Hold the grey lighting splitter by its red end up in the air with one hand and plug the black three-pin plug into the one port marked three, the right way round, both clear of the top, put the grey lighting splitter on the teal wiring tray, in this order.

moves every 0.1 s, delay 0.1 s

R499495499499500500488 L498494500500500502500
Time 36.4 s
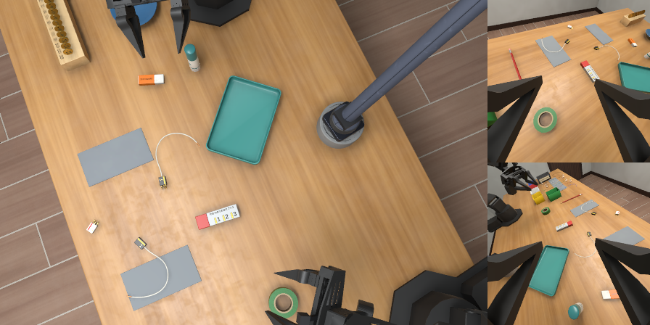C579 R459669333511552416402521500066 L508683226427562528518478596066

R496491493497501501500
R491484483494503501500
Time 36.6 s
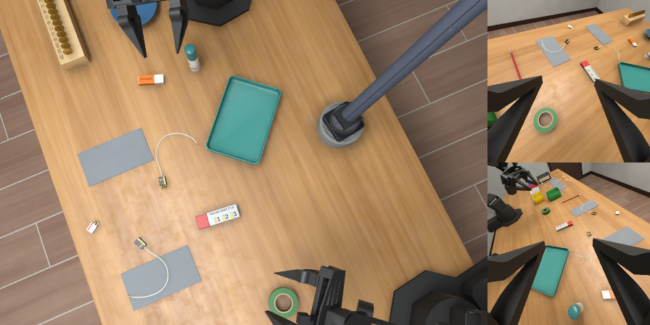C579 R459669333511552416402521500060 L508683226427562528518478596066

R483471470489505502500
R477459458485507502500
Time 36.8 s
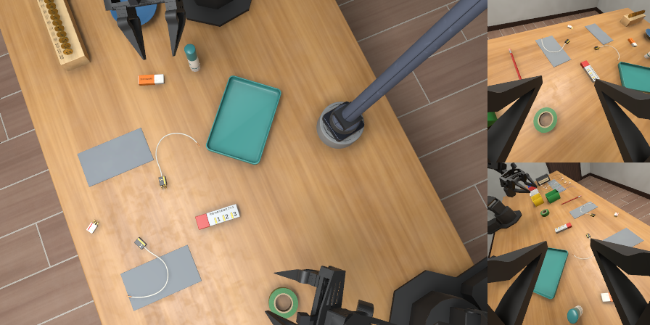C579 R458669331511552415402521501054 L508683226427562528518479596066

R472451450483510501500
R469447444481512500500
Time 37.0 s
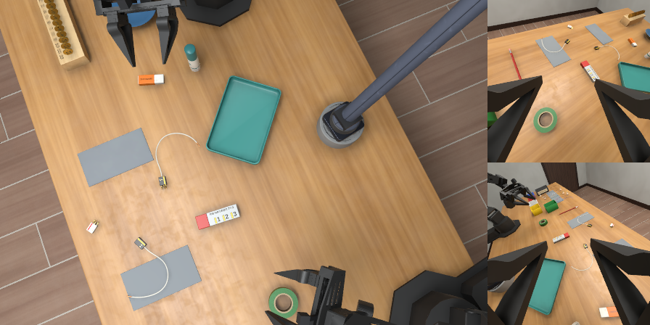C579 R454663324506544411402520503054 L508683226427562528518479596066

R468446440481514499500
R469448438481516499500
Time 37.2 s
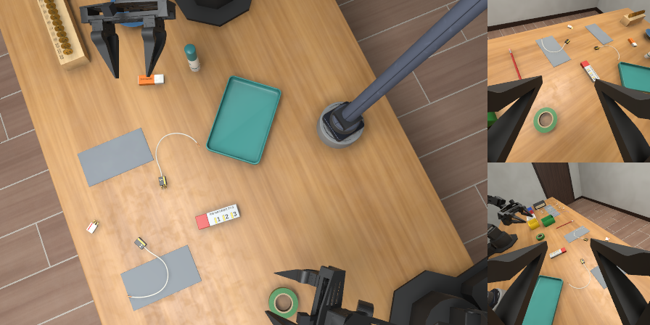C579 R449655315500536407403521508054 L508683226427562528518479596066

R470451435483518496500
R470456433484520495500
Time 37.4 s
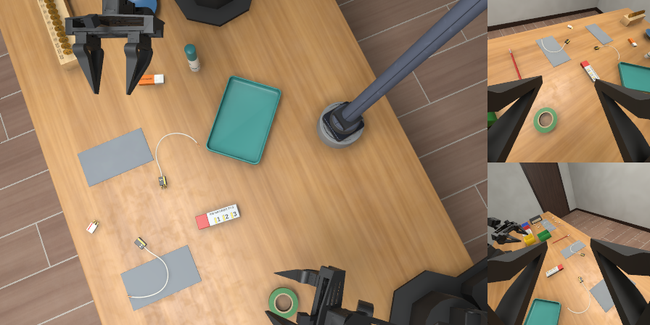C579 R444648305492527404404523515054 L508683226427562528518479596066

R473465429486523492500
R477476427489525490500
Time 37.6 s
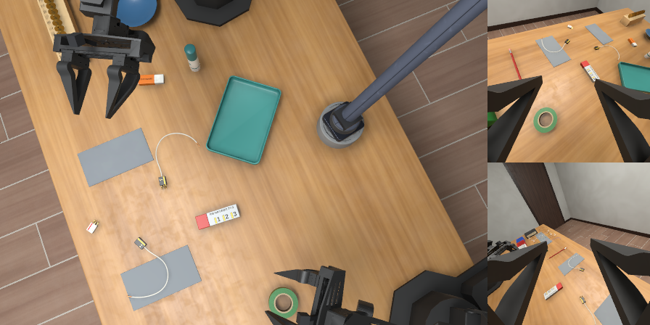C579 R439643294482520404407527523054 L508683226427562528518479596066

R486493427493527487500
R495511429498527486500
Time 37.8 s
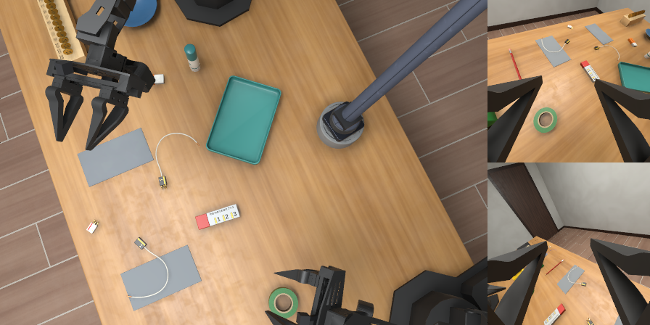C579 R435641282469516406413534535054 L508683226427562528518479596066

R507530438504526484500
R519543448508524483500
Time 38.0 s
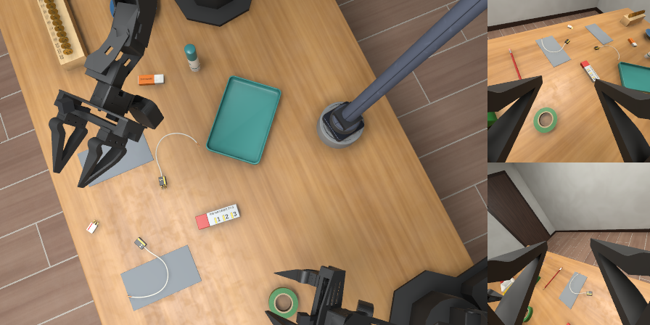C579 R434644270457520412422540548054 L508683226427562528518479596066

R529551460511522484500
R537554470513519485500
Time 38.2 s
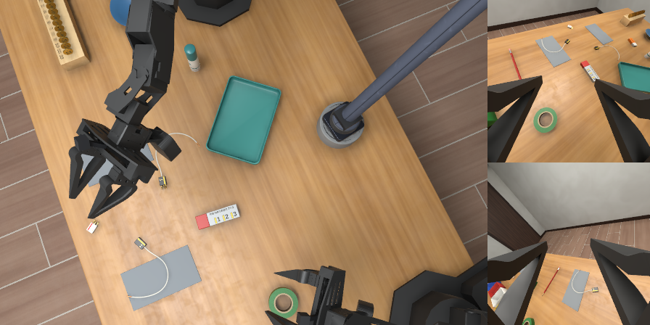C579 R437653262448529420433544560054 L508683226427562528518479596066

R543555479514516487500
R546554485515513488500
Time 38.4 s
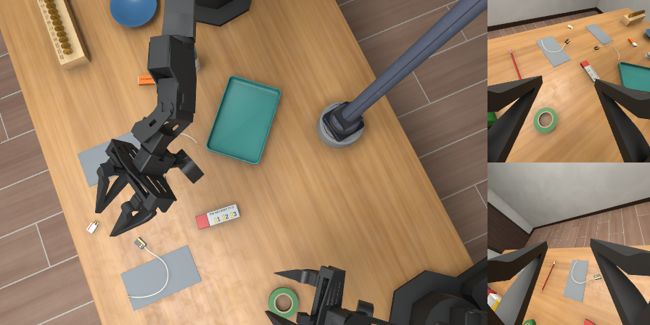C579 R442661258443538427441544568054 L508683226427562528518479596066

R549553490516511489500
R551552494517509490500
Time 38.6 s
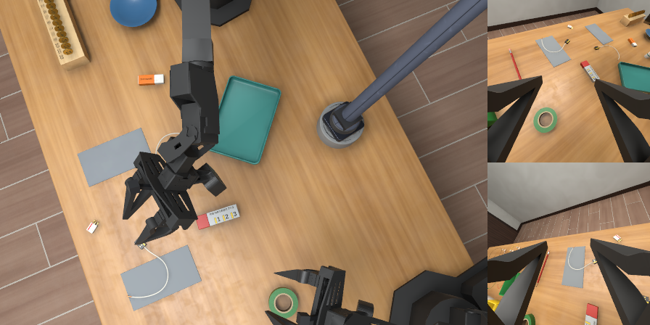C579 R449672255441548436450540577054 L508683226427562528518479596066

R553551500518508490500
R555550506518507491500
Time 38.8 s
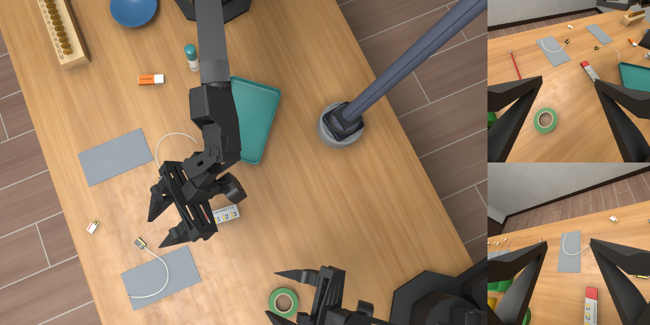C579 R459685254440560447458532585054 L508683226427562528518479596066

R555548512518506491500
R555546517518505492500
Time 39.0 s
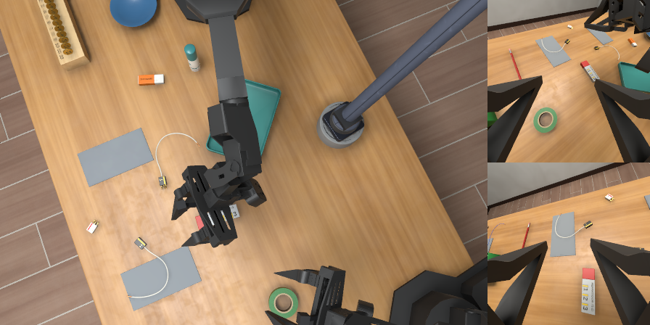C579 R468694256442569457463524590054 L508683226427562528518479596066

R552541518517504493500
R547536517516503494500
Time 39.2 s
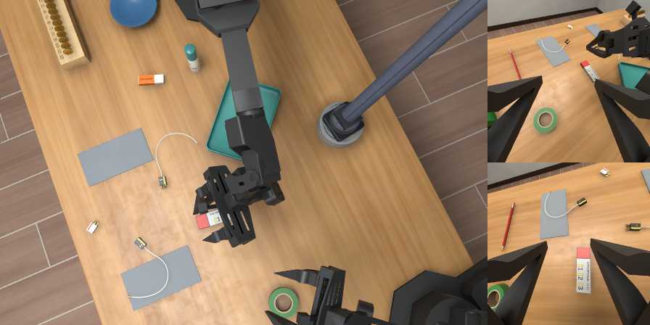C579 R476703259444576467466515593054 L508683226427562528518479596066

R538528514512502495500
R528521510508502496500
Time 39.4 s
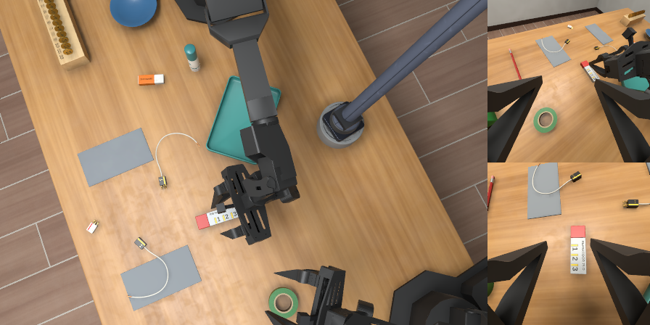C579 R484711262445580476468506594054 L508683226427562528518479596066

R517511505504502497500
R509502501
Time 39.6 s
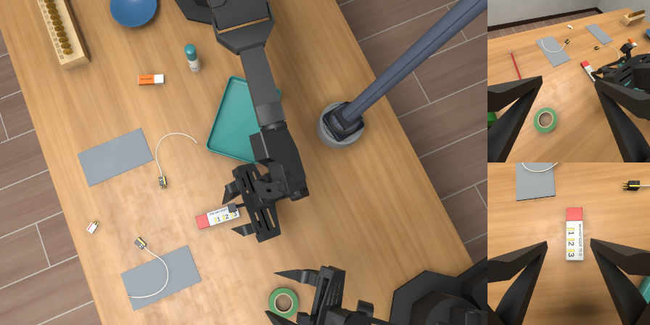C579 R488715265447582481468501595054 L508683226427562528518479596066

hold
hold
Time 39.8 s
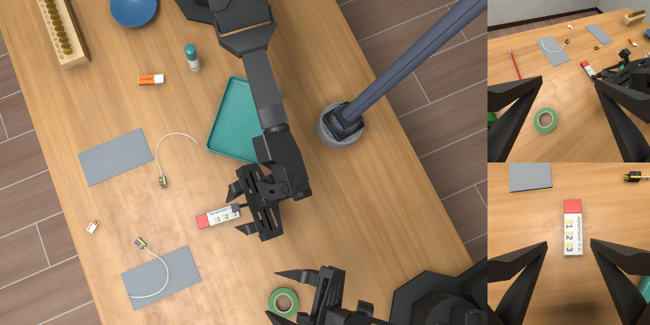C579 R490717265447583483469500595054 L508683226427562528518479596066

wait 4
R497501499497501502500
R494510500495502505500
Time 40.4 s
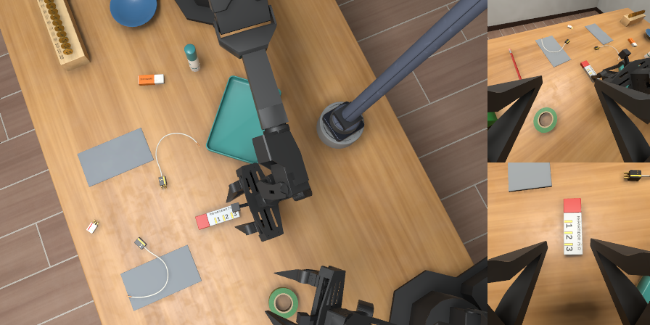C579 R490717265447583483469500595054 L508683226427562528518479596066

R492518501495503506500
R494519501496502505500
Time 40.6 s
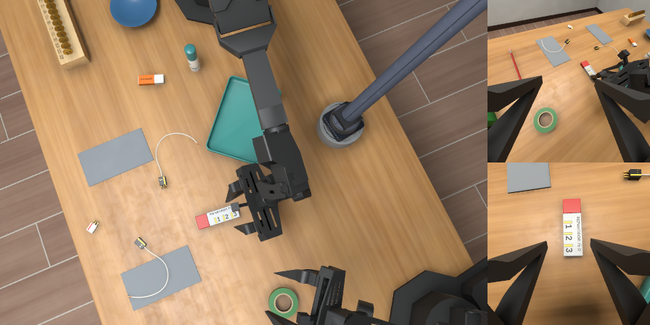C579 R489719265446582482471501596054 L508683226427562528518479596066

R496514500
R498508499
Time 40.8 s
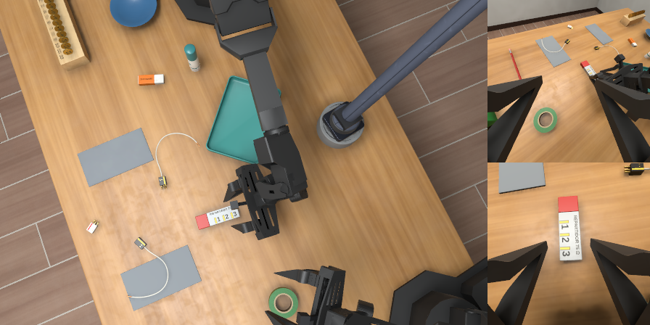C579 R487723266443580482473502596054 L508683226427562528518479596066

R499503498
R500499498499500501500
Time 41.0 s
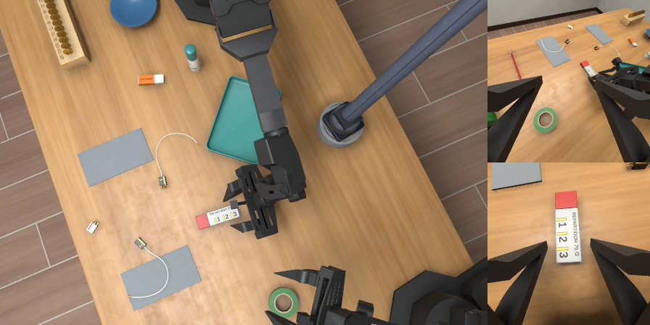C579 R487725266442579482473502596054 L508683226427562528518479596066

hold
hold
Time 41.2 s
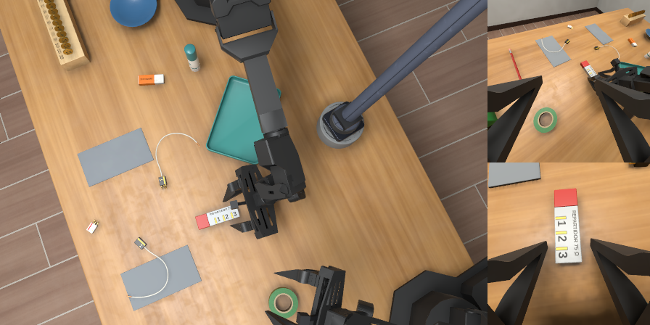C579 R487726266442579482473502596054 L508683226427562528518479596066

R501494497498500500460
R501494497498500500460
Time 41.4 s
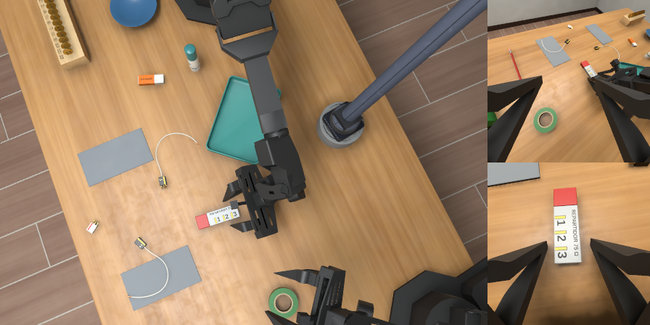C579 R487727266441579482473502596054 L508683226427562528518479596066

R501494497498500500460
R501494497498500500460
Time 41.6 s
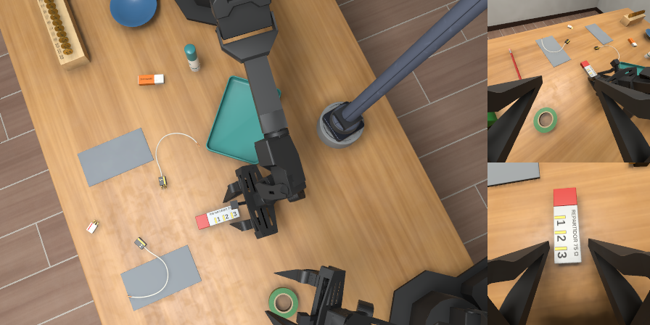C579 R487727266441579482473502596044 L508683226427562528518479596066

R501494497498500500465
hold
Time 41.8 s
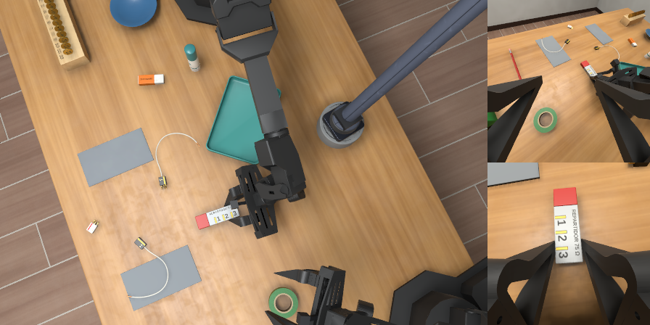C579 R487727266441579482473502596030 L508683226427562528518479596066

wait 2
R496477493495498500500 L498494500500500502488
R491459488491496501500
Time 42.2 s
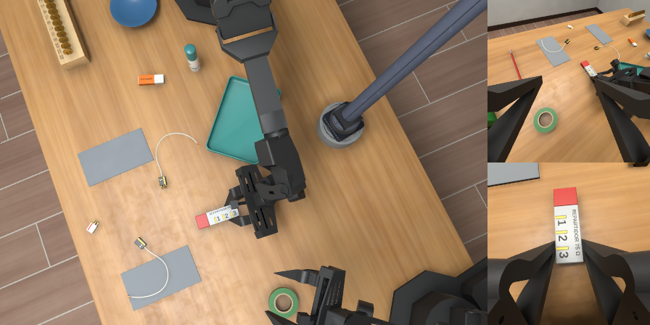C579 R487727266441579482473502596029 L508683226427562528518479596066

R482442479486493504500
R474426469479490506500
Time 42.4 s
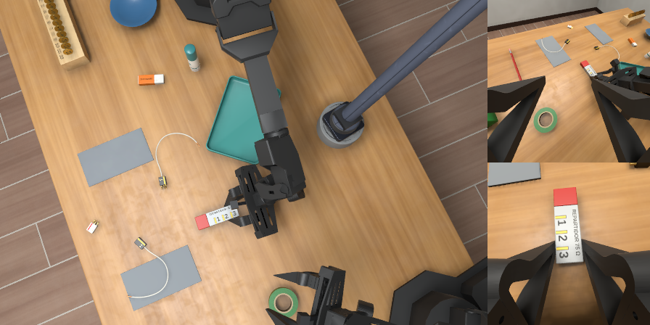C579 R487727266441579481472502596029 L508683226427562528518479596058

R468419462475486509500
R466418459473483511500
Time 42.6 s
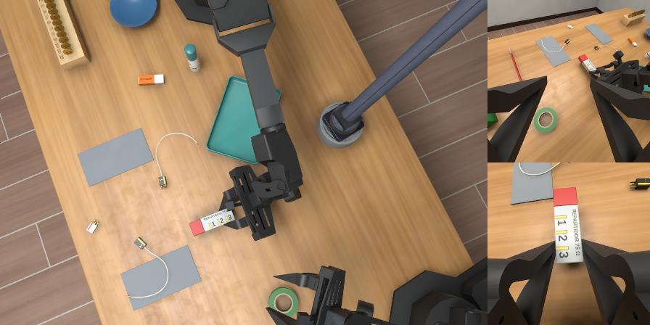C579 R483718262440575472466508594029 L508683226427562528518479596054

R470415457472478513500
R475413458473474515500
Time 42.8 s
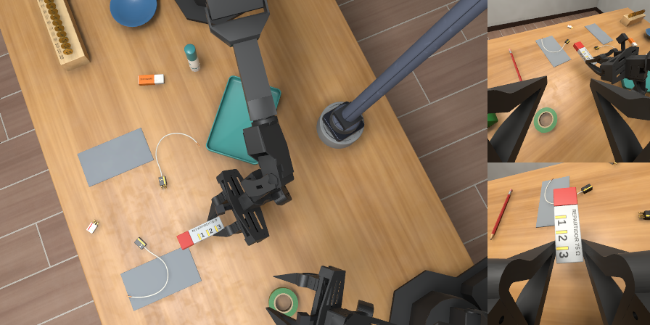C579 R478709256439567457457518589029 L508683226427562528518479596054

R483413462474469516500
R491415468477465517500
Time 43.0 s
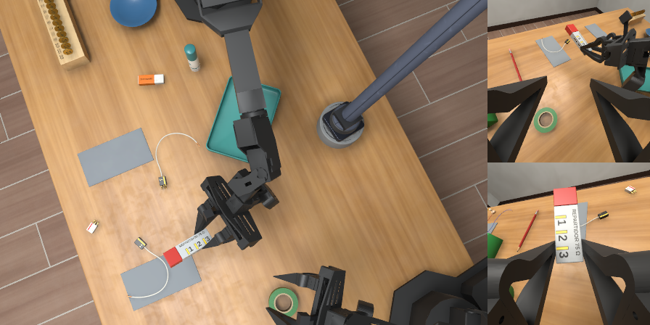C579 R473699249441556441444525579029 L508683226427562528518479596054

R502423477482461517500
R511433487487459518500
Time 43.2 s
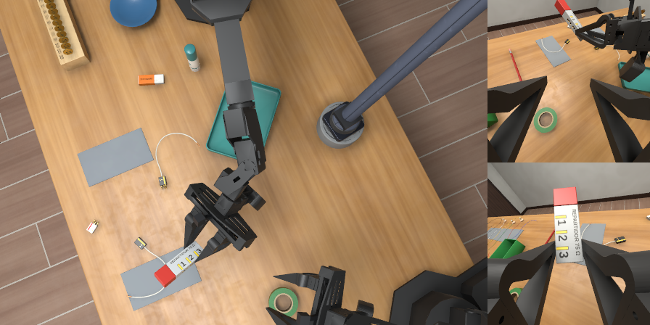C579 R472692244447546429433528569029 L508683226427562528518479596054

R520449499493458517500
R526464511499458517500 L497494502
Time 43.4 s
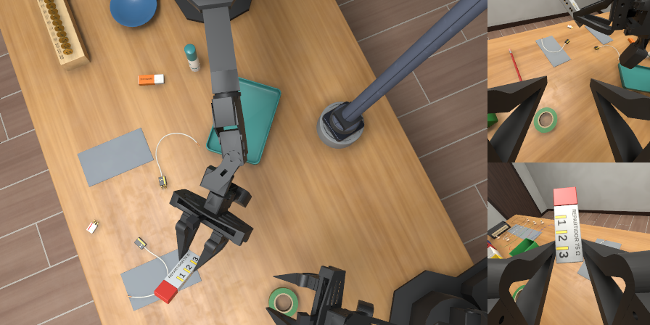C579 R472682240464534413414524545029 L508683226427562528518479596054

R527480524505458516500 L491495510498506501500
R526494535510460516500 L484496522496513500500
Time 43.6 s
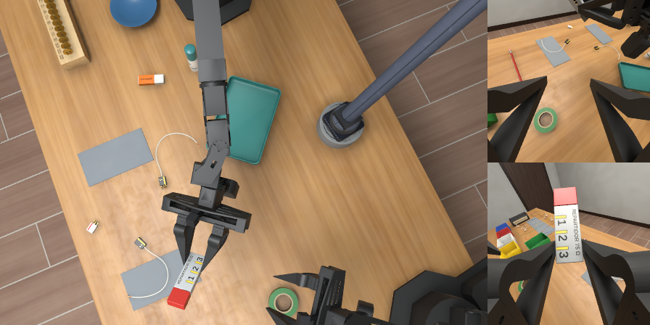C579 R476679240482531407404516523029 L508683226427562528518479596054

R521506546515462515500 L477495536493521500500
R516517554519465514500 L473495547492527500500
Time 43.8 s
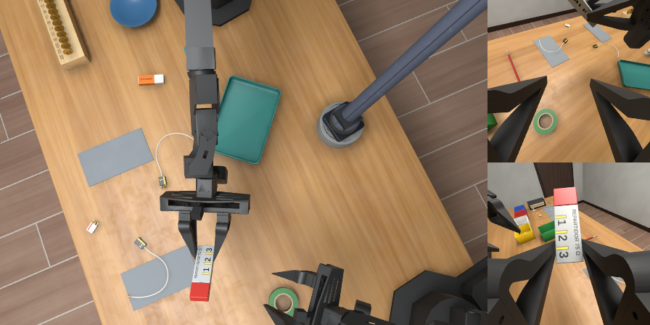C579 R481680244502537407400507501029 L506684228429564530523481595054

R508522562522469512500 L473495556492531501500
R502524566523473512500 L474497560492534502500
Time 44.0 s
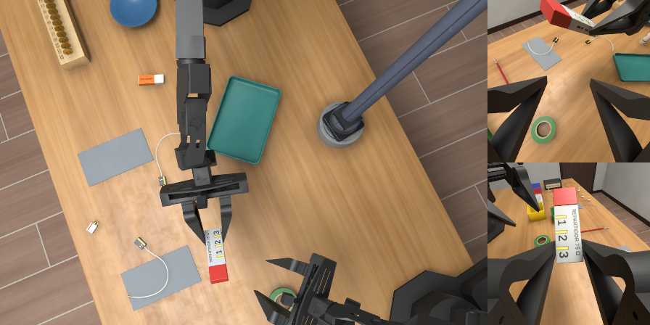C579 R484686252517548414402500481029 L502684235434566536537486592054

R497520564522478510500 L475499563493534503500
R495515557519483509500 L477502563494533504500
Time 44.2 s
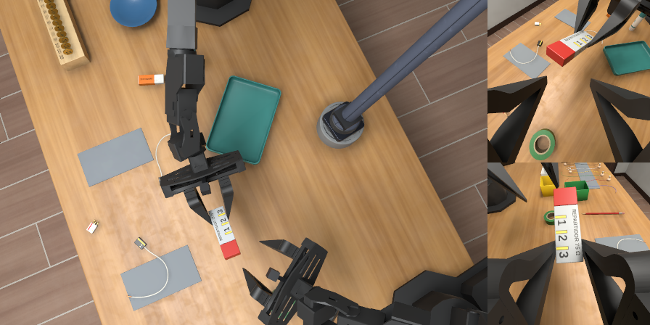C579 R485692263527561426406498465029 L498685244442568544554491584054

R495508546514488507500 L480505558496529504500
R495502534510492505500 L484507551497525504500
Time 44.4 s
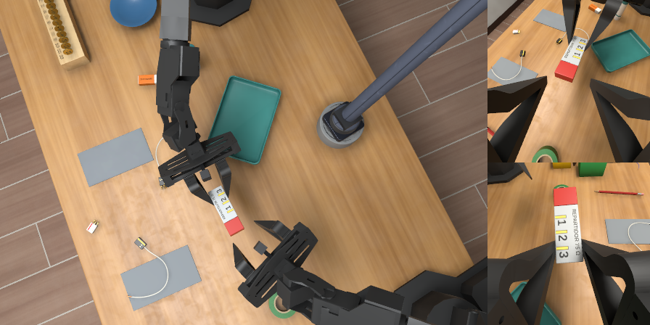C579 R484698273531572438411499455029 L495686254451570552569496572054

R496495521505495503500 L486507539499517503500
L488505528500511503500
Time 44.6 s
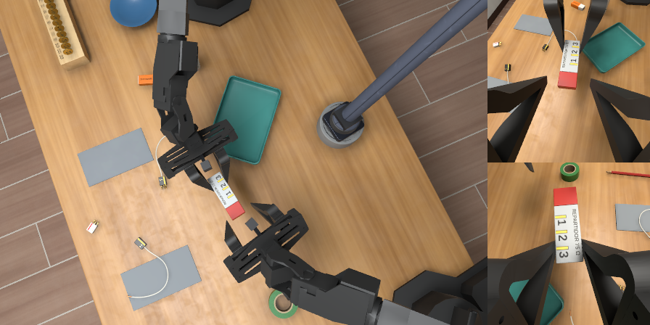C579 R483701279532578446414500450029 L492689262458571557580499560054

L491501517
hold
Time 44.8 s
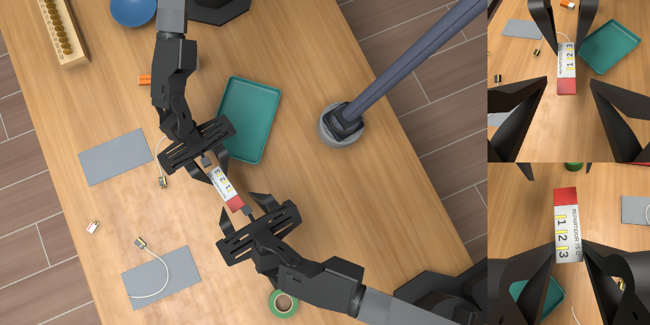C579 R483702281532580449415501448029 L491691266462571559583499555054

hold
hold
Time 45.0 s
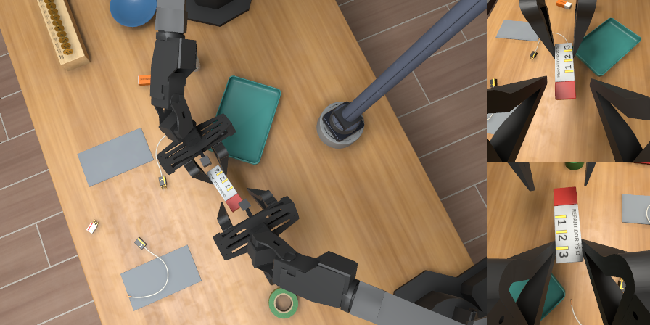C579 R483702282532580450415501448029 L490693269463571560585500553054

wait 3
L495501501504496500500
L494509499507492497500
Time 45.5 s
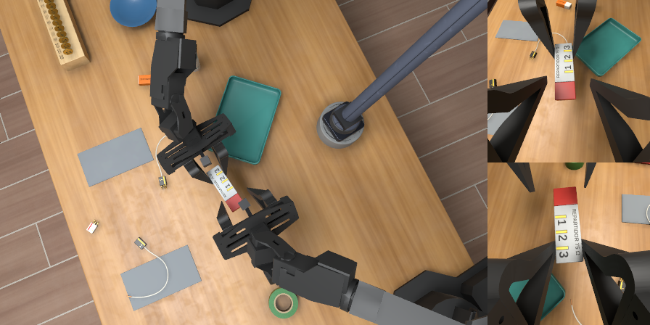C579 R483702282532580450415501448029 L490693269463571560585500553054

L495516497507491496500
L496516496506492496500
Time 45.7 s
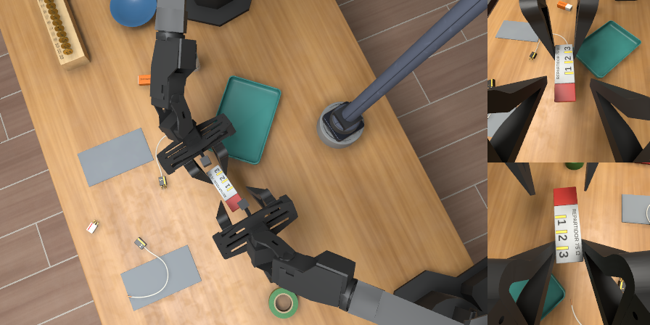C579 R483702282532580450415501448029 L490694269462570561584497555054

L496512498504494498500
L496507499
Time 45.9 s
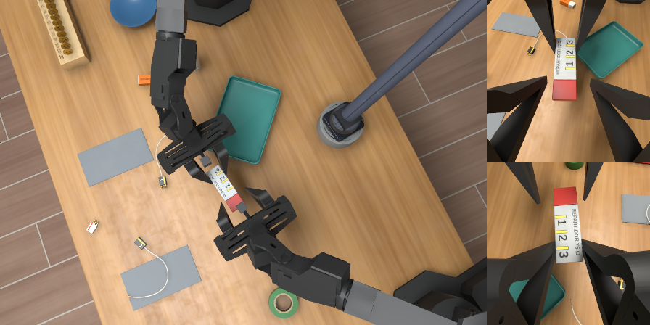C579 R483702282532580450415501448029 L489696269462569562581494558054

L497503500
hold
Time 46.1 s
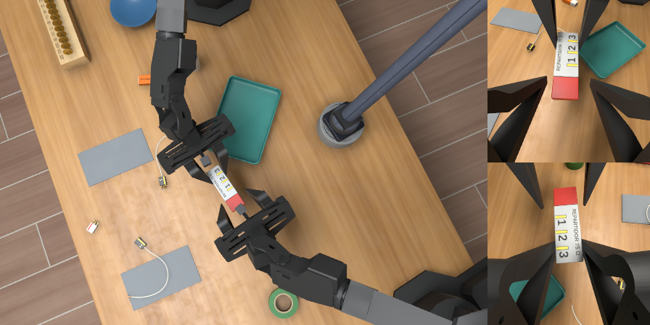C579 R483702282532580450415501448029 L489699268461568562579491560054

hold
hold
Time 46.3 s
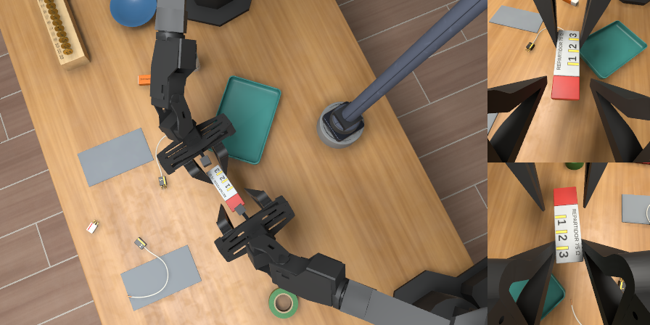C579 R483702282532580450415501448029 L489700268461568562579491560054

L499497500501500501460
L499497500501500501460
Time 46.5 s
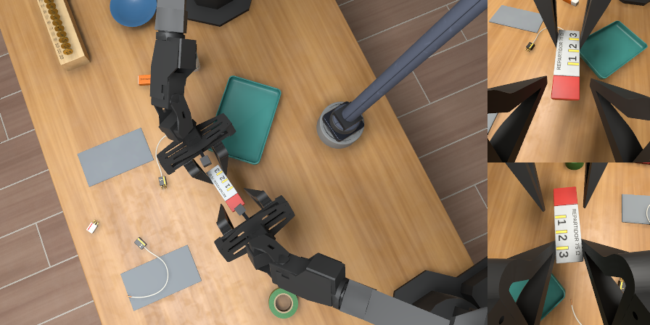C579 R483702282532580450415501448029 L489700268461568562579491560054

L499497499501500501460
L498497499500499501460
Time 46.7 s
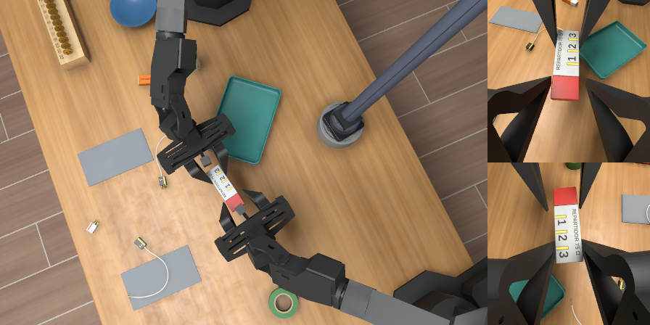C579 R483702282532580450415501448029 L489700269461568562579491560044

L499497500500500501465
hold
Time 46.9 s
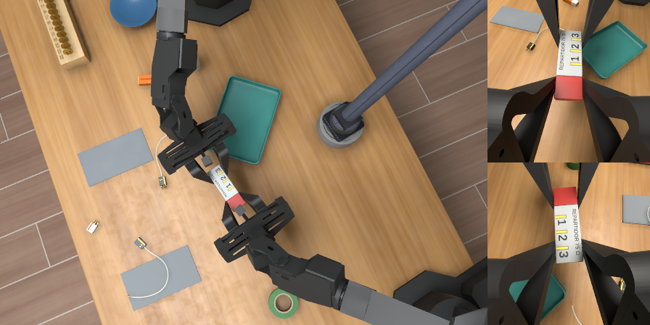C579 R483702282532580450415501447029 L488700268460568562579491560030

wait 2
R498485499496501500527
hold
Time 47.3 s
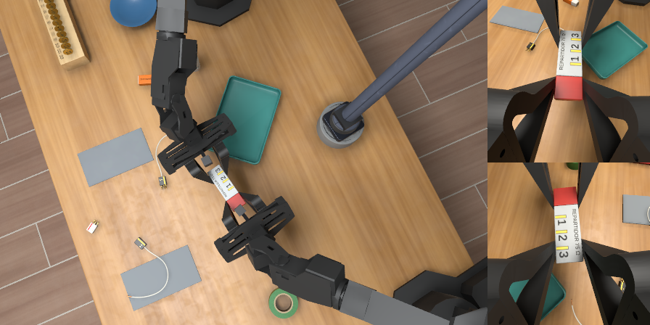C579 R483702282532580450415501447029 L488700268460568562579491561030

hold
hold
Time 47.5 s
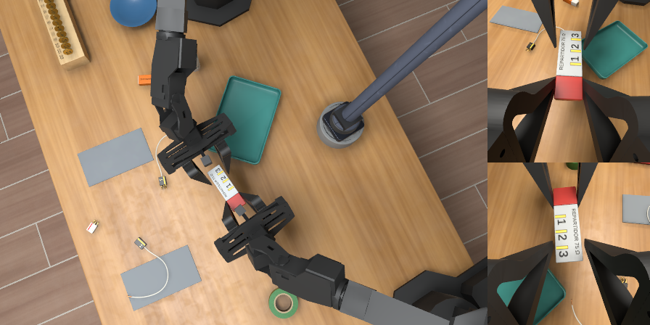C579 R483702282532580450415501447044 L488700268461568562579491560030

hold
hold
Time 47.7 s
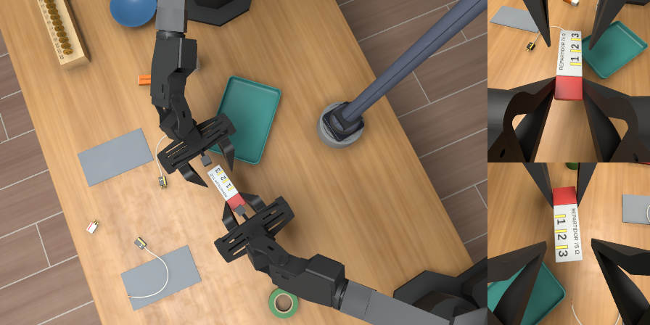C579 R483702282532580449415501448056 L488700268461568562579491560030

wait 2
R492478508
R484471516497500501500
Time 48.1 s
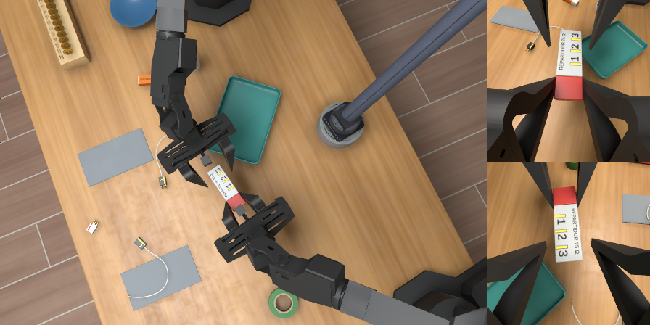C579 R483702282532580449415501448056 L488700268461568562579491560030

R477468520496502501500
R472474517496504500500 L497495501501499501500
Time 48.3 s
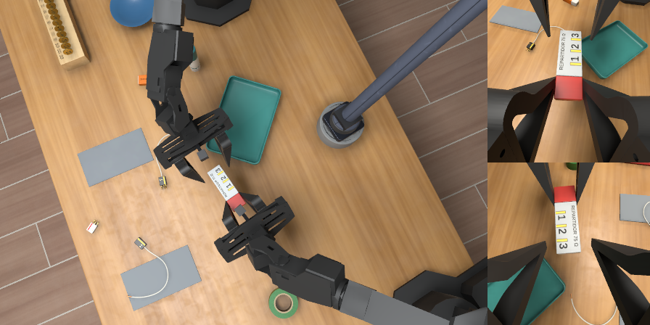C579 R480700285532580449415501447056 L488700268461568562579491560030

R464493509496507499500 L486488505503494505500
R456512501496510498480 L472480509505488510500
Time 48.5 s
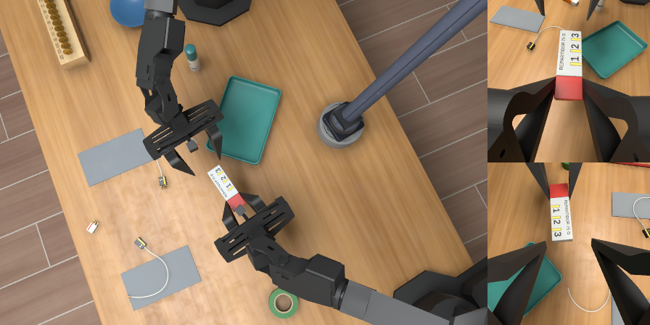C579 R477697287531580448414500449056 L488700268461568562579491560030

R448526495495513498500 L457473513507478516500
R446538491496514498500 L448468514508471518500
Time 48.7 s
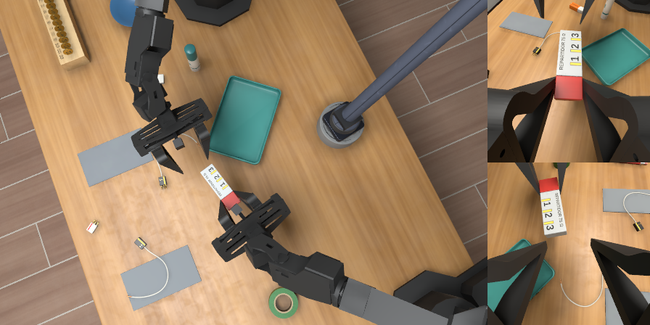C579 R469699288529578445412500453050 L484698269453564560575493566030

R453539492497513498500 L447470508508463517500
R462535493497511499500 L452472500508459514500
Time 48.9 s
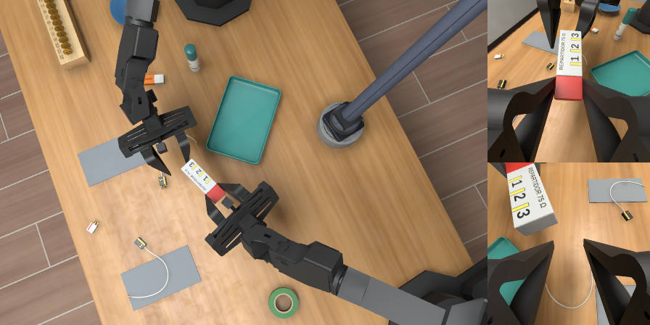C579 R460706286525577441408499460036 L476695271437557553563497578030

R475529494498509499500 L463480490506456509500
R485523495 L476488482503455505500
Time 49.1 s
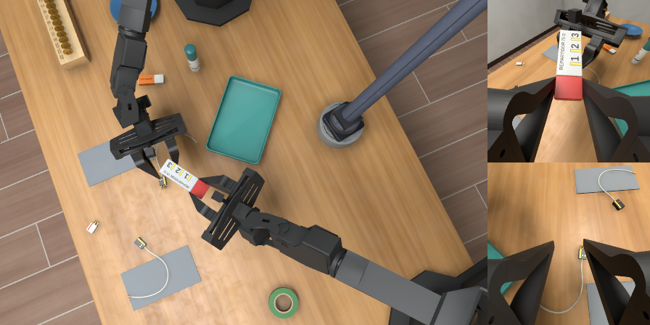C579 R455711286523576440407499464036 L470692271426552543549498587030

R493514497 L493499476500454498500
L509509474499454493500
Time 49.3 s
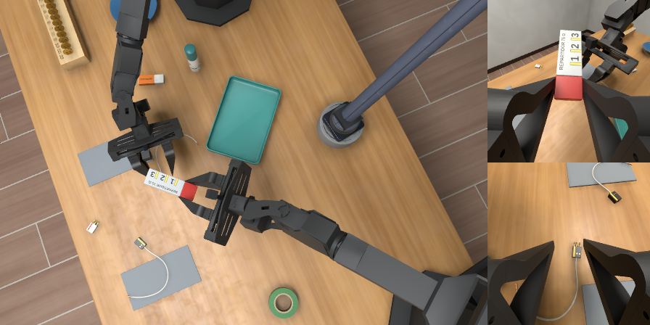C579 R452716285521576438405499467036 L465691269416548524526498596030

R497501499 L522515477497459490500
L529516482497466488500
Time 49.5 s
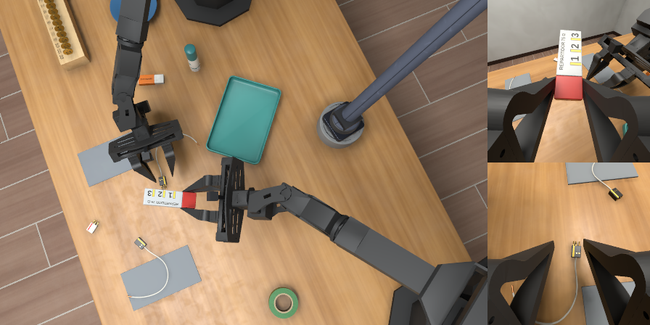C579 R452718284521576438405500468036 L467694263415553495494499600030

L530512488496474489500
L526507492497481491500
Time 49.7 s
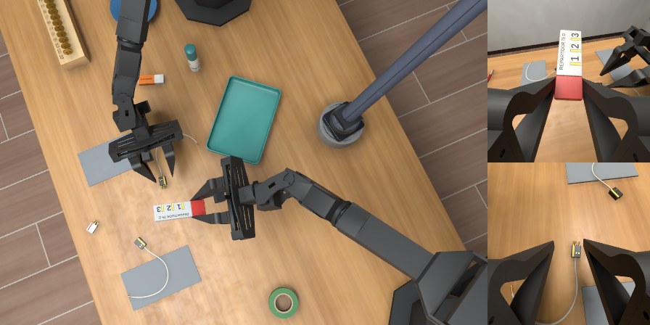C579 R451718285521576438405500468036 L471697260420557482479502598030

L517501496498488495500
hold
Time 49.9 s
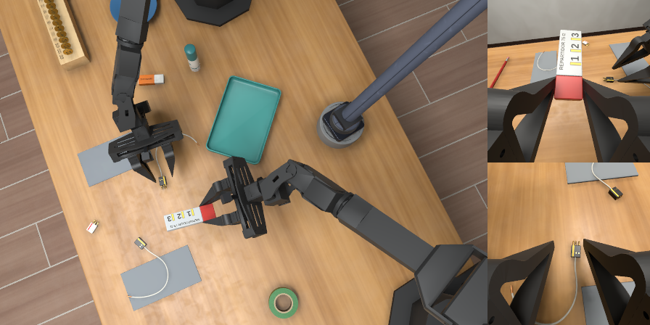C579 R451718285521576438405500468036 L476700258427562471468506594030

hold
L498493502501500501500
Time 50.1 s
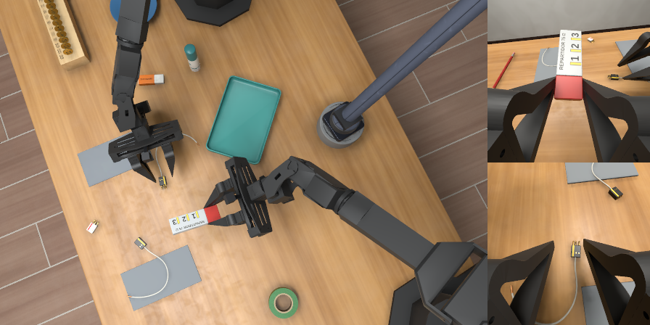C579 R451718285521576438405500468036 L478701258430563467463508593030

hold
hold
hold
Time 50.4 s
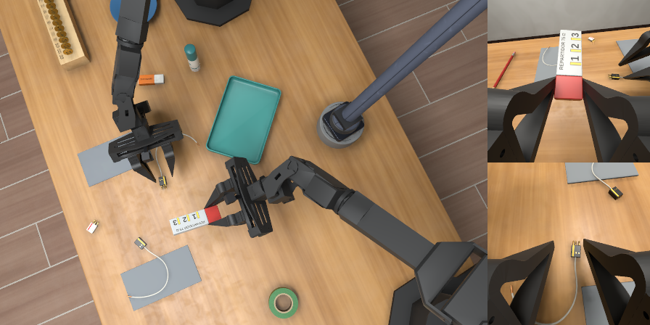C579 R451718285521576438405500468036 L479702258431564466463508593030

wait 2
R496505498498505501500
R494514498497510500500
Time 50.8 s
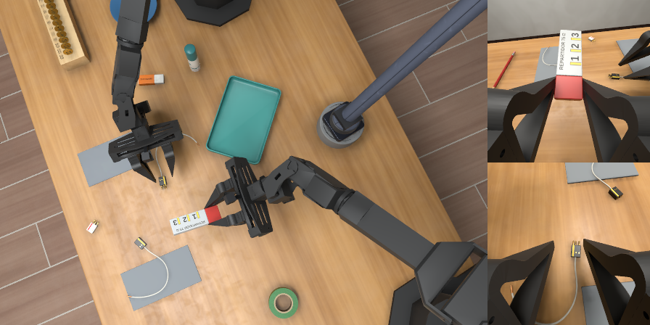C579 R451718284521576438405500468036 L479702258431564466463508592030

R494521499497511500500
R496522500498510500500
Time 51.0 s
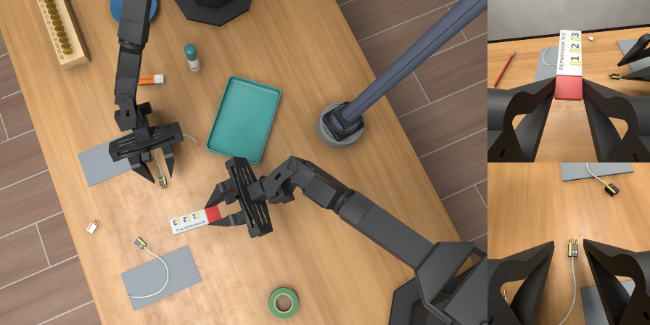C579 R450721284517575436404499473036 L479702258431564466463508593030

R498518500
R499513499499504499500
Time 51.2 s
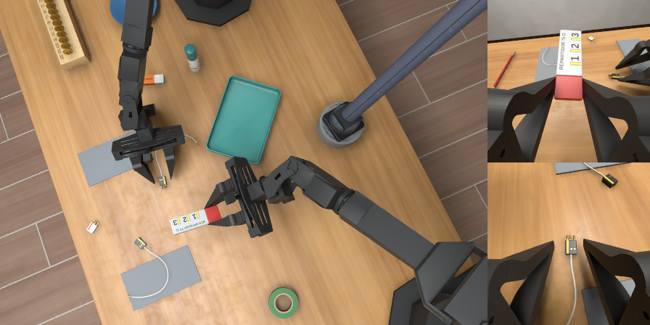C579 R450724284514574435403498477036 L479702258431564466463508593030

R500507499
hold
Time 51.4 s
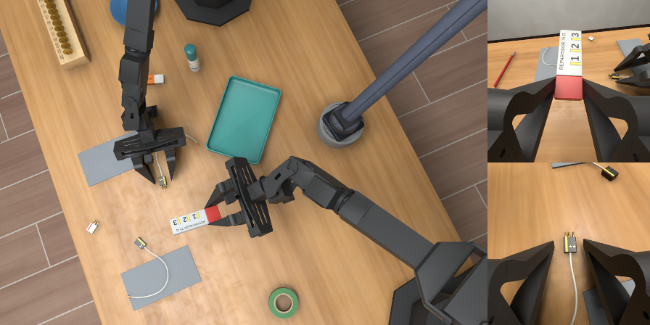C579 R449728284513574434402499479036 L479702258431564466463508593030

hold
R500500500500501500463
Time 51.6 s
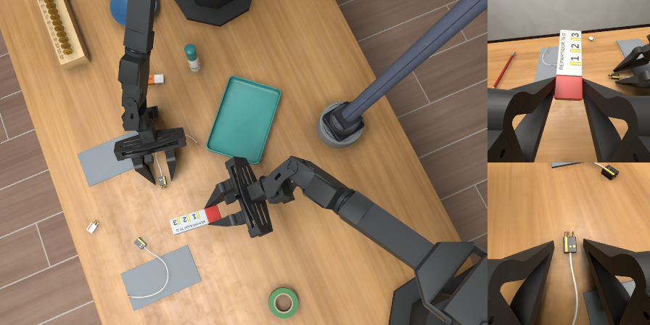C579 R449728284513574434402499480037 L479702258431564466463508593030

hold
hold
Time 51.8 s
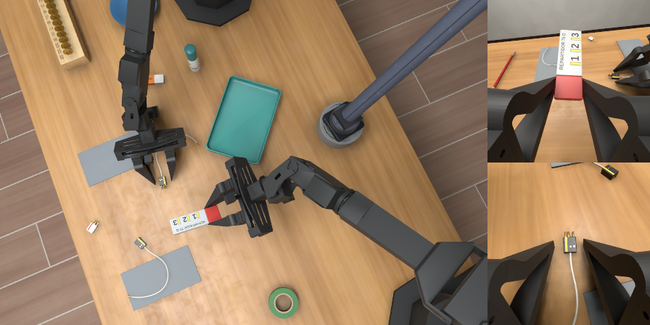C579 R450728284513574434402499480032 L479702258431564466463508593030

hold
hold
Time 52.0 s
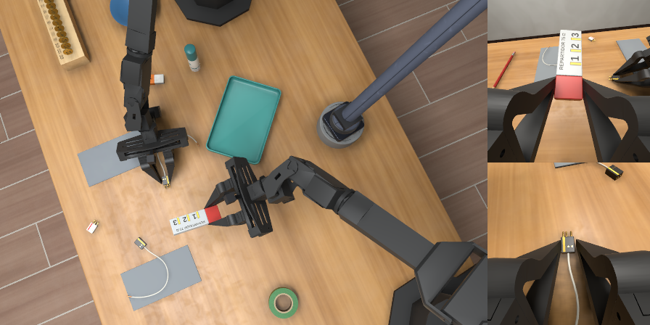C579 R451728284514574434402500479016 L479702258431564466463508593030

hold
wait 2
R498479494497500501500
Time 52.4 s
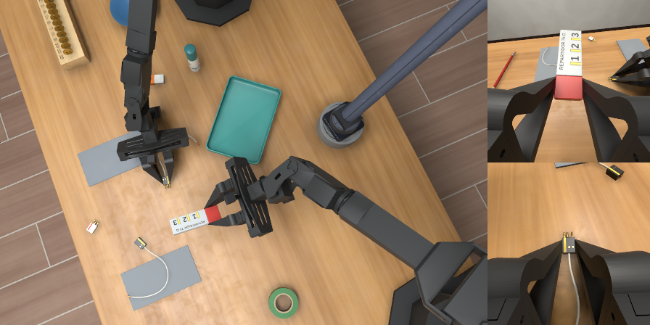C579 R451728284514574434402500479015 L479702258431564466463508593030

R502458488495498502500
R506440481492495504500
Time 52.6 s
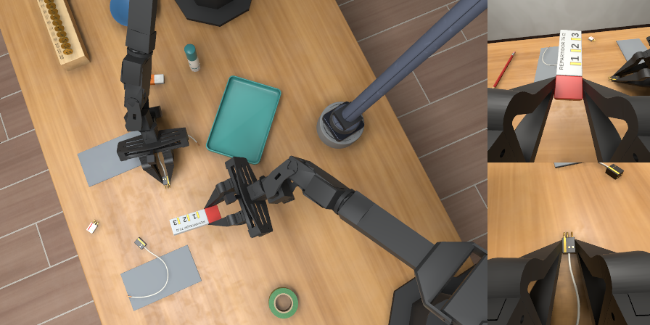C579 R451728285514574435402501480015 L479702258431564466463508593030

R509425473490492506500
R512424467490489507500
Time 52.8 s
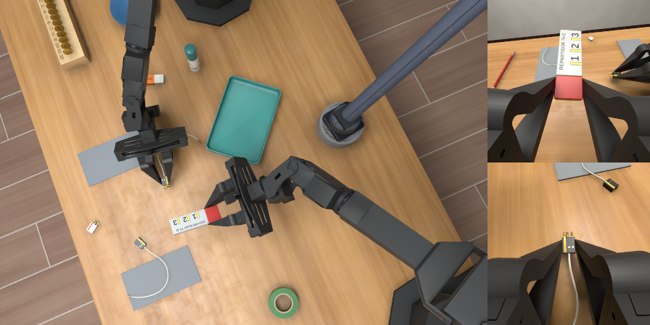C579 R451723283514574434402500479015 L479702258431564466463508593030

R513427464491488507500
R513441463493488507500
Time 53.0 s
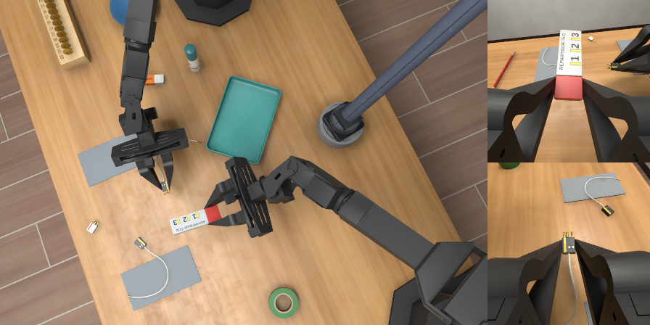C579 R454711278516571432404497473016 L479702258431564466463508593030

R513455465495490506500
R512469469496493505500
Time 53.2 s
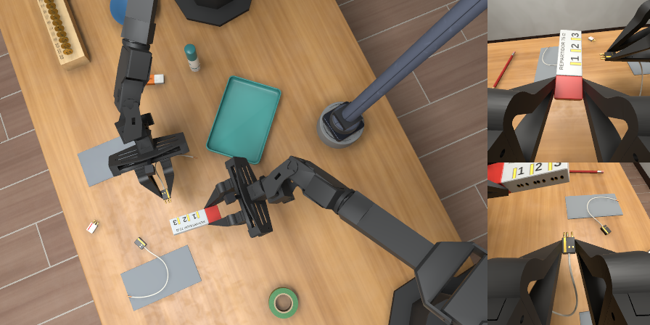C579 R456703272519570431406493467015 L479702258431564466463508593030

R510482475
R506487483
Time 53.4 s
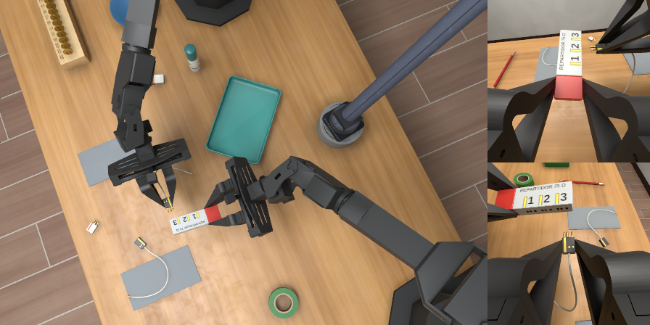C579 R458700268520570431407491464015 L479702258431564466463508593030

R503488489
hold
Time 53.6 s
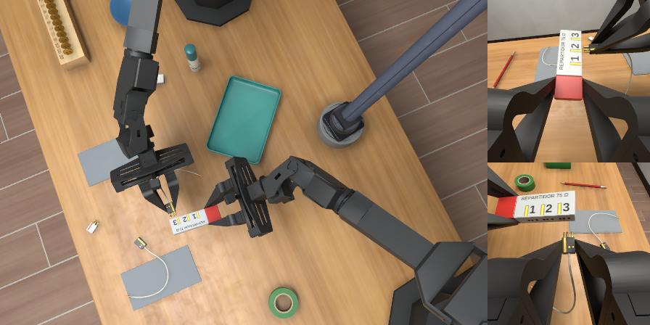C579 R459700266520570431408490463015 L479702258431564466463508593030

hold
hold
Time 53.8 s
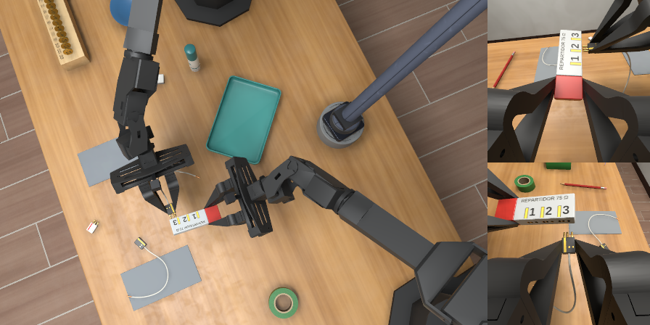C579 R459699265520570431408490463015 L479702258431564466463508593030

hold
hold
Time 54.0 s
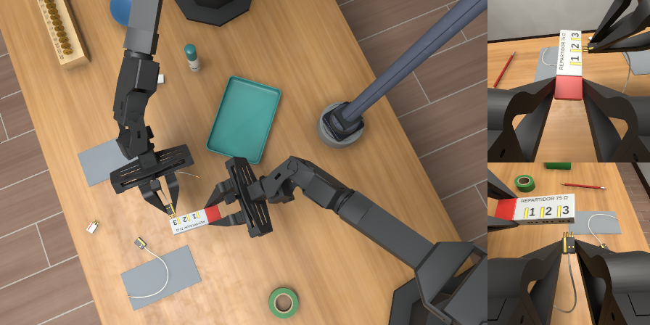C579 R459699265520570431408490463015 L479702258431564466463508593030

hold
hold
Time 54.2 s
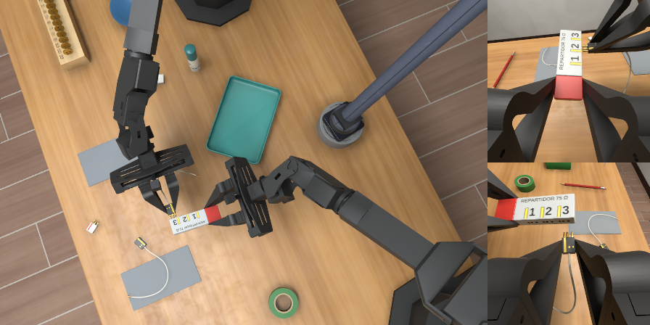C579 R459699265520570431408490463015 L479702258431564466463508593030

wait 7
R500483498494501502500
R501475499491502503500
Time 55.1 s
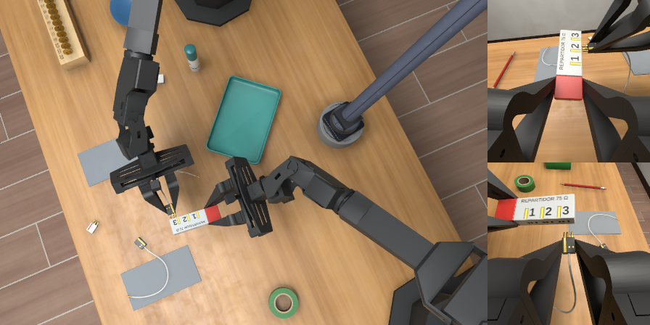C579 R459699265520570431408490463015 L479702258431564466463508593030

R503473501489503504500
R504469501488504504500
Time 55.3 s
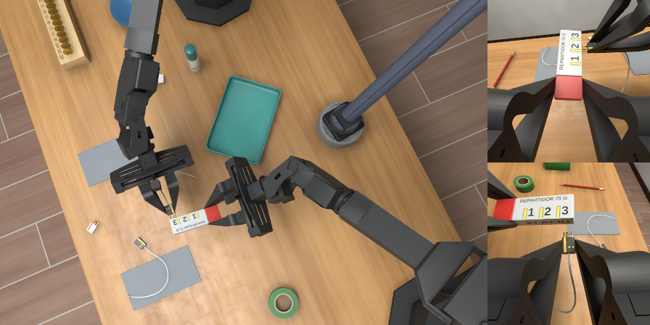C579 R459700265518569430408488464015 L479702258431564467463508593030

R505471501488504503500
R504474501489504503500
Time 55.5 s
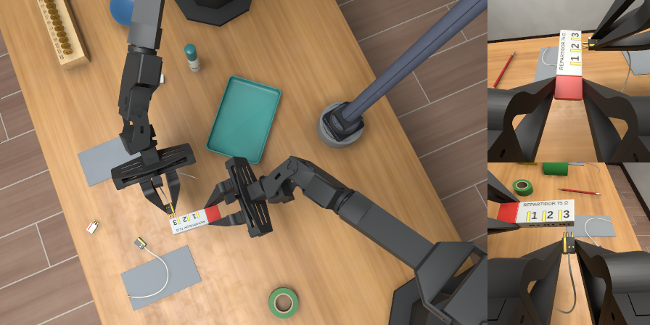C579 R459698266516567427407485466015 L479702258431564467463508593030

hold
hold
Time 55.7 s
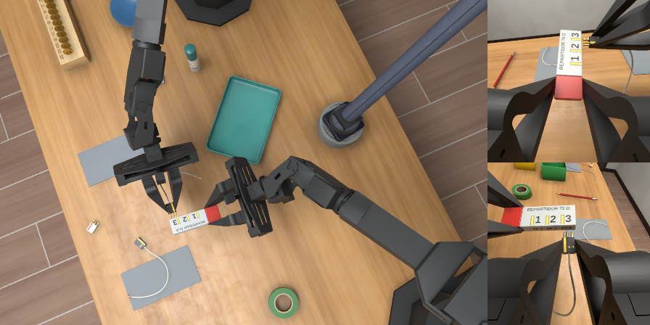C579 R460696266513563424407482468015 L478702258431564467463508593030

hold
R500481500496501501500
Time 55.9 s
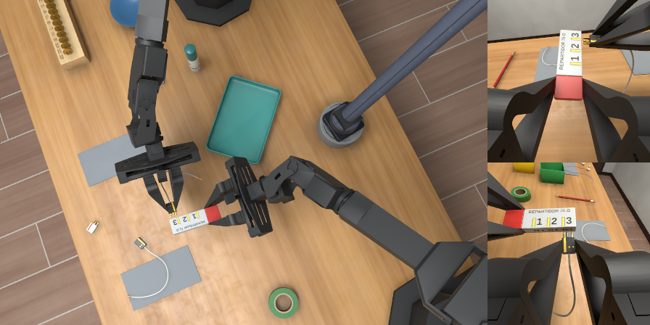C579 R461695266512562422407481470015 L478702258431564467463508593030

hold
hold
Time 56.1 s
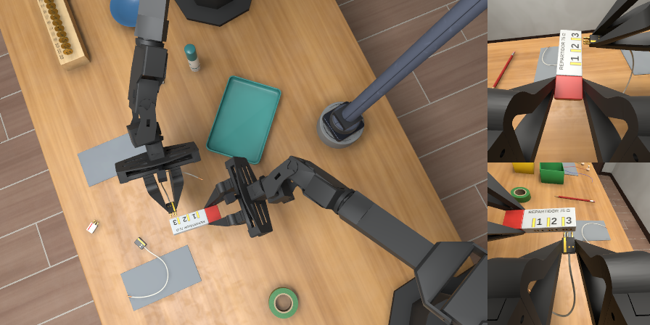C579 R460695266512562422406481470015 L478702258431564467463508593030

hold
hold
hold
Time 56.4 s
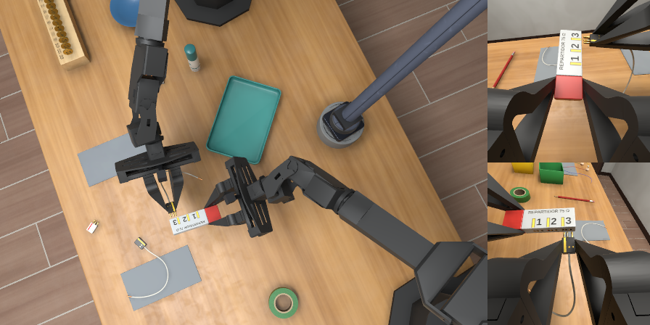C579 R460695266512562422406480471015 L478702258431564467463508593030

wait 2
R501487497497500501500
R502491494498500501500
R503492493
R503491492 L498491503
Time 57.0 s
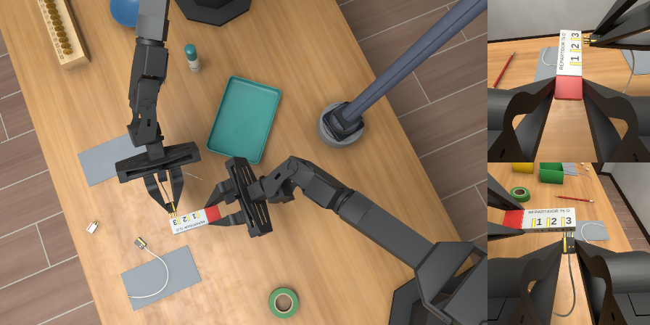C579 R461695266511562422406480471015 L478702258431564467463508593030

R505490492498499500500 L499491508500503502500
R507488492497499500500 L501491513500505502500
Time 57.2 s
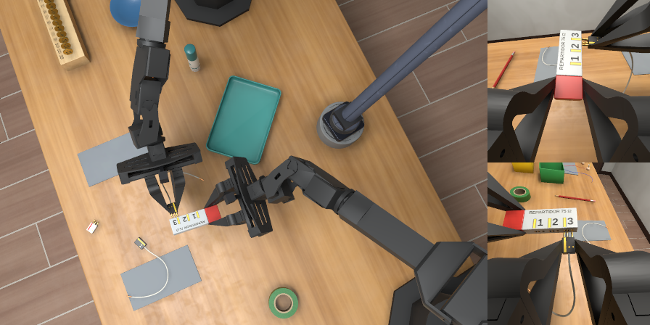C579 R461696266512562422406480470015 L478702258431564467463508593030

R508488493 L501490514
L501490515
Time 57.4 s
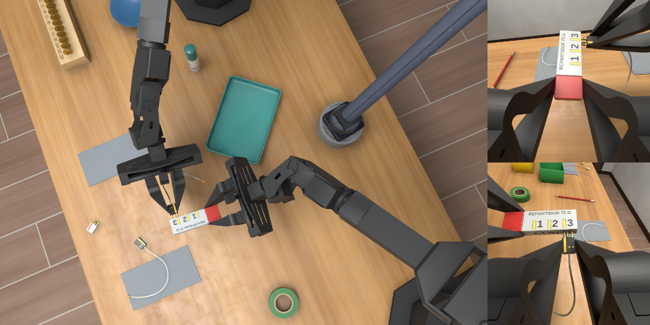C579 R461696265511562422406481471015 L479702258431564467463508593030

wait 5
R512487491497498500500 L503491521499509502500
R517486489497497500500 L506491528498512502500
R521485488496496500500 L509491534498516502500
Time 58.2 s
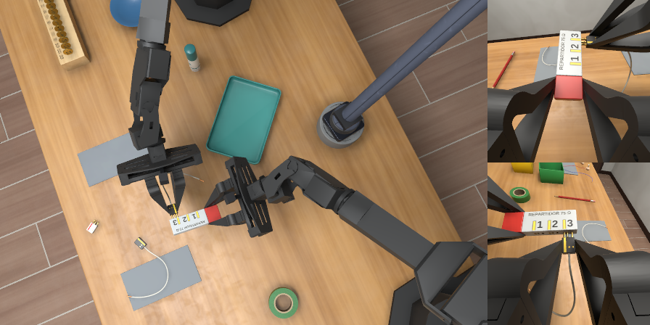C579 R461696265511562422406481471015 L479702258431564467463508593030

R524484487 L511490539498518501500
R525482487 L512488540497518501500
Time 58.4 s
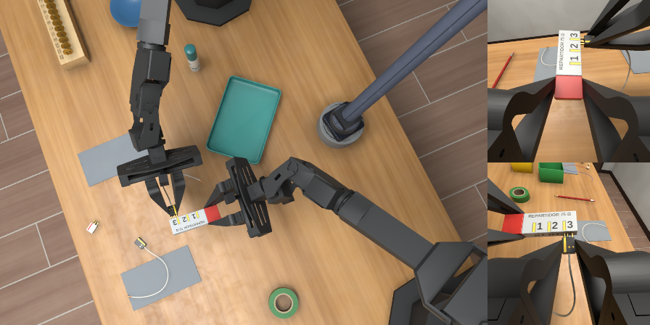C579 R461696265511563423406481471015 L478702258430563468465509593030

R525481488 L512486538496517501500
L512485537497517501500
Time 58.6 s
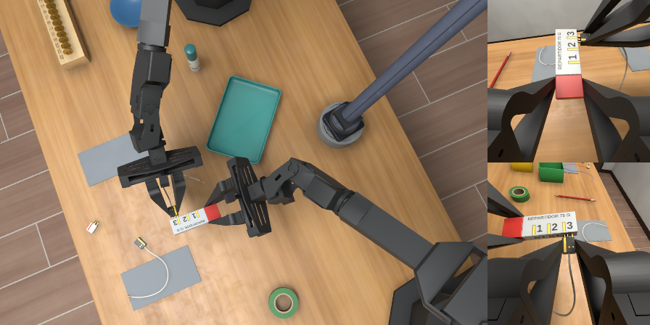C579 R461696264511563423406481471015 L478703258430564469466509594031

L512485537499517502500
hold
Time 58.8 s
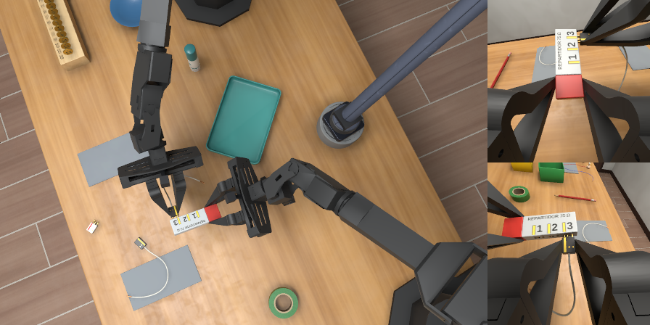C579 R462696264511563423406481471015 L479703258429564469468509594031

R523481489495496500500 L511485537498515502500
hold
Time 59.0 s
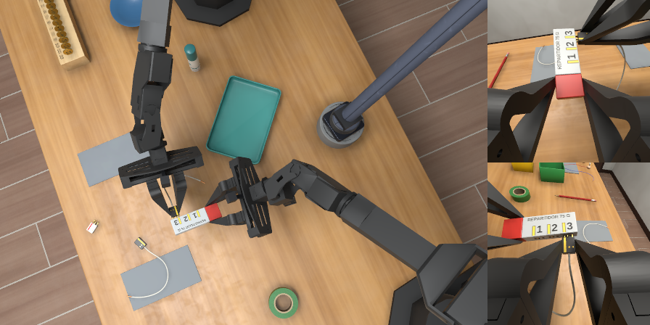C579 R462696264512563423406481470015 L479703259429564471469509595031

hold
R523481489 L511484536496519502500
R524480489 L511484536495523502500
L511484536494523501500
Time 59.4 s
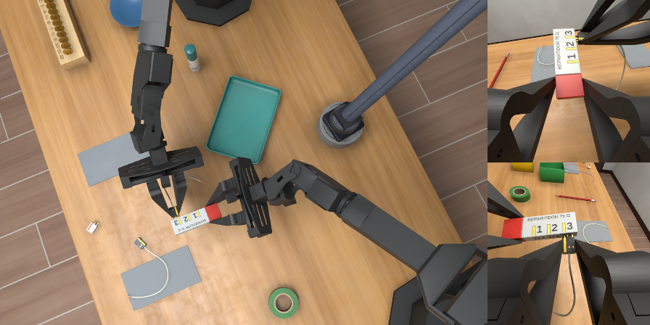C579 R462696264512563423406481470015 L479703259429564471469509595031

L510483536494520501500
L510484536496518502500
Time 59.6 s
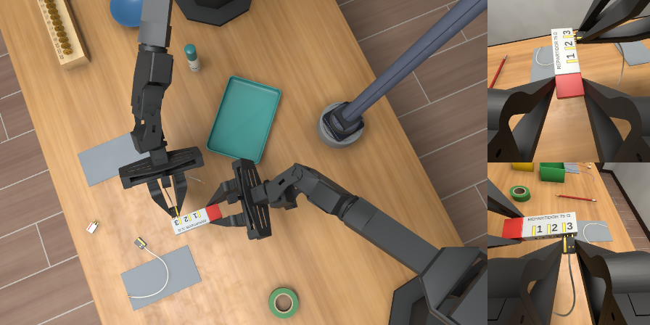C579 R462696264512563423407481470015 L479703258428564474474510596032

L510484536499518503500
hold
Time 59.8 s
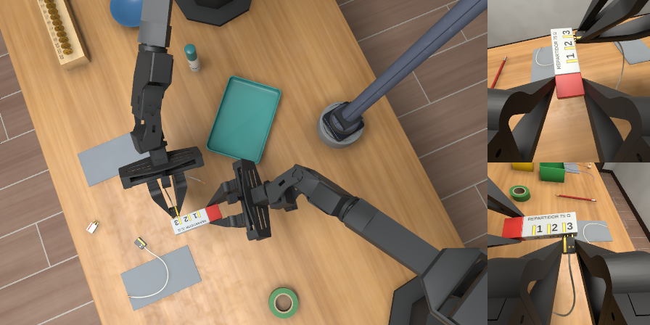C579 R462696264511563423407481470015 L479703258428564474475511596032

L511484537497516502500
R524480489
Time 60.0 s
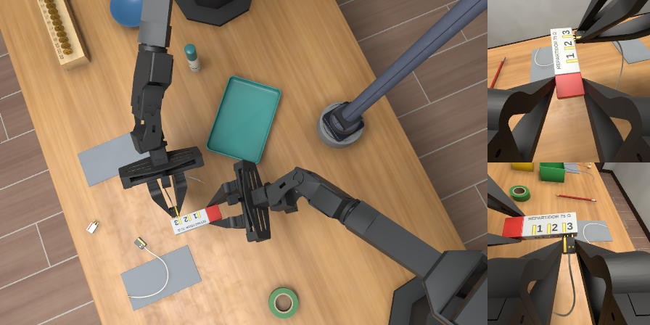C579 R462696264511563423407481470015 L479703258427564476477510597032

L511484538496514502500
hold
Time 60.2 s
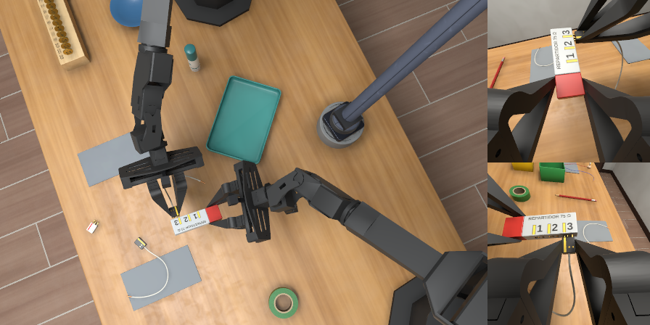C579 R462696264511563423407481470015 L479703258427564476477510597032

L510484538
hold
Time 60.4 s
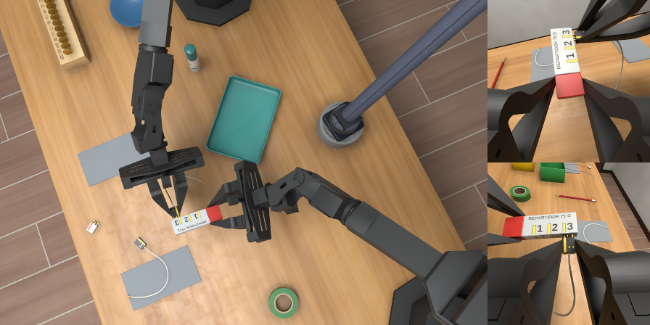C579 R462696264512563423407480470015 L480703258427564476477511597032

R523480489495496499500 L509484539497516502500
L509483540497517502500
R524480489 L509483540495517501500
hold
L509483539497517502500
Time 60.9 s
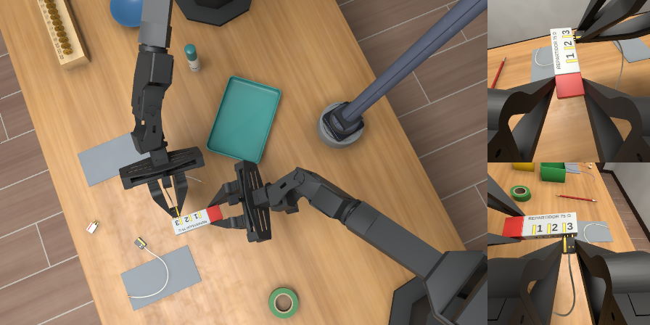C579 R462696264512563423407480470015 L480703258427564476477511597032

L509484539500518504500
hold
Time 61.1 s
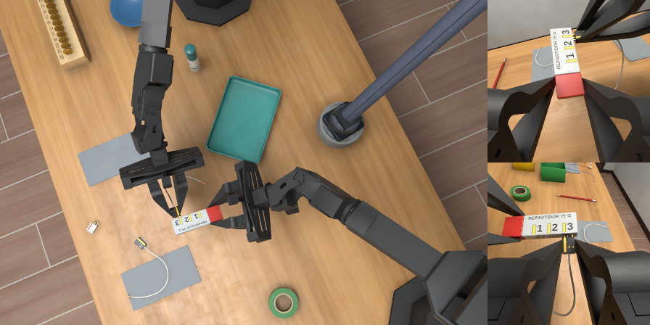C579 R462697264512563423407480470015 L480703258428564475478512597032

L511484539498516503500
L511484539496515502500
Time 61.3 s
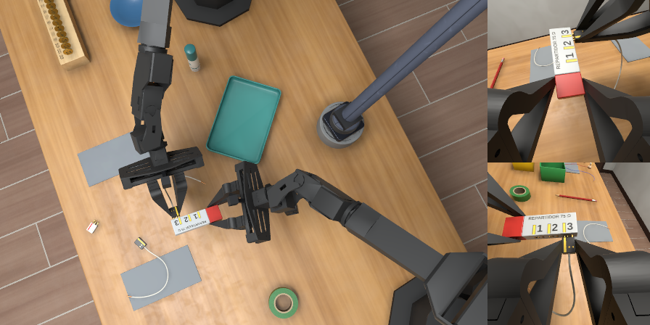C579 R462697264512563423407480470015 L479703258427564478479510597033

hold
hold
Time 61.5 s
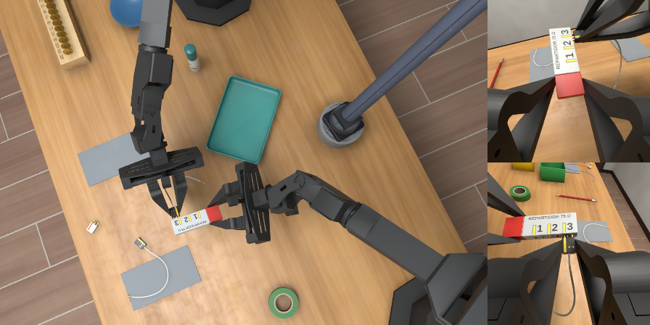C579 R462696264512563423407480470015 L479703258426564478480510597033

hold
L510484541496516502500
R525479490 L511483542
L511483543494516501500
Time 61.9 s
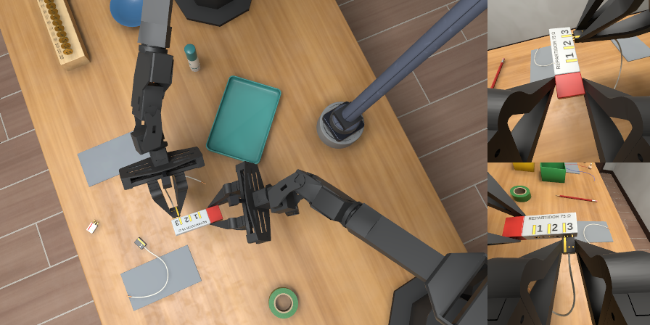C579 R462696264512563423407480470015 L480703258427564477479511597033

hold
R525480490 L510484543497517502500
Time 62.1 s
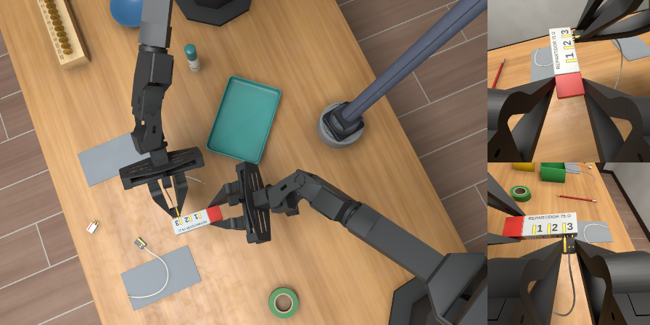C579 R462696264512563423407480469015 L480703258427564477480512597033

R525480490 L510486542501518503500
L510486543500517503500
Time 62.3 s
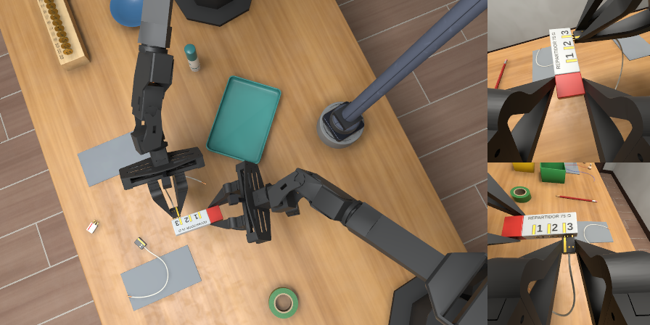C579 R462696264512563423407481470015 L480702258427565476480513597033

L511486543498516503500
L512485542496515502500
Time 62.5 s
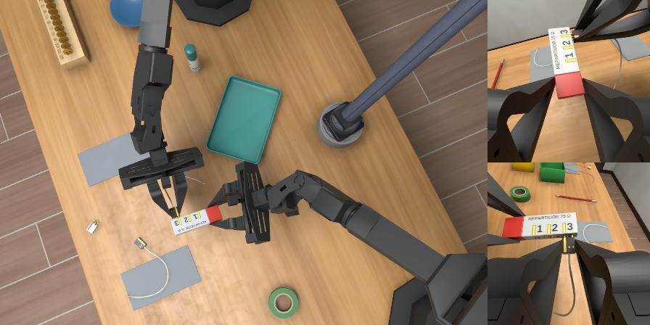C579 R462696264512563423407481470015 L479703258427565478481511598033

hold
hold
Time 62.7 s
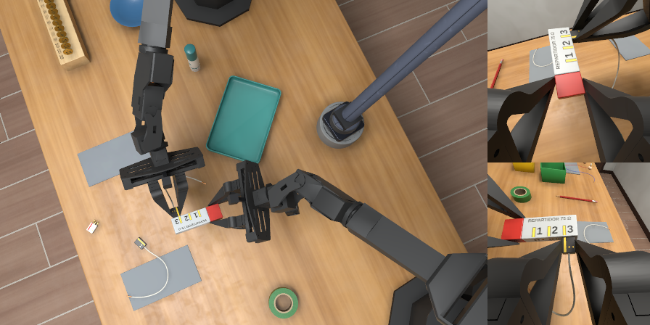C579 R462696263512563423407481470015 L480703259427565479481511598033

hold
R517482492495497500500 L505486530498508503500
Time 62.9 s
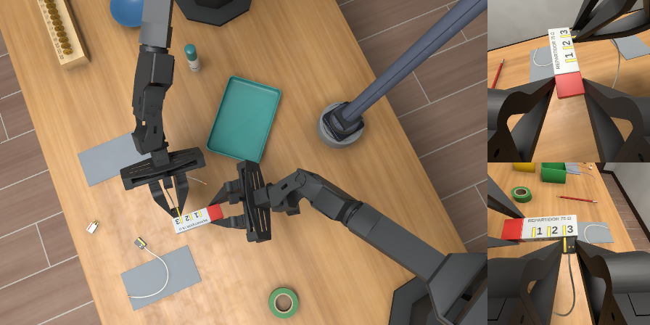C579 R463696263512563423407481469015 L480703259427565478481512597033

R511484493496498500500 L501486521500501503500
R505486494496499500500 L497487511502492504500
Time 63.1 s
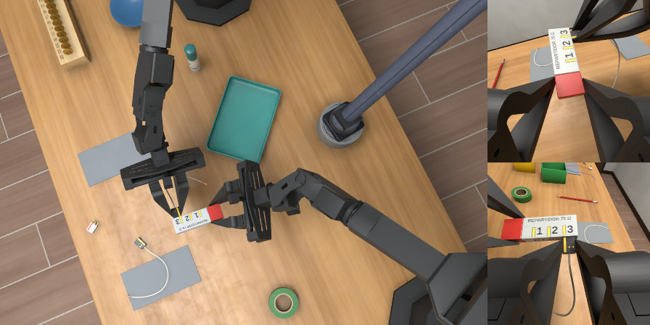C579 R463696263512563423407480469015 L480702259427565477480512597033

R500488496497500500500 L494488503504486505500
R496490497497501500500 L492489496504486505500
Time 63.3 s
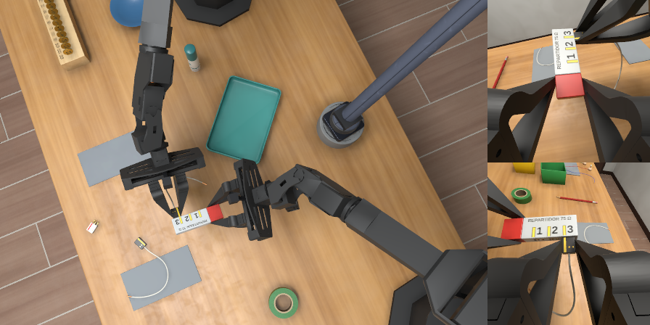C579 R463696263512562423406481470015 L480702258428564473473510596031

R493491498498501501500 L491490491503487504500
L492490490
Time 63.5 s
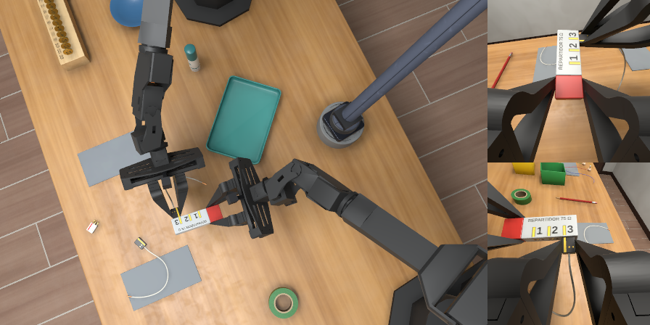C579 R463696263512562422406481470015 L479702258430564468466508594030

hold
L493490491502495503500
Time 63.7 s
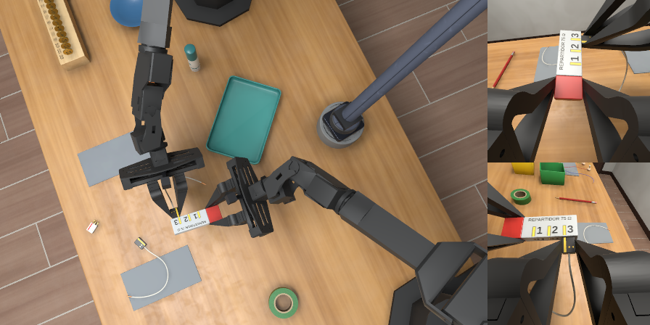C579 R462696263512562423406482471015 L479702258430564467463509593030

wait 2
R499490497498500501500 L496489501501501502500
R503489496497499501500 L499489509500506502500
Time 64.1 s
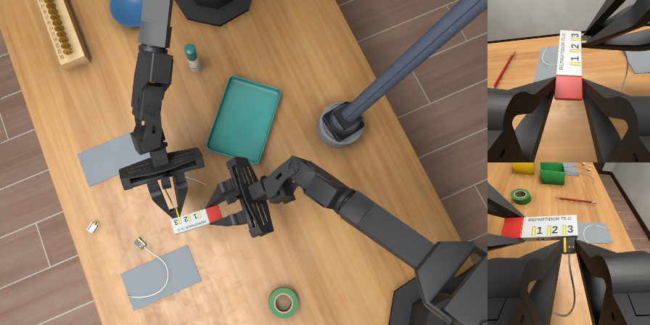C579 R462696263512562423406481470015 L479702258430563466463509593030

R502489496 L498489508501504502500
R502489497497499501525 L498489505501502502500
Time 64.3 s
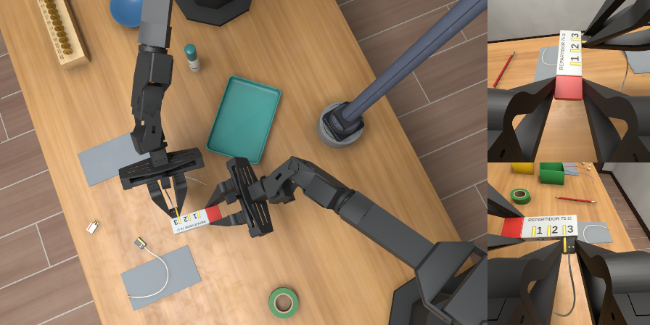C579 R462696263512562423406482471015 L479702258430563467464509593030

R503489497 L499489505501501502500
R502490497 L498489504
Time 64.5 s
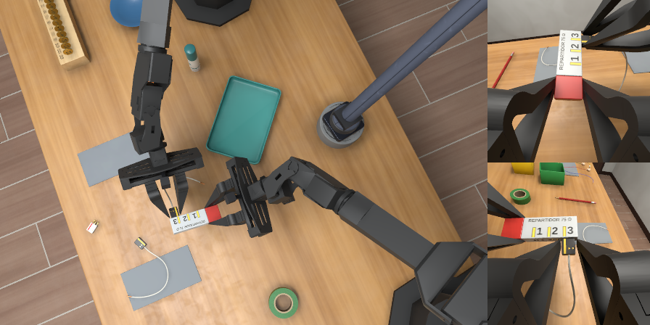C579 R462696263512562422406481470025 L479702258430563467464509593030

R500490497498500501500 L498489503
hold
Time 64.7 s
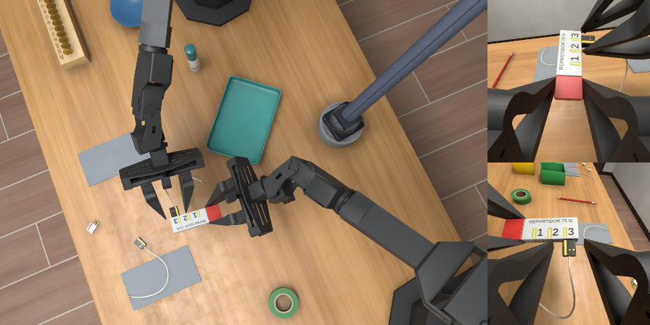C579 R463696263512562422407481470040 L479702258430564467464509593030

hold
hold
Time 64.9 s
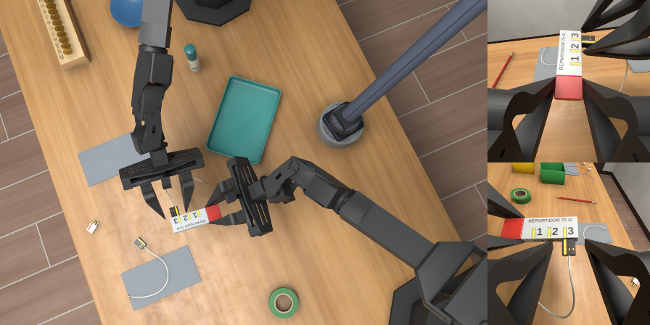C579 R462696263512562423407481470040 L479702258430564467464509593030

hold
R495480506497501500500
R487471515497502500500 L496489504
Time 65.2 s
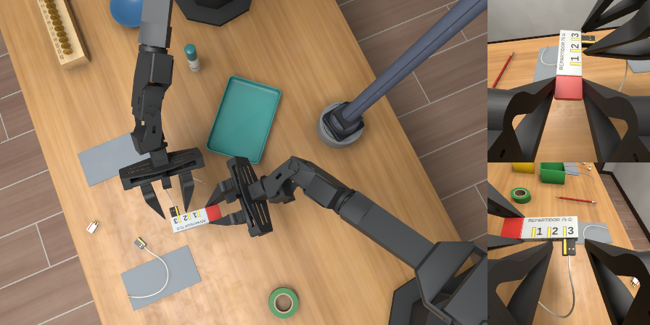C579 R462696263512562423407481470040 L479702258430564467464509593030

R472463524496505500500 L488486511503505505500
R456457526496509501500 L479483522505511509500
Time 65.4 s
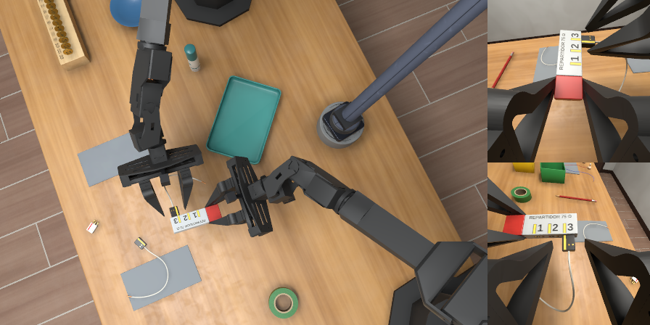C579 R461694266512563423406481470040 L479702258430563467465509593030

R443459524496512502500 L469477536507520513500
R436461521496514502500 L465471548508527516500
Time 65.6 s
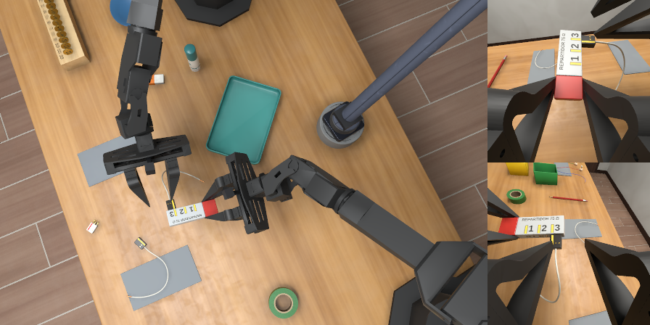C579 R454690270508562422405481476040 L476701262426561474471505595030

R433465520496514502500 L465465560508534517500
R431470520496515502500 L470462569507538517500
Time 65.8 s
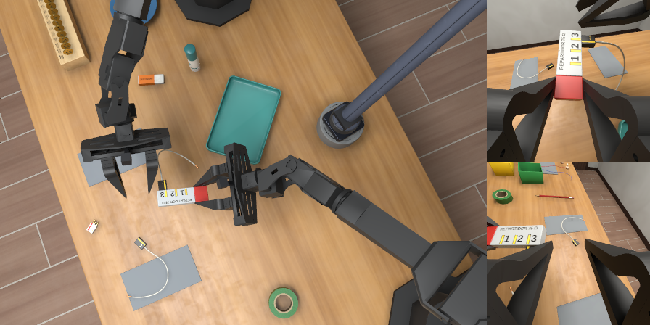C579 R446687272503562422404481481040 L472698267420558484481501598030

R430476519497515502500 L480464574505542515500
R431482518498515501500 L490468575503543513500
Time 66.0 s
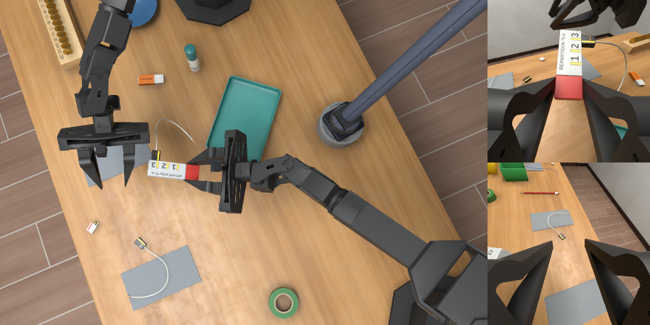C579 R432686276495563422402481492040 L466693280413549509507495600030

R434483517498514501500 L502475571500544510500
R438485516498513501500 L511481566498545508500
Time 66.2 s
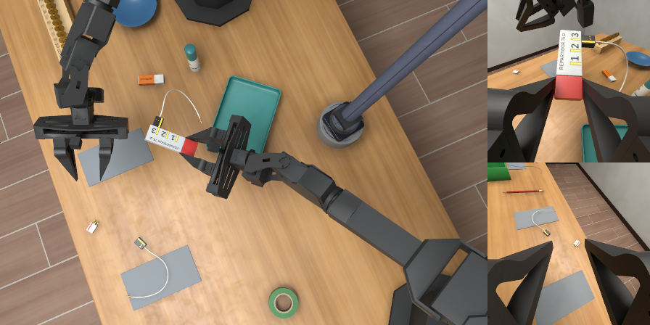C579 R421684280488562423402481500040 L465690293415544530532495595030

R446488514498511502500 L521489557496544506500
R456488512498509502500 L529498549494543503500
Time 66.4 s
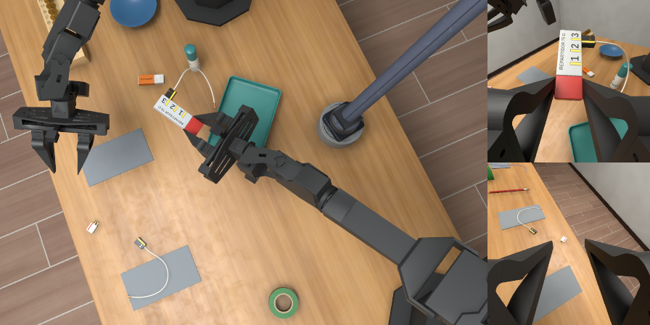C579 R411684283482563424402481507040 L467689303424542550555499584030

R471489507 L536507539490542500500
L541516531486543498500
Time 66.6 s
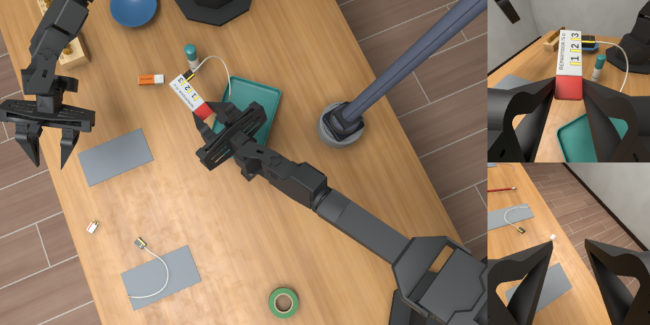C579 R404683285478562425403481512040 L472690311438543565573501569030

L545527517483542496500
L546535504481541495500
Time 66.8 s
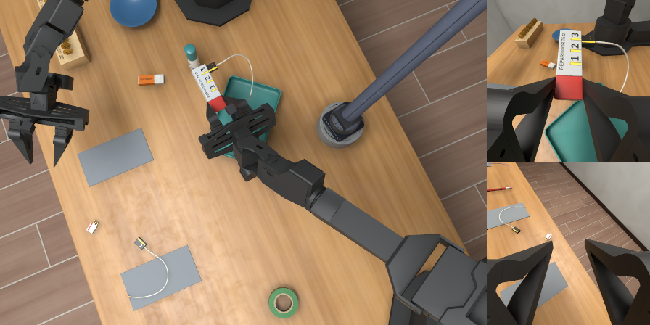C579 R402683286477562425403481514040 L480695317456550575587504548030

L541538493482535494500
L534537489485529494500
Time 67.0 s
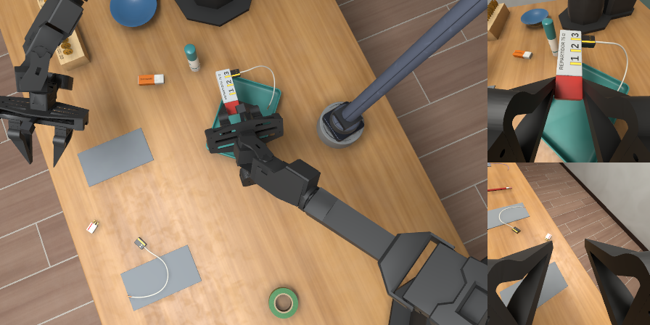C579 R402683286477562425403481513040 L488702317476561576596504527030

L524533490489520495500
L515528492494512496500
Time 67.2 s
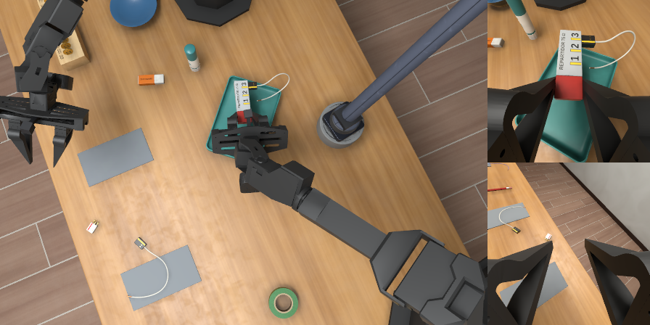C579 R402683286477562425403481513040 L494710315491568573599502510030

L507516496497506498500
hold
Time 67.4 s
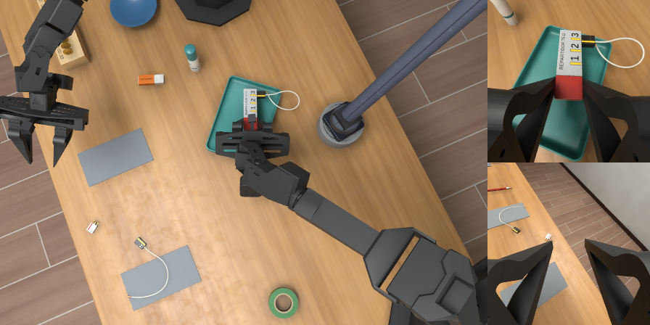C579 R402683286477562425403481513040 L497715314498571570600499504030

hold
hold
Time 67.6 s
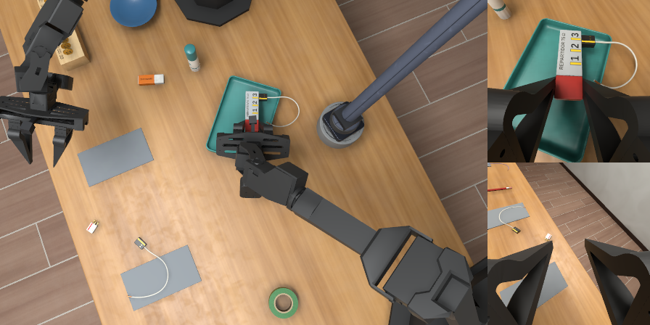C579 R402683286477562425403481513040 L497717314499572570600499503030

hold
hold
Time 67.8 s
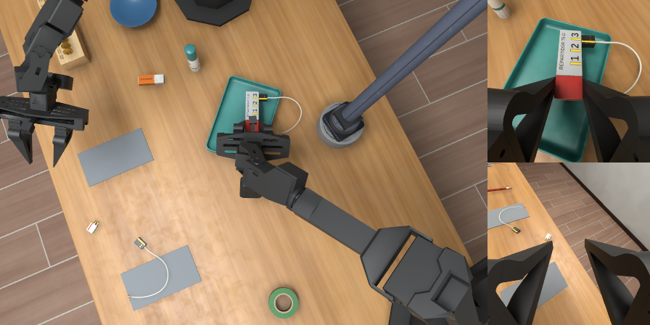C579 R402683286477562425403481513040 L498717314499572570600499502030

L492501498501500502500
L486506497502500503500
L482509495502499503500
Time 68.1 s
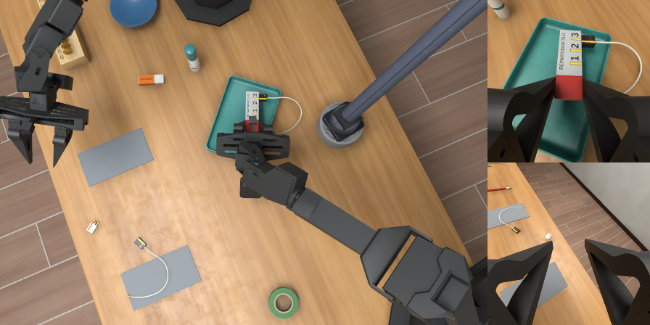C579 R402683286477562425403481513040 L498718313500572569600499502030

L481507495
L484503497
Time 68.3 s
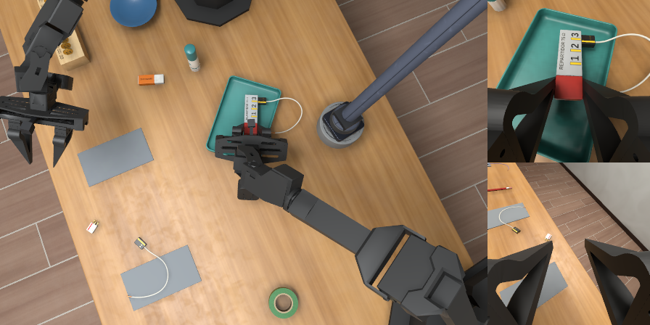C579 R402683286477562425403481513040 L496721312500572569600499501030

L487503498
hold
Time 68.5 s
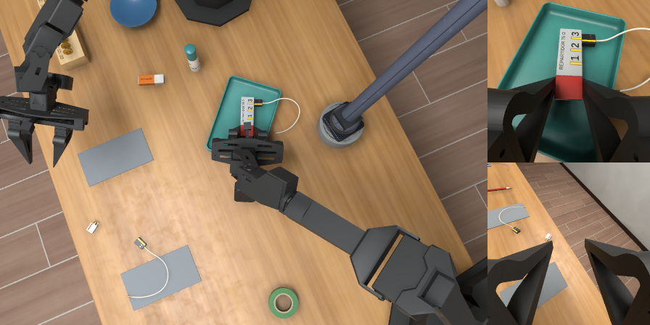C579 R402683286477562425403481513040 L494722312499571570600500502030

L491500497
hold
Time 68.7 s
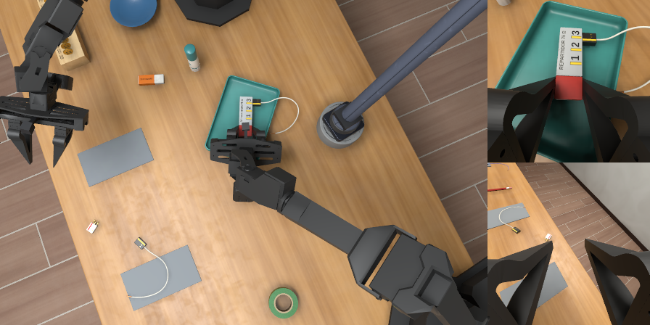C579 R402683286477562425403481513040 L493723312498571570600500503030

hold
L494488499501500503514
L495478502503500504500
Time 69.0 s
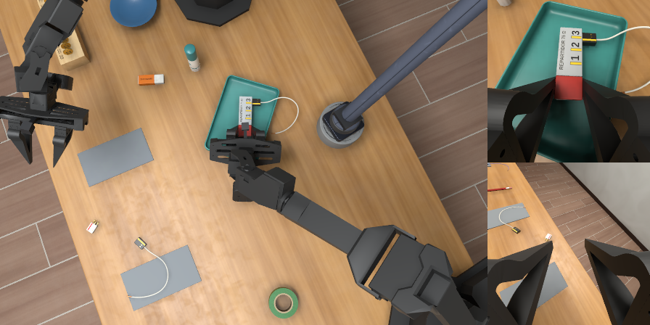C579 R402683286477562425403481513040 L493723312498571571600500503030

L495476502
L497474503
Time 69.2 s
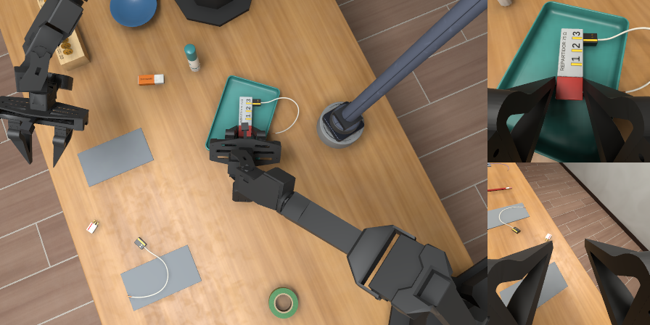C579 R402683286477562425403481513040 L493723312498571571600500503038

L498467503
L498456501
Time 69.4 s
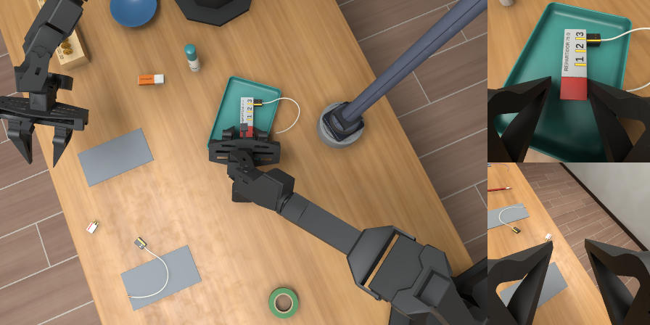C579 R402683286477562425403481513040 L493722312498571571600500503044

L498443495
L497432489
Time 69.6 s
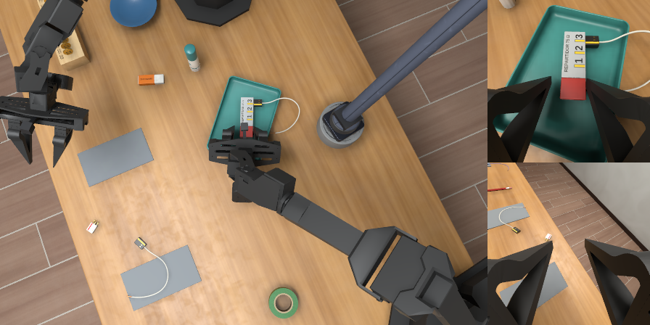C579 R402683286477562425403481513040 L493721312498571571600500503044

L497428481503500503500
L499430475502500503500
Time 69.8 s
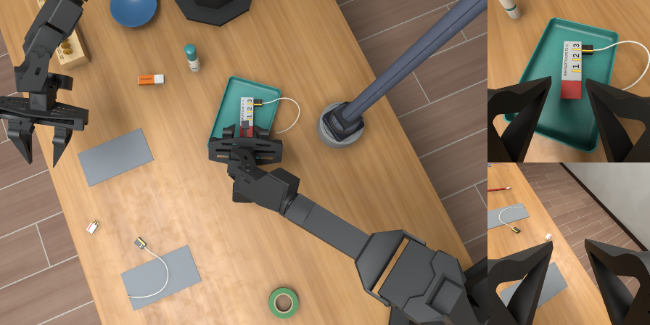C579 R402683286477562425403481513040 L494714311499571571600499502044

L500437475
L502445478501500503500
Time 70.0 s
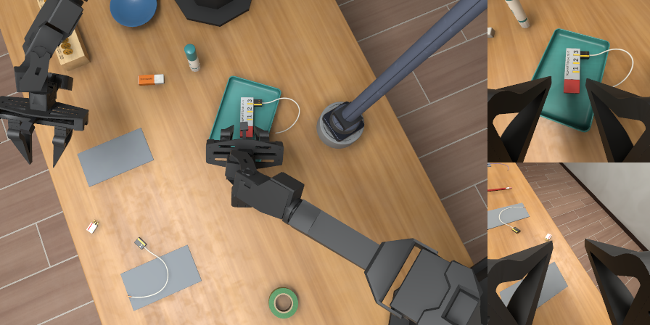C579 R402683286477562425403481513040 L493705307499570571600499503044

L502458486
L502469492
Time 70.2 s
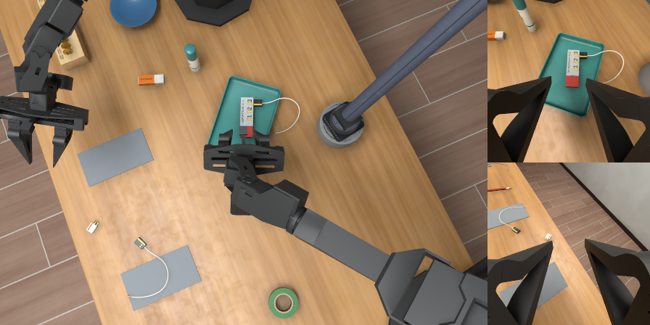C579 R402683286477562425403481513040 L493699303499570571600499503044

hold
hold
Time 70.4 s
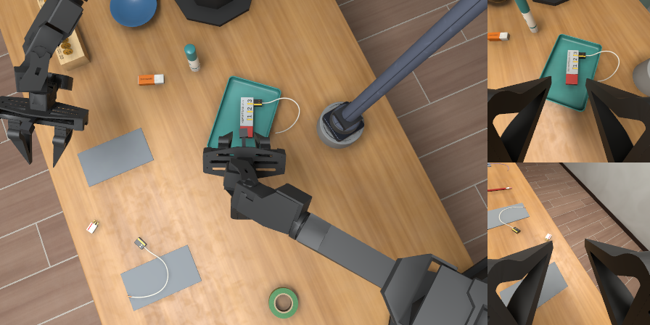C579 R402683286477562425403481513040 L494696301499571571600499503044

hold
hold
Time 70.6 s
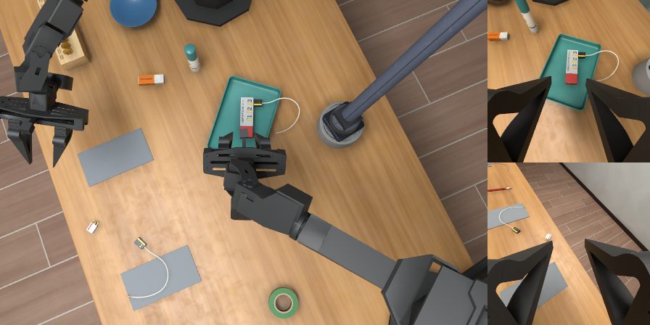C579 R402683286477562425403481513040 L494696301499571571600499502044

hold
hold
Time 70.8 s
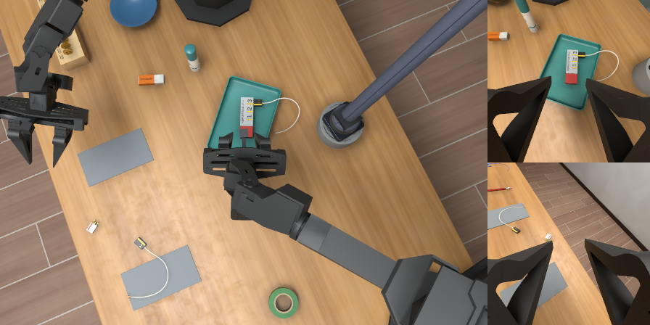C579 R402683286477562425403481513040 L494696301499571570600499502044

hold
hold
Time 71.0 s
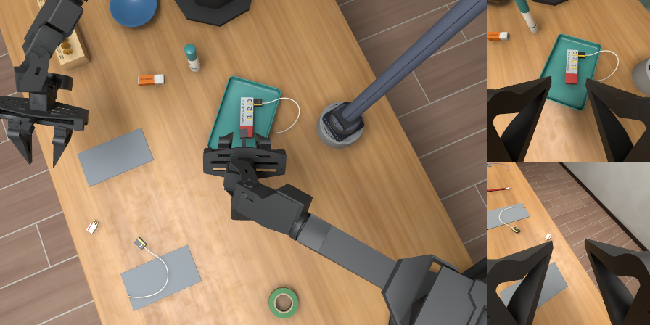C579 R402683286477562425403481513040 L494696301499571570600499502044

hold
hold
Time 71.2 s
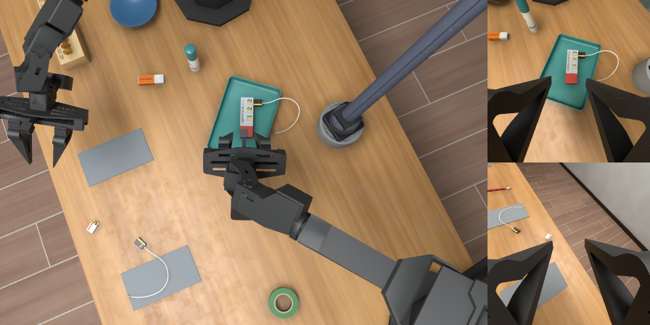C579 R402683286477562425403481513040 L494696301499571570600499502044

done
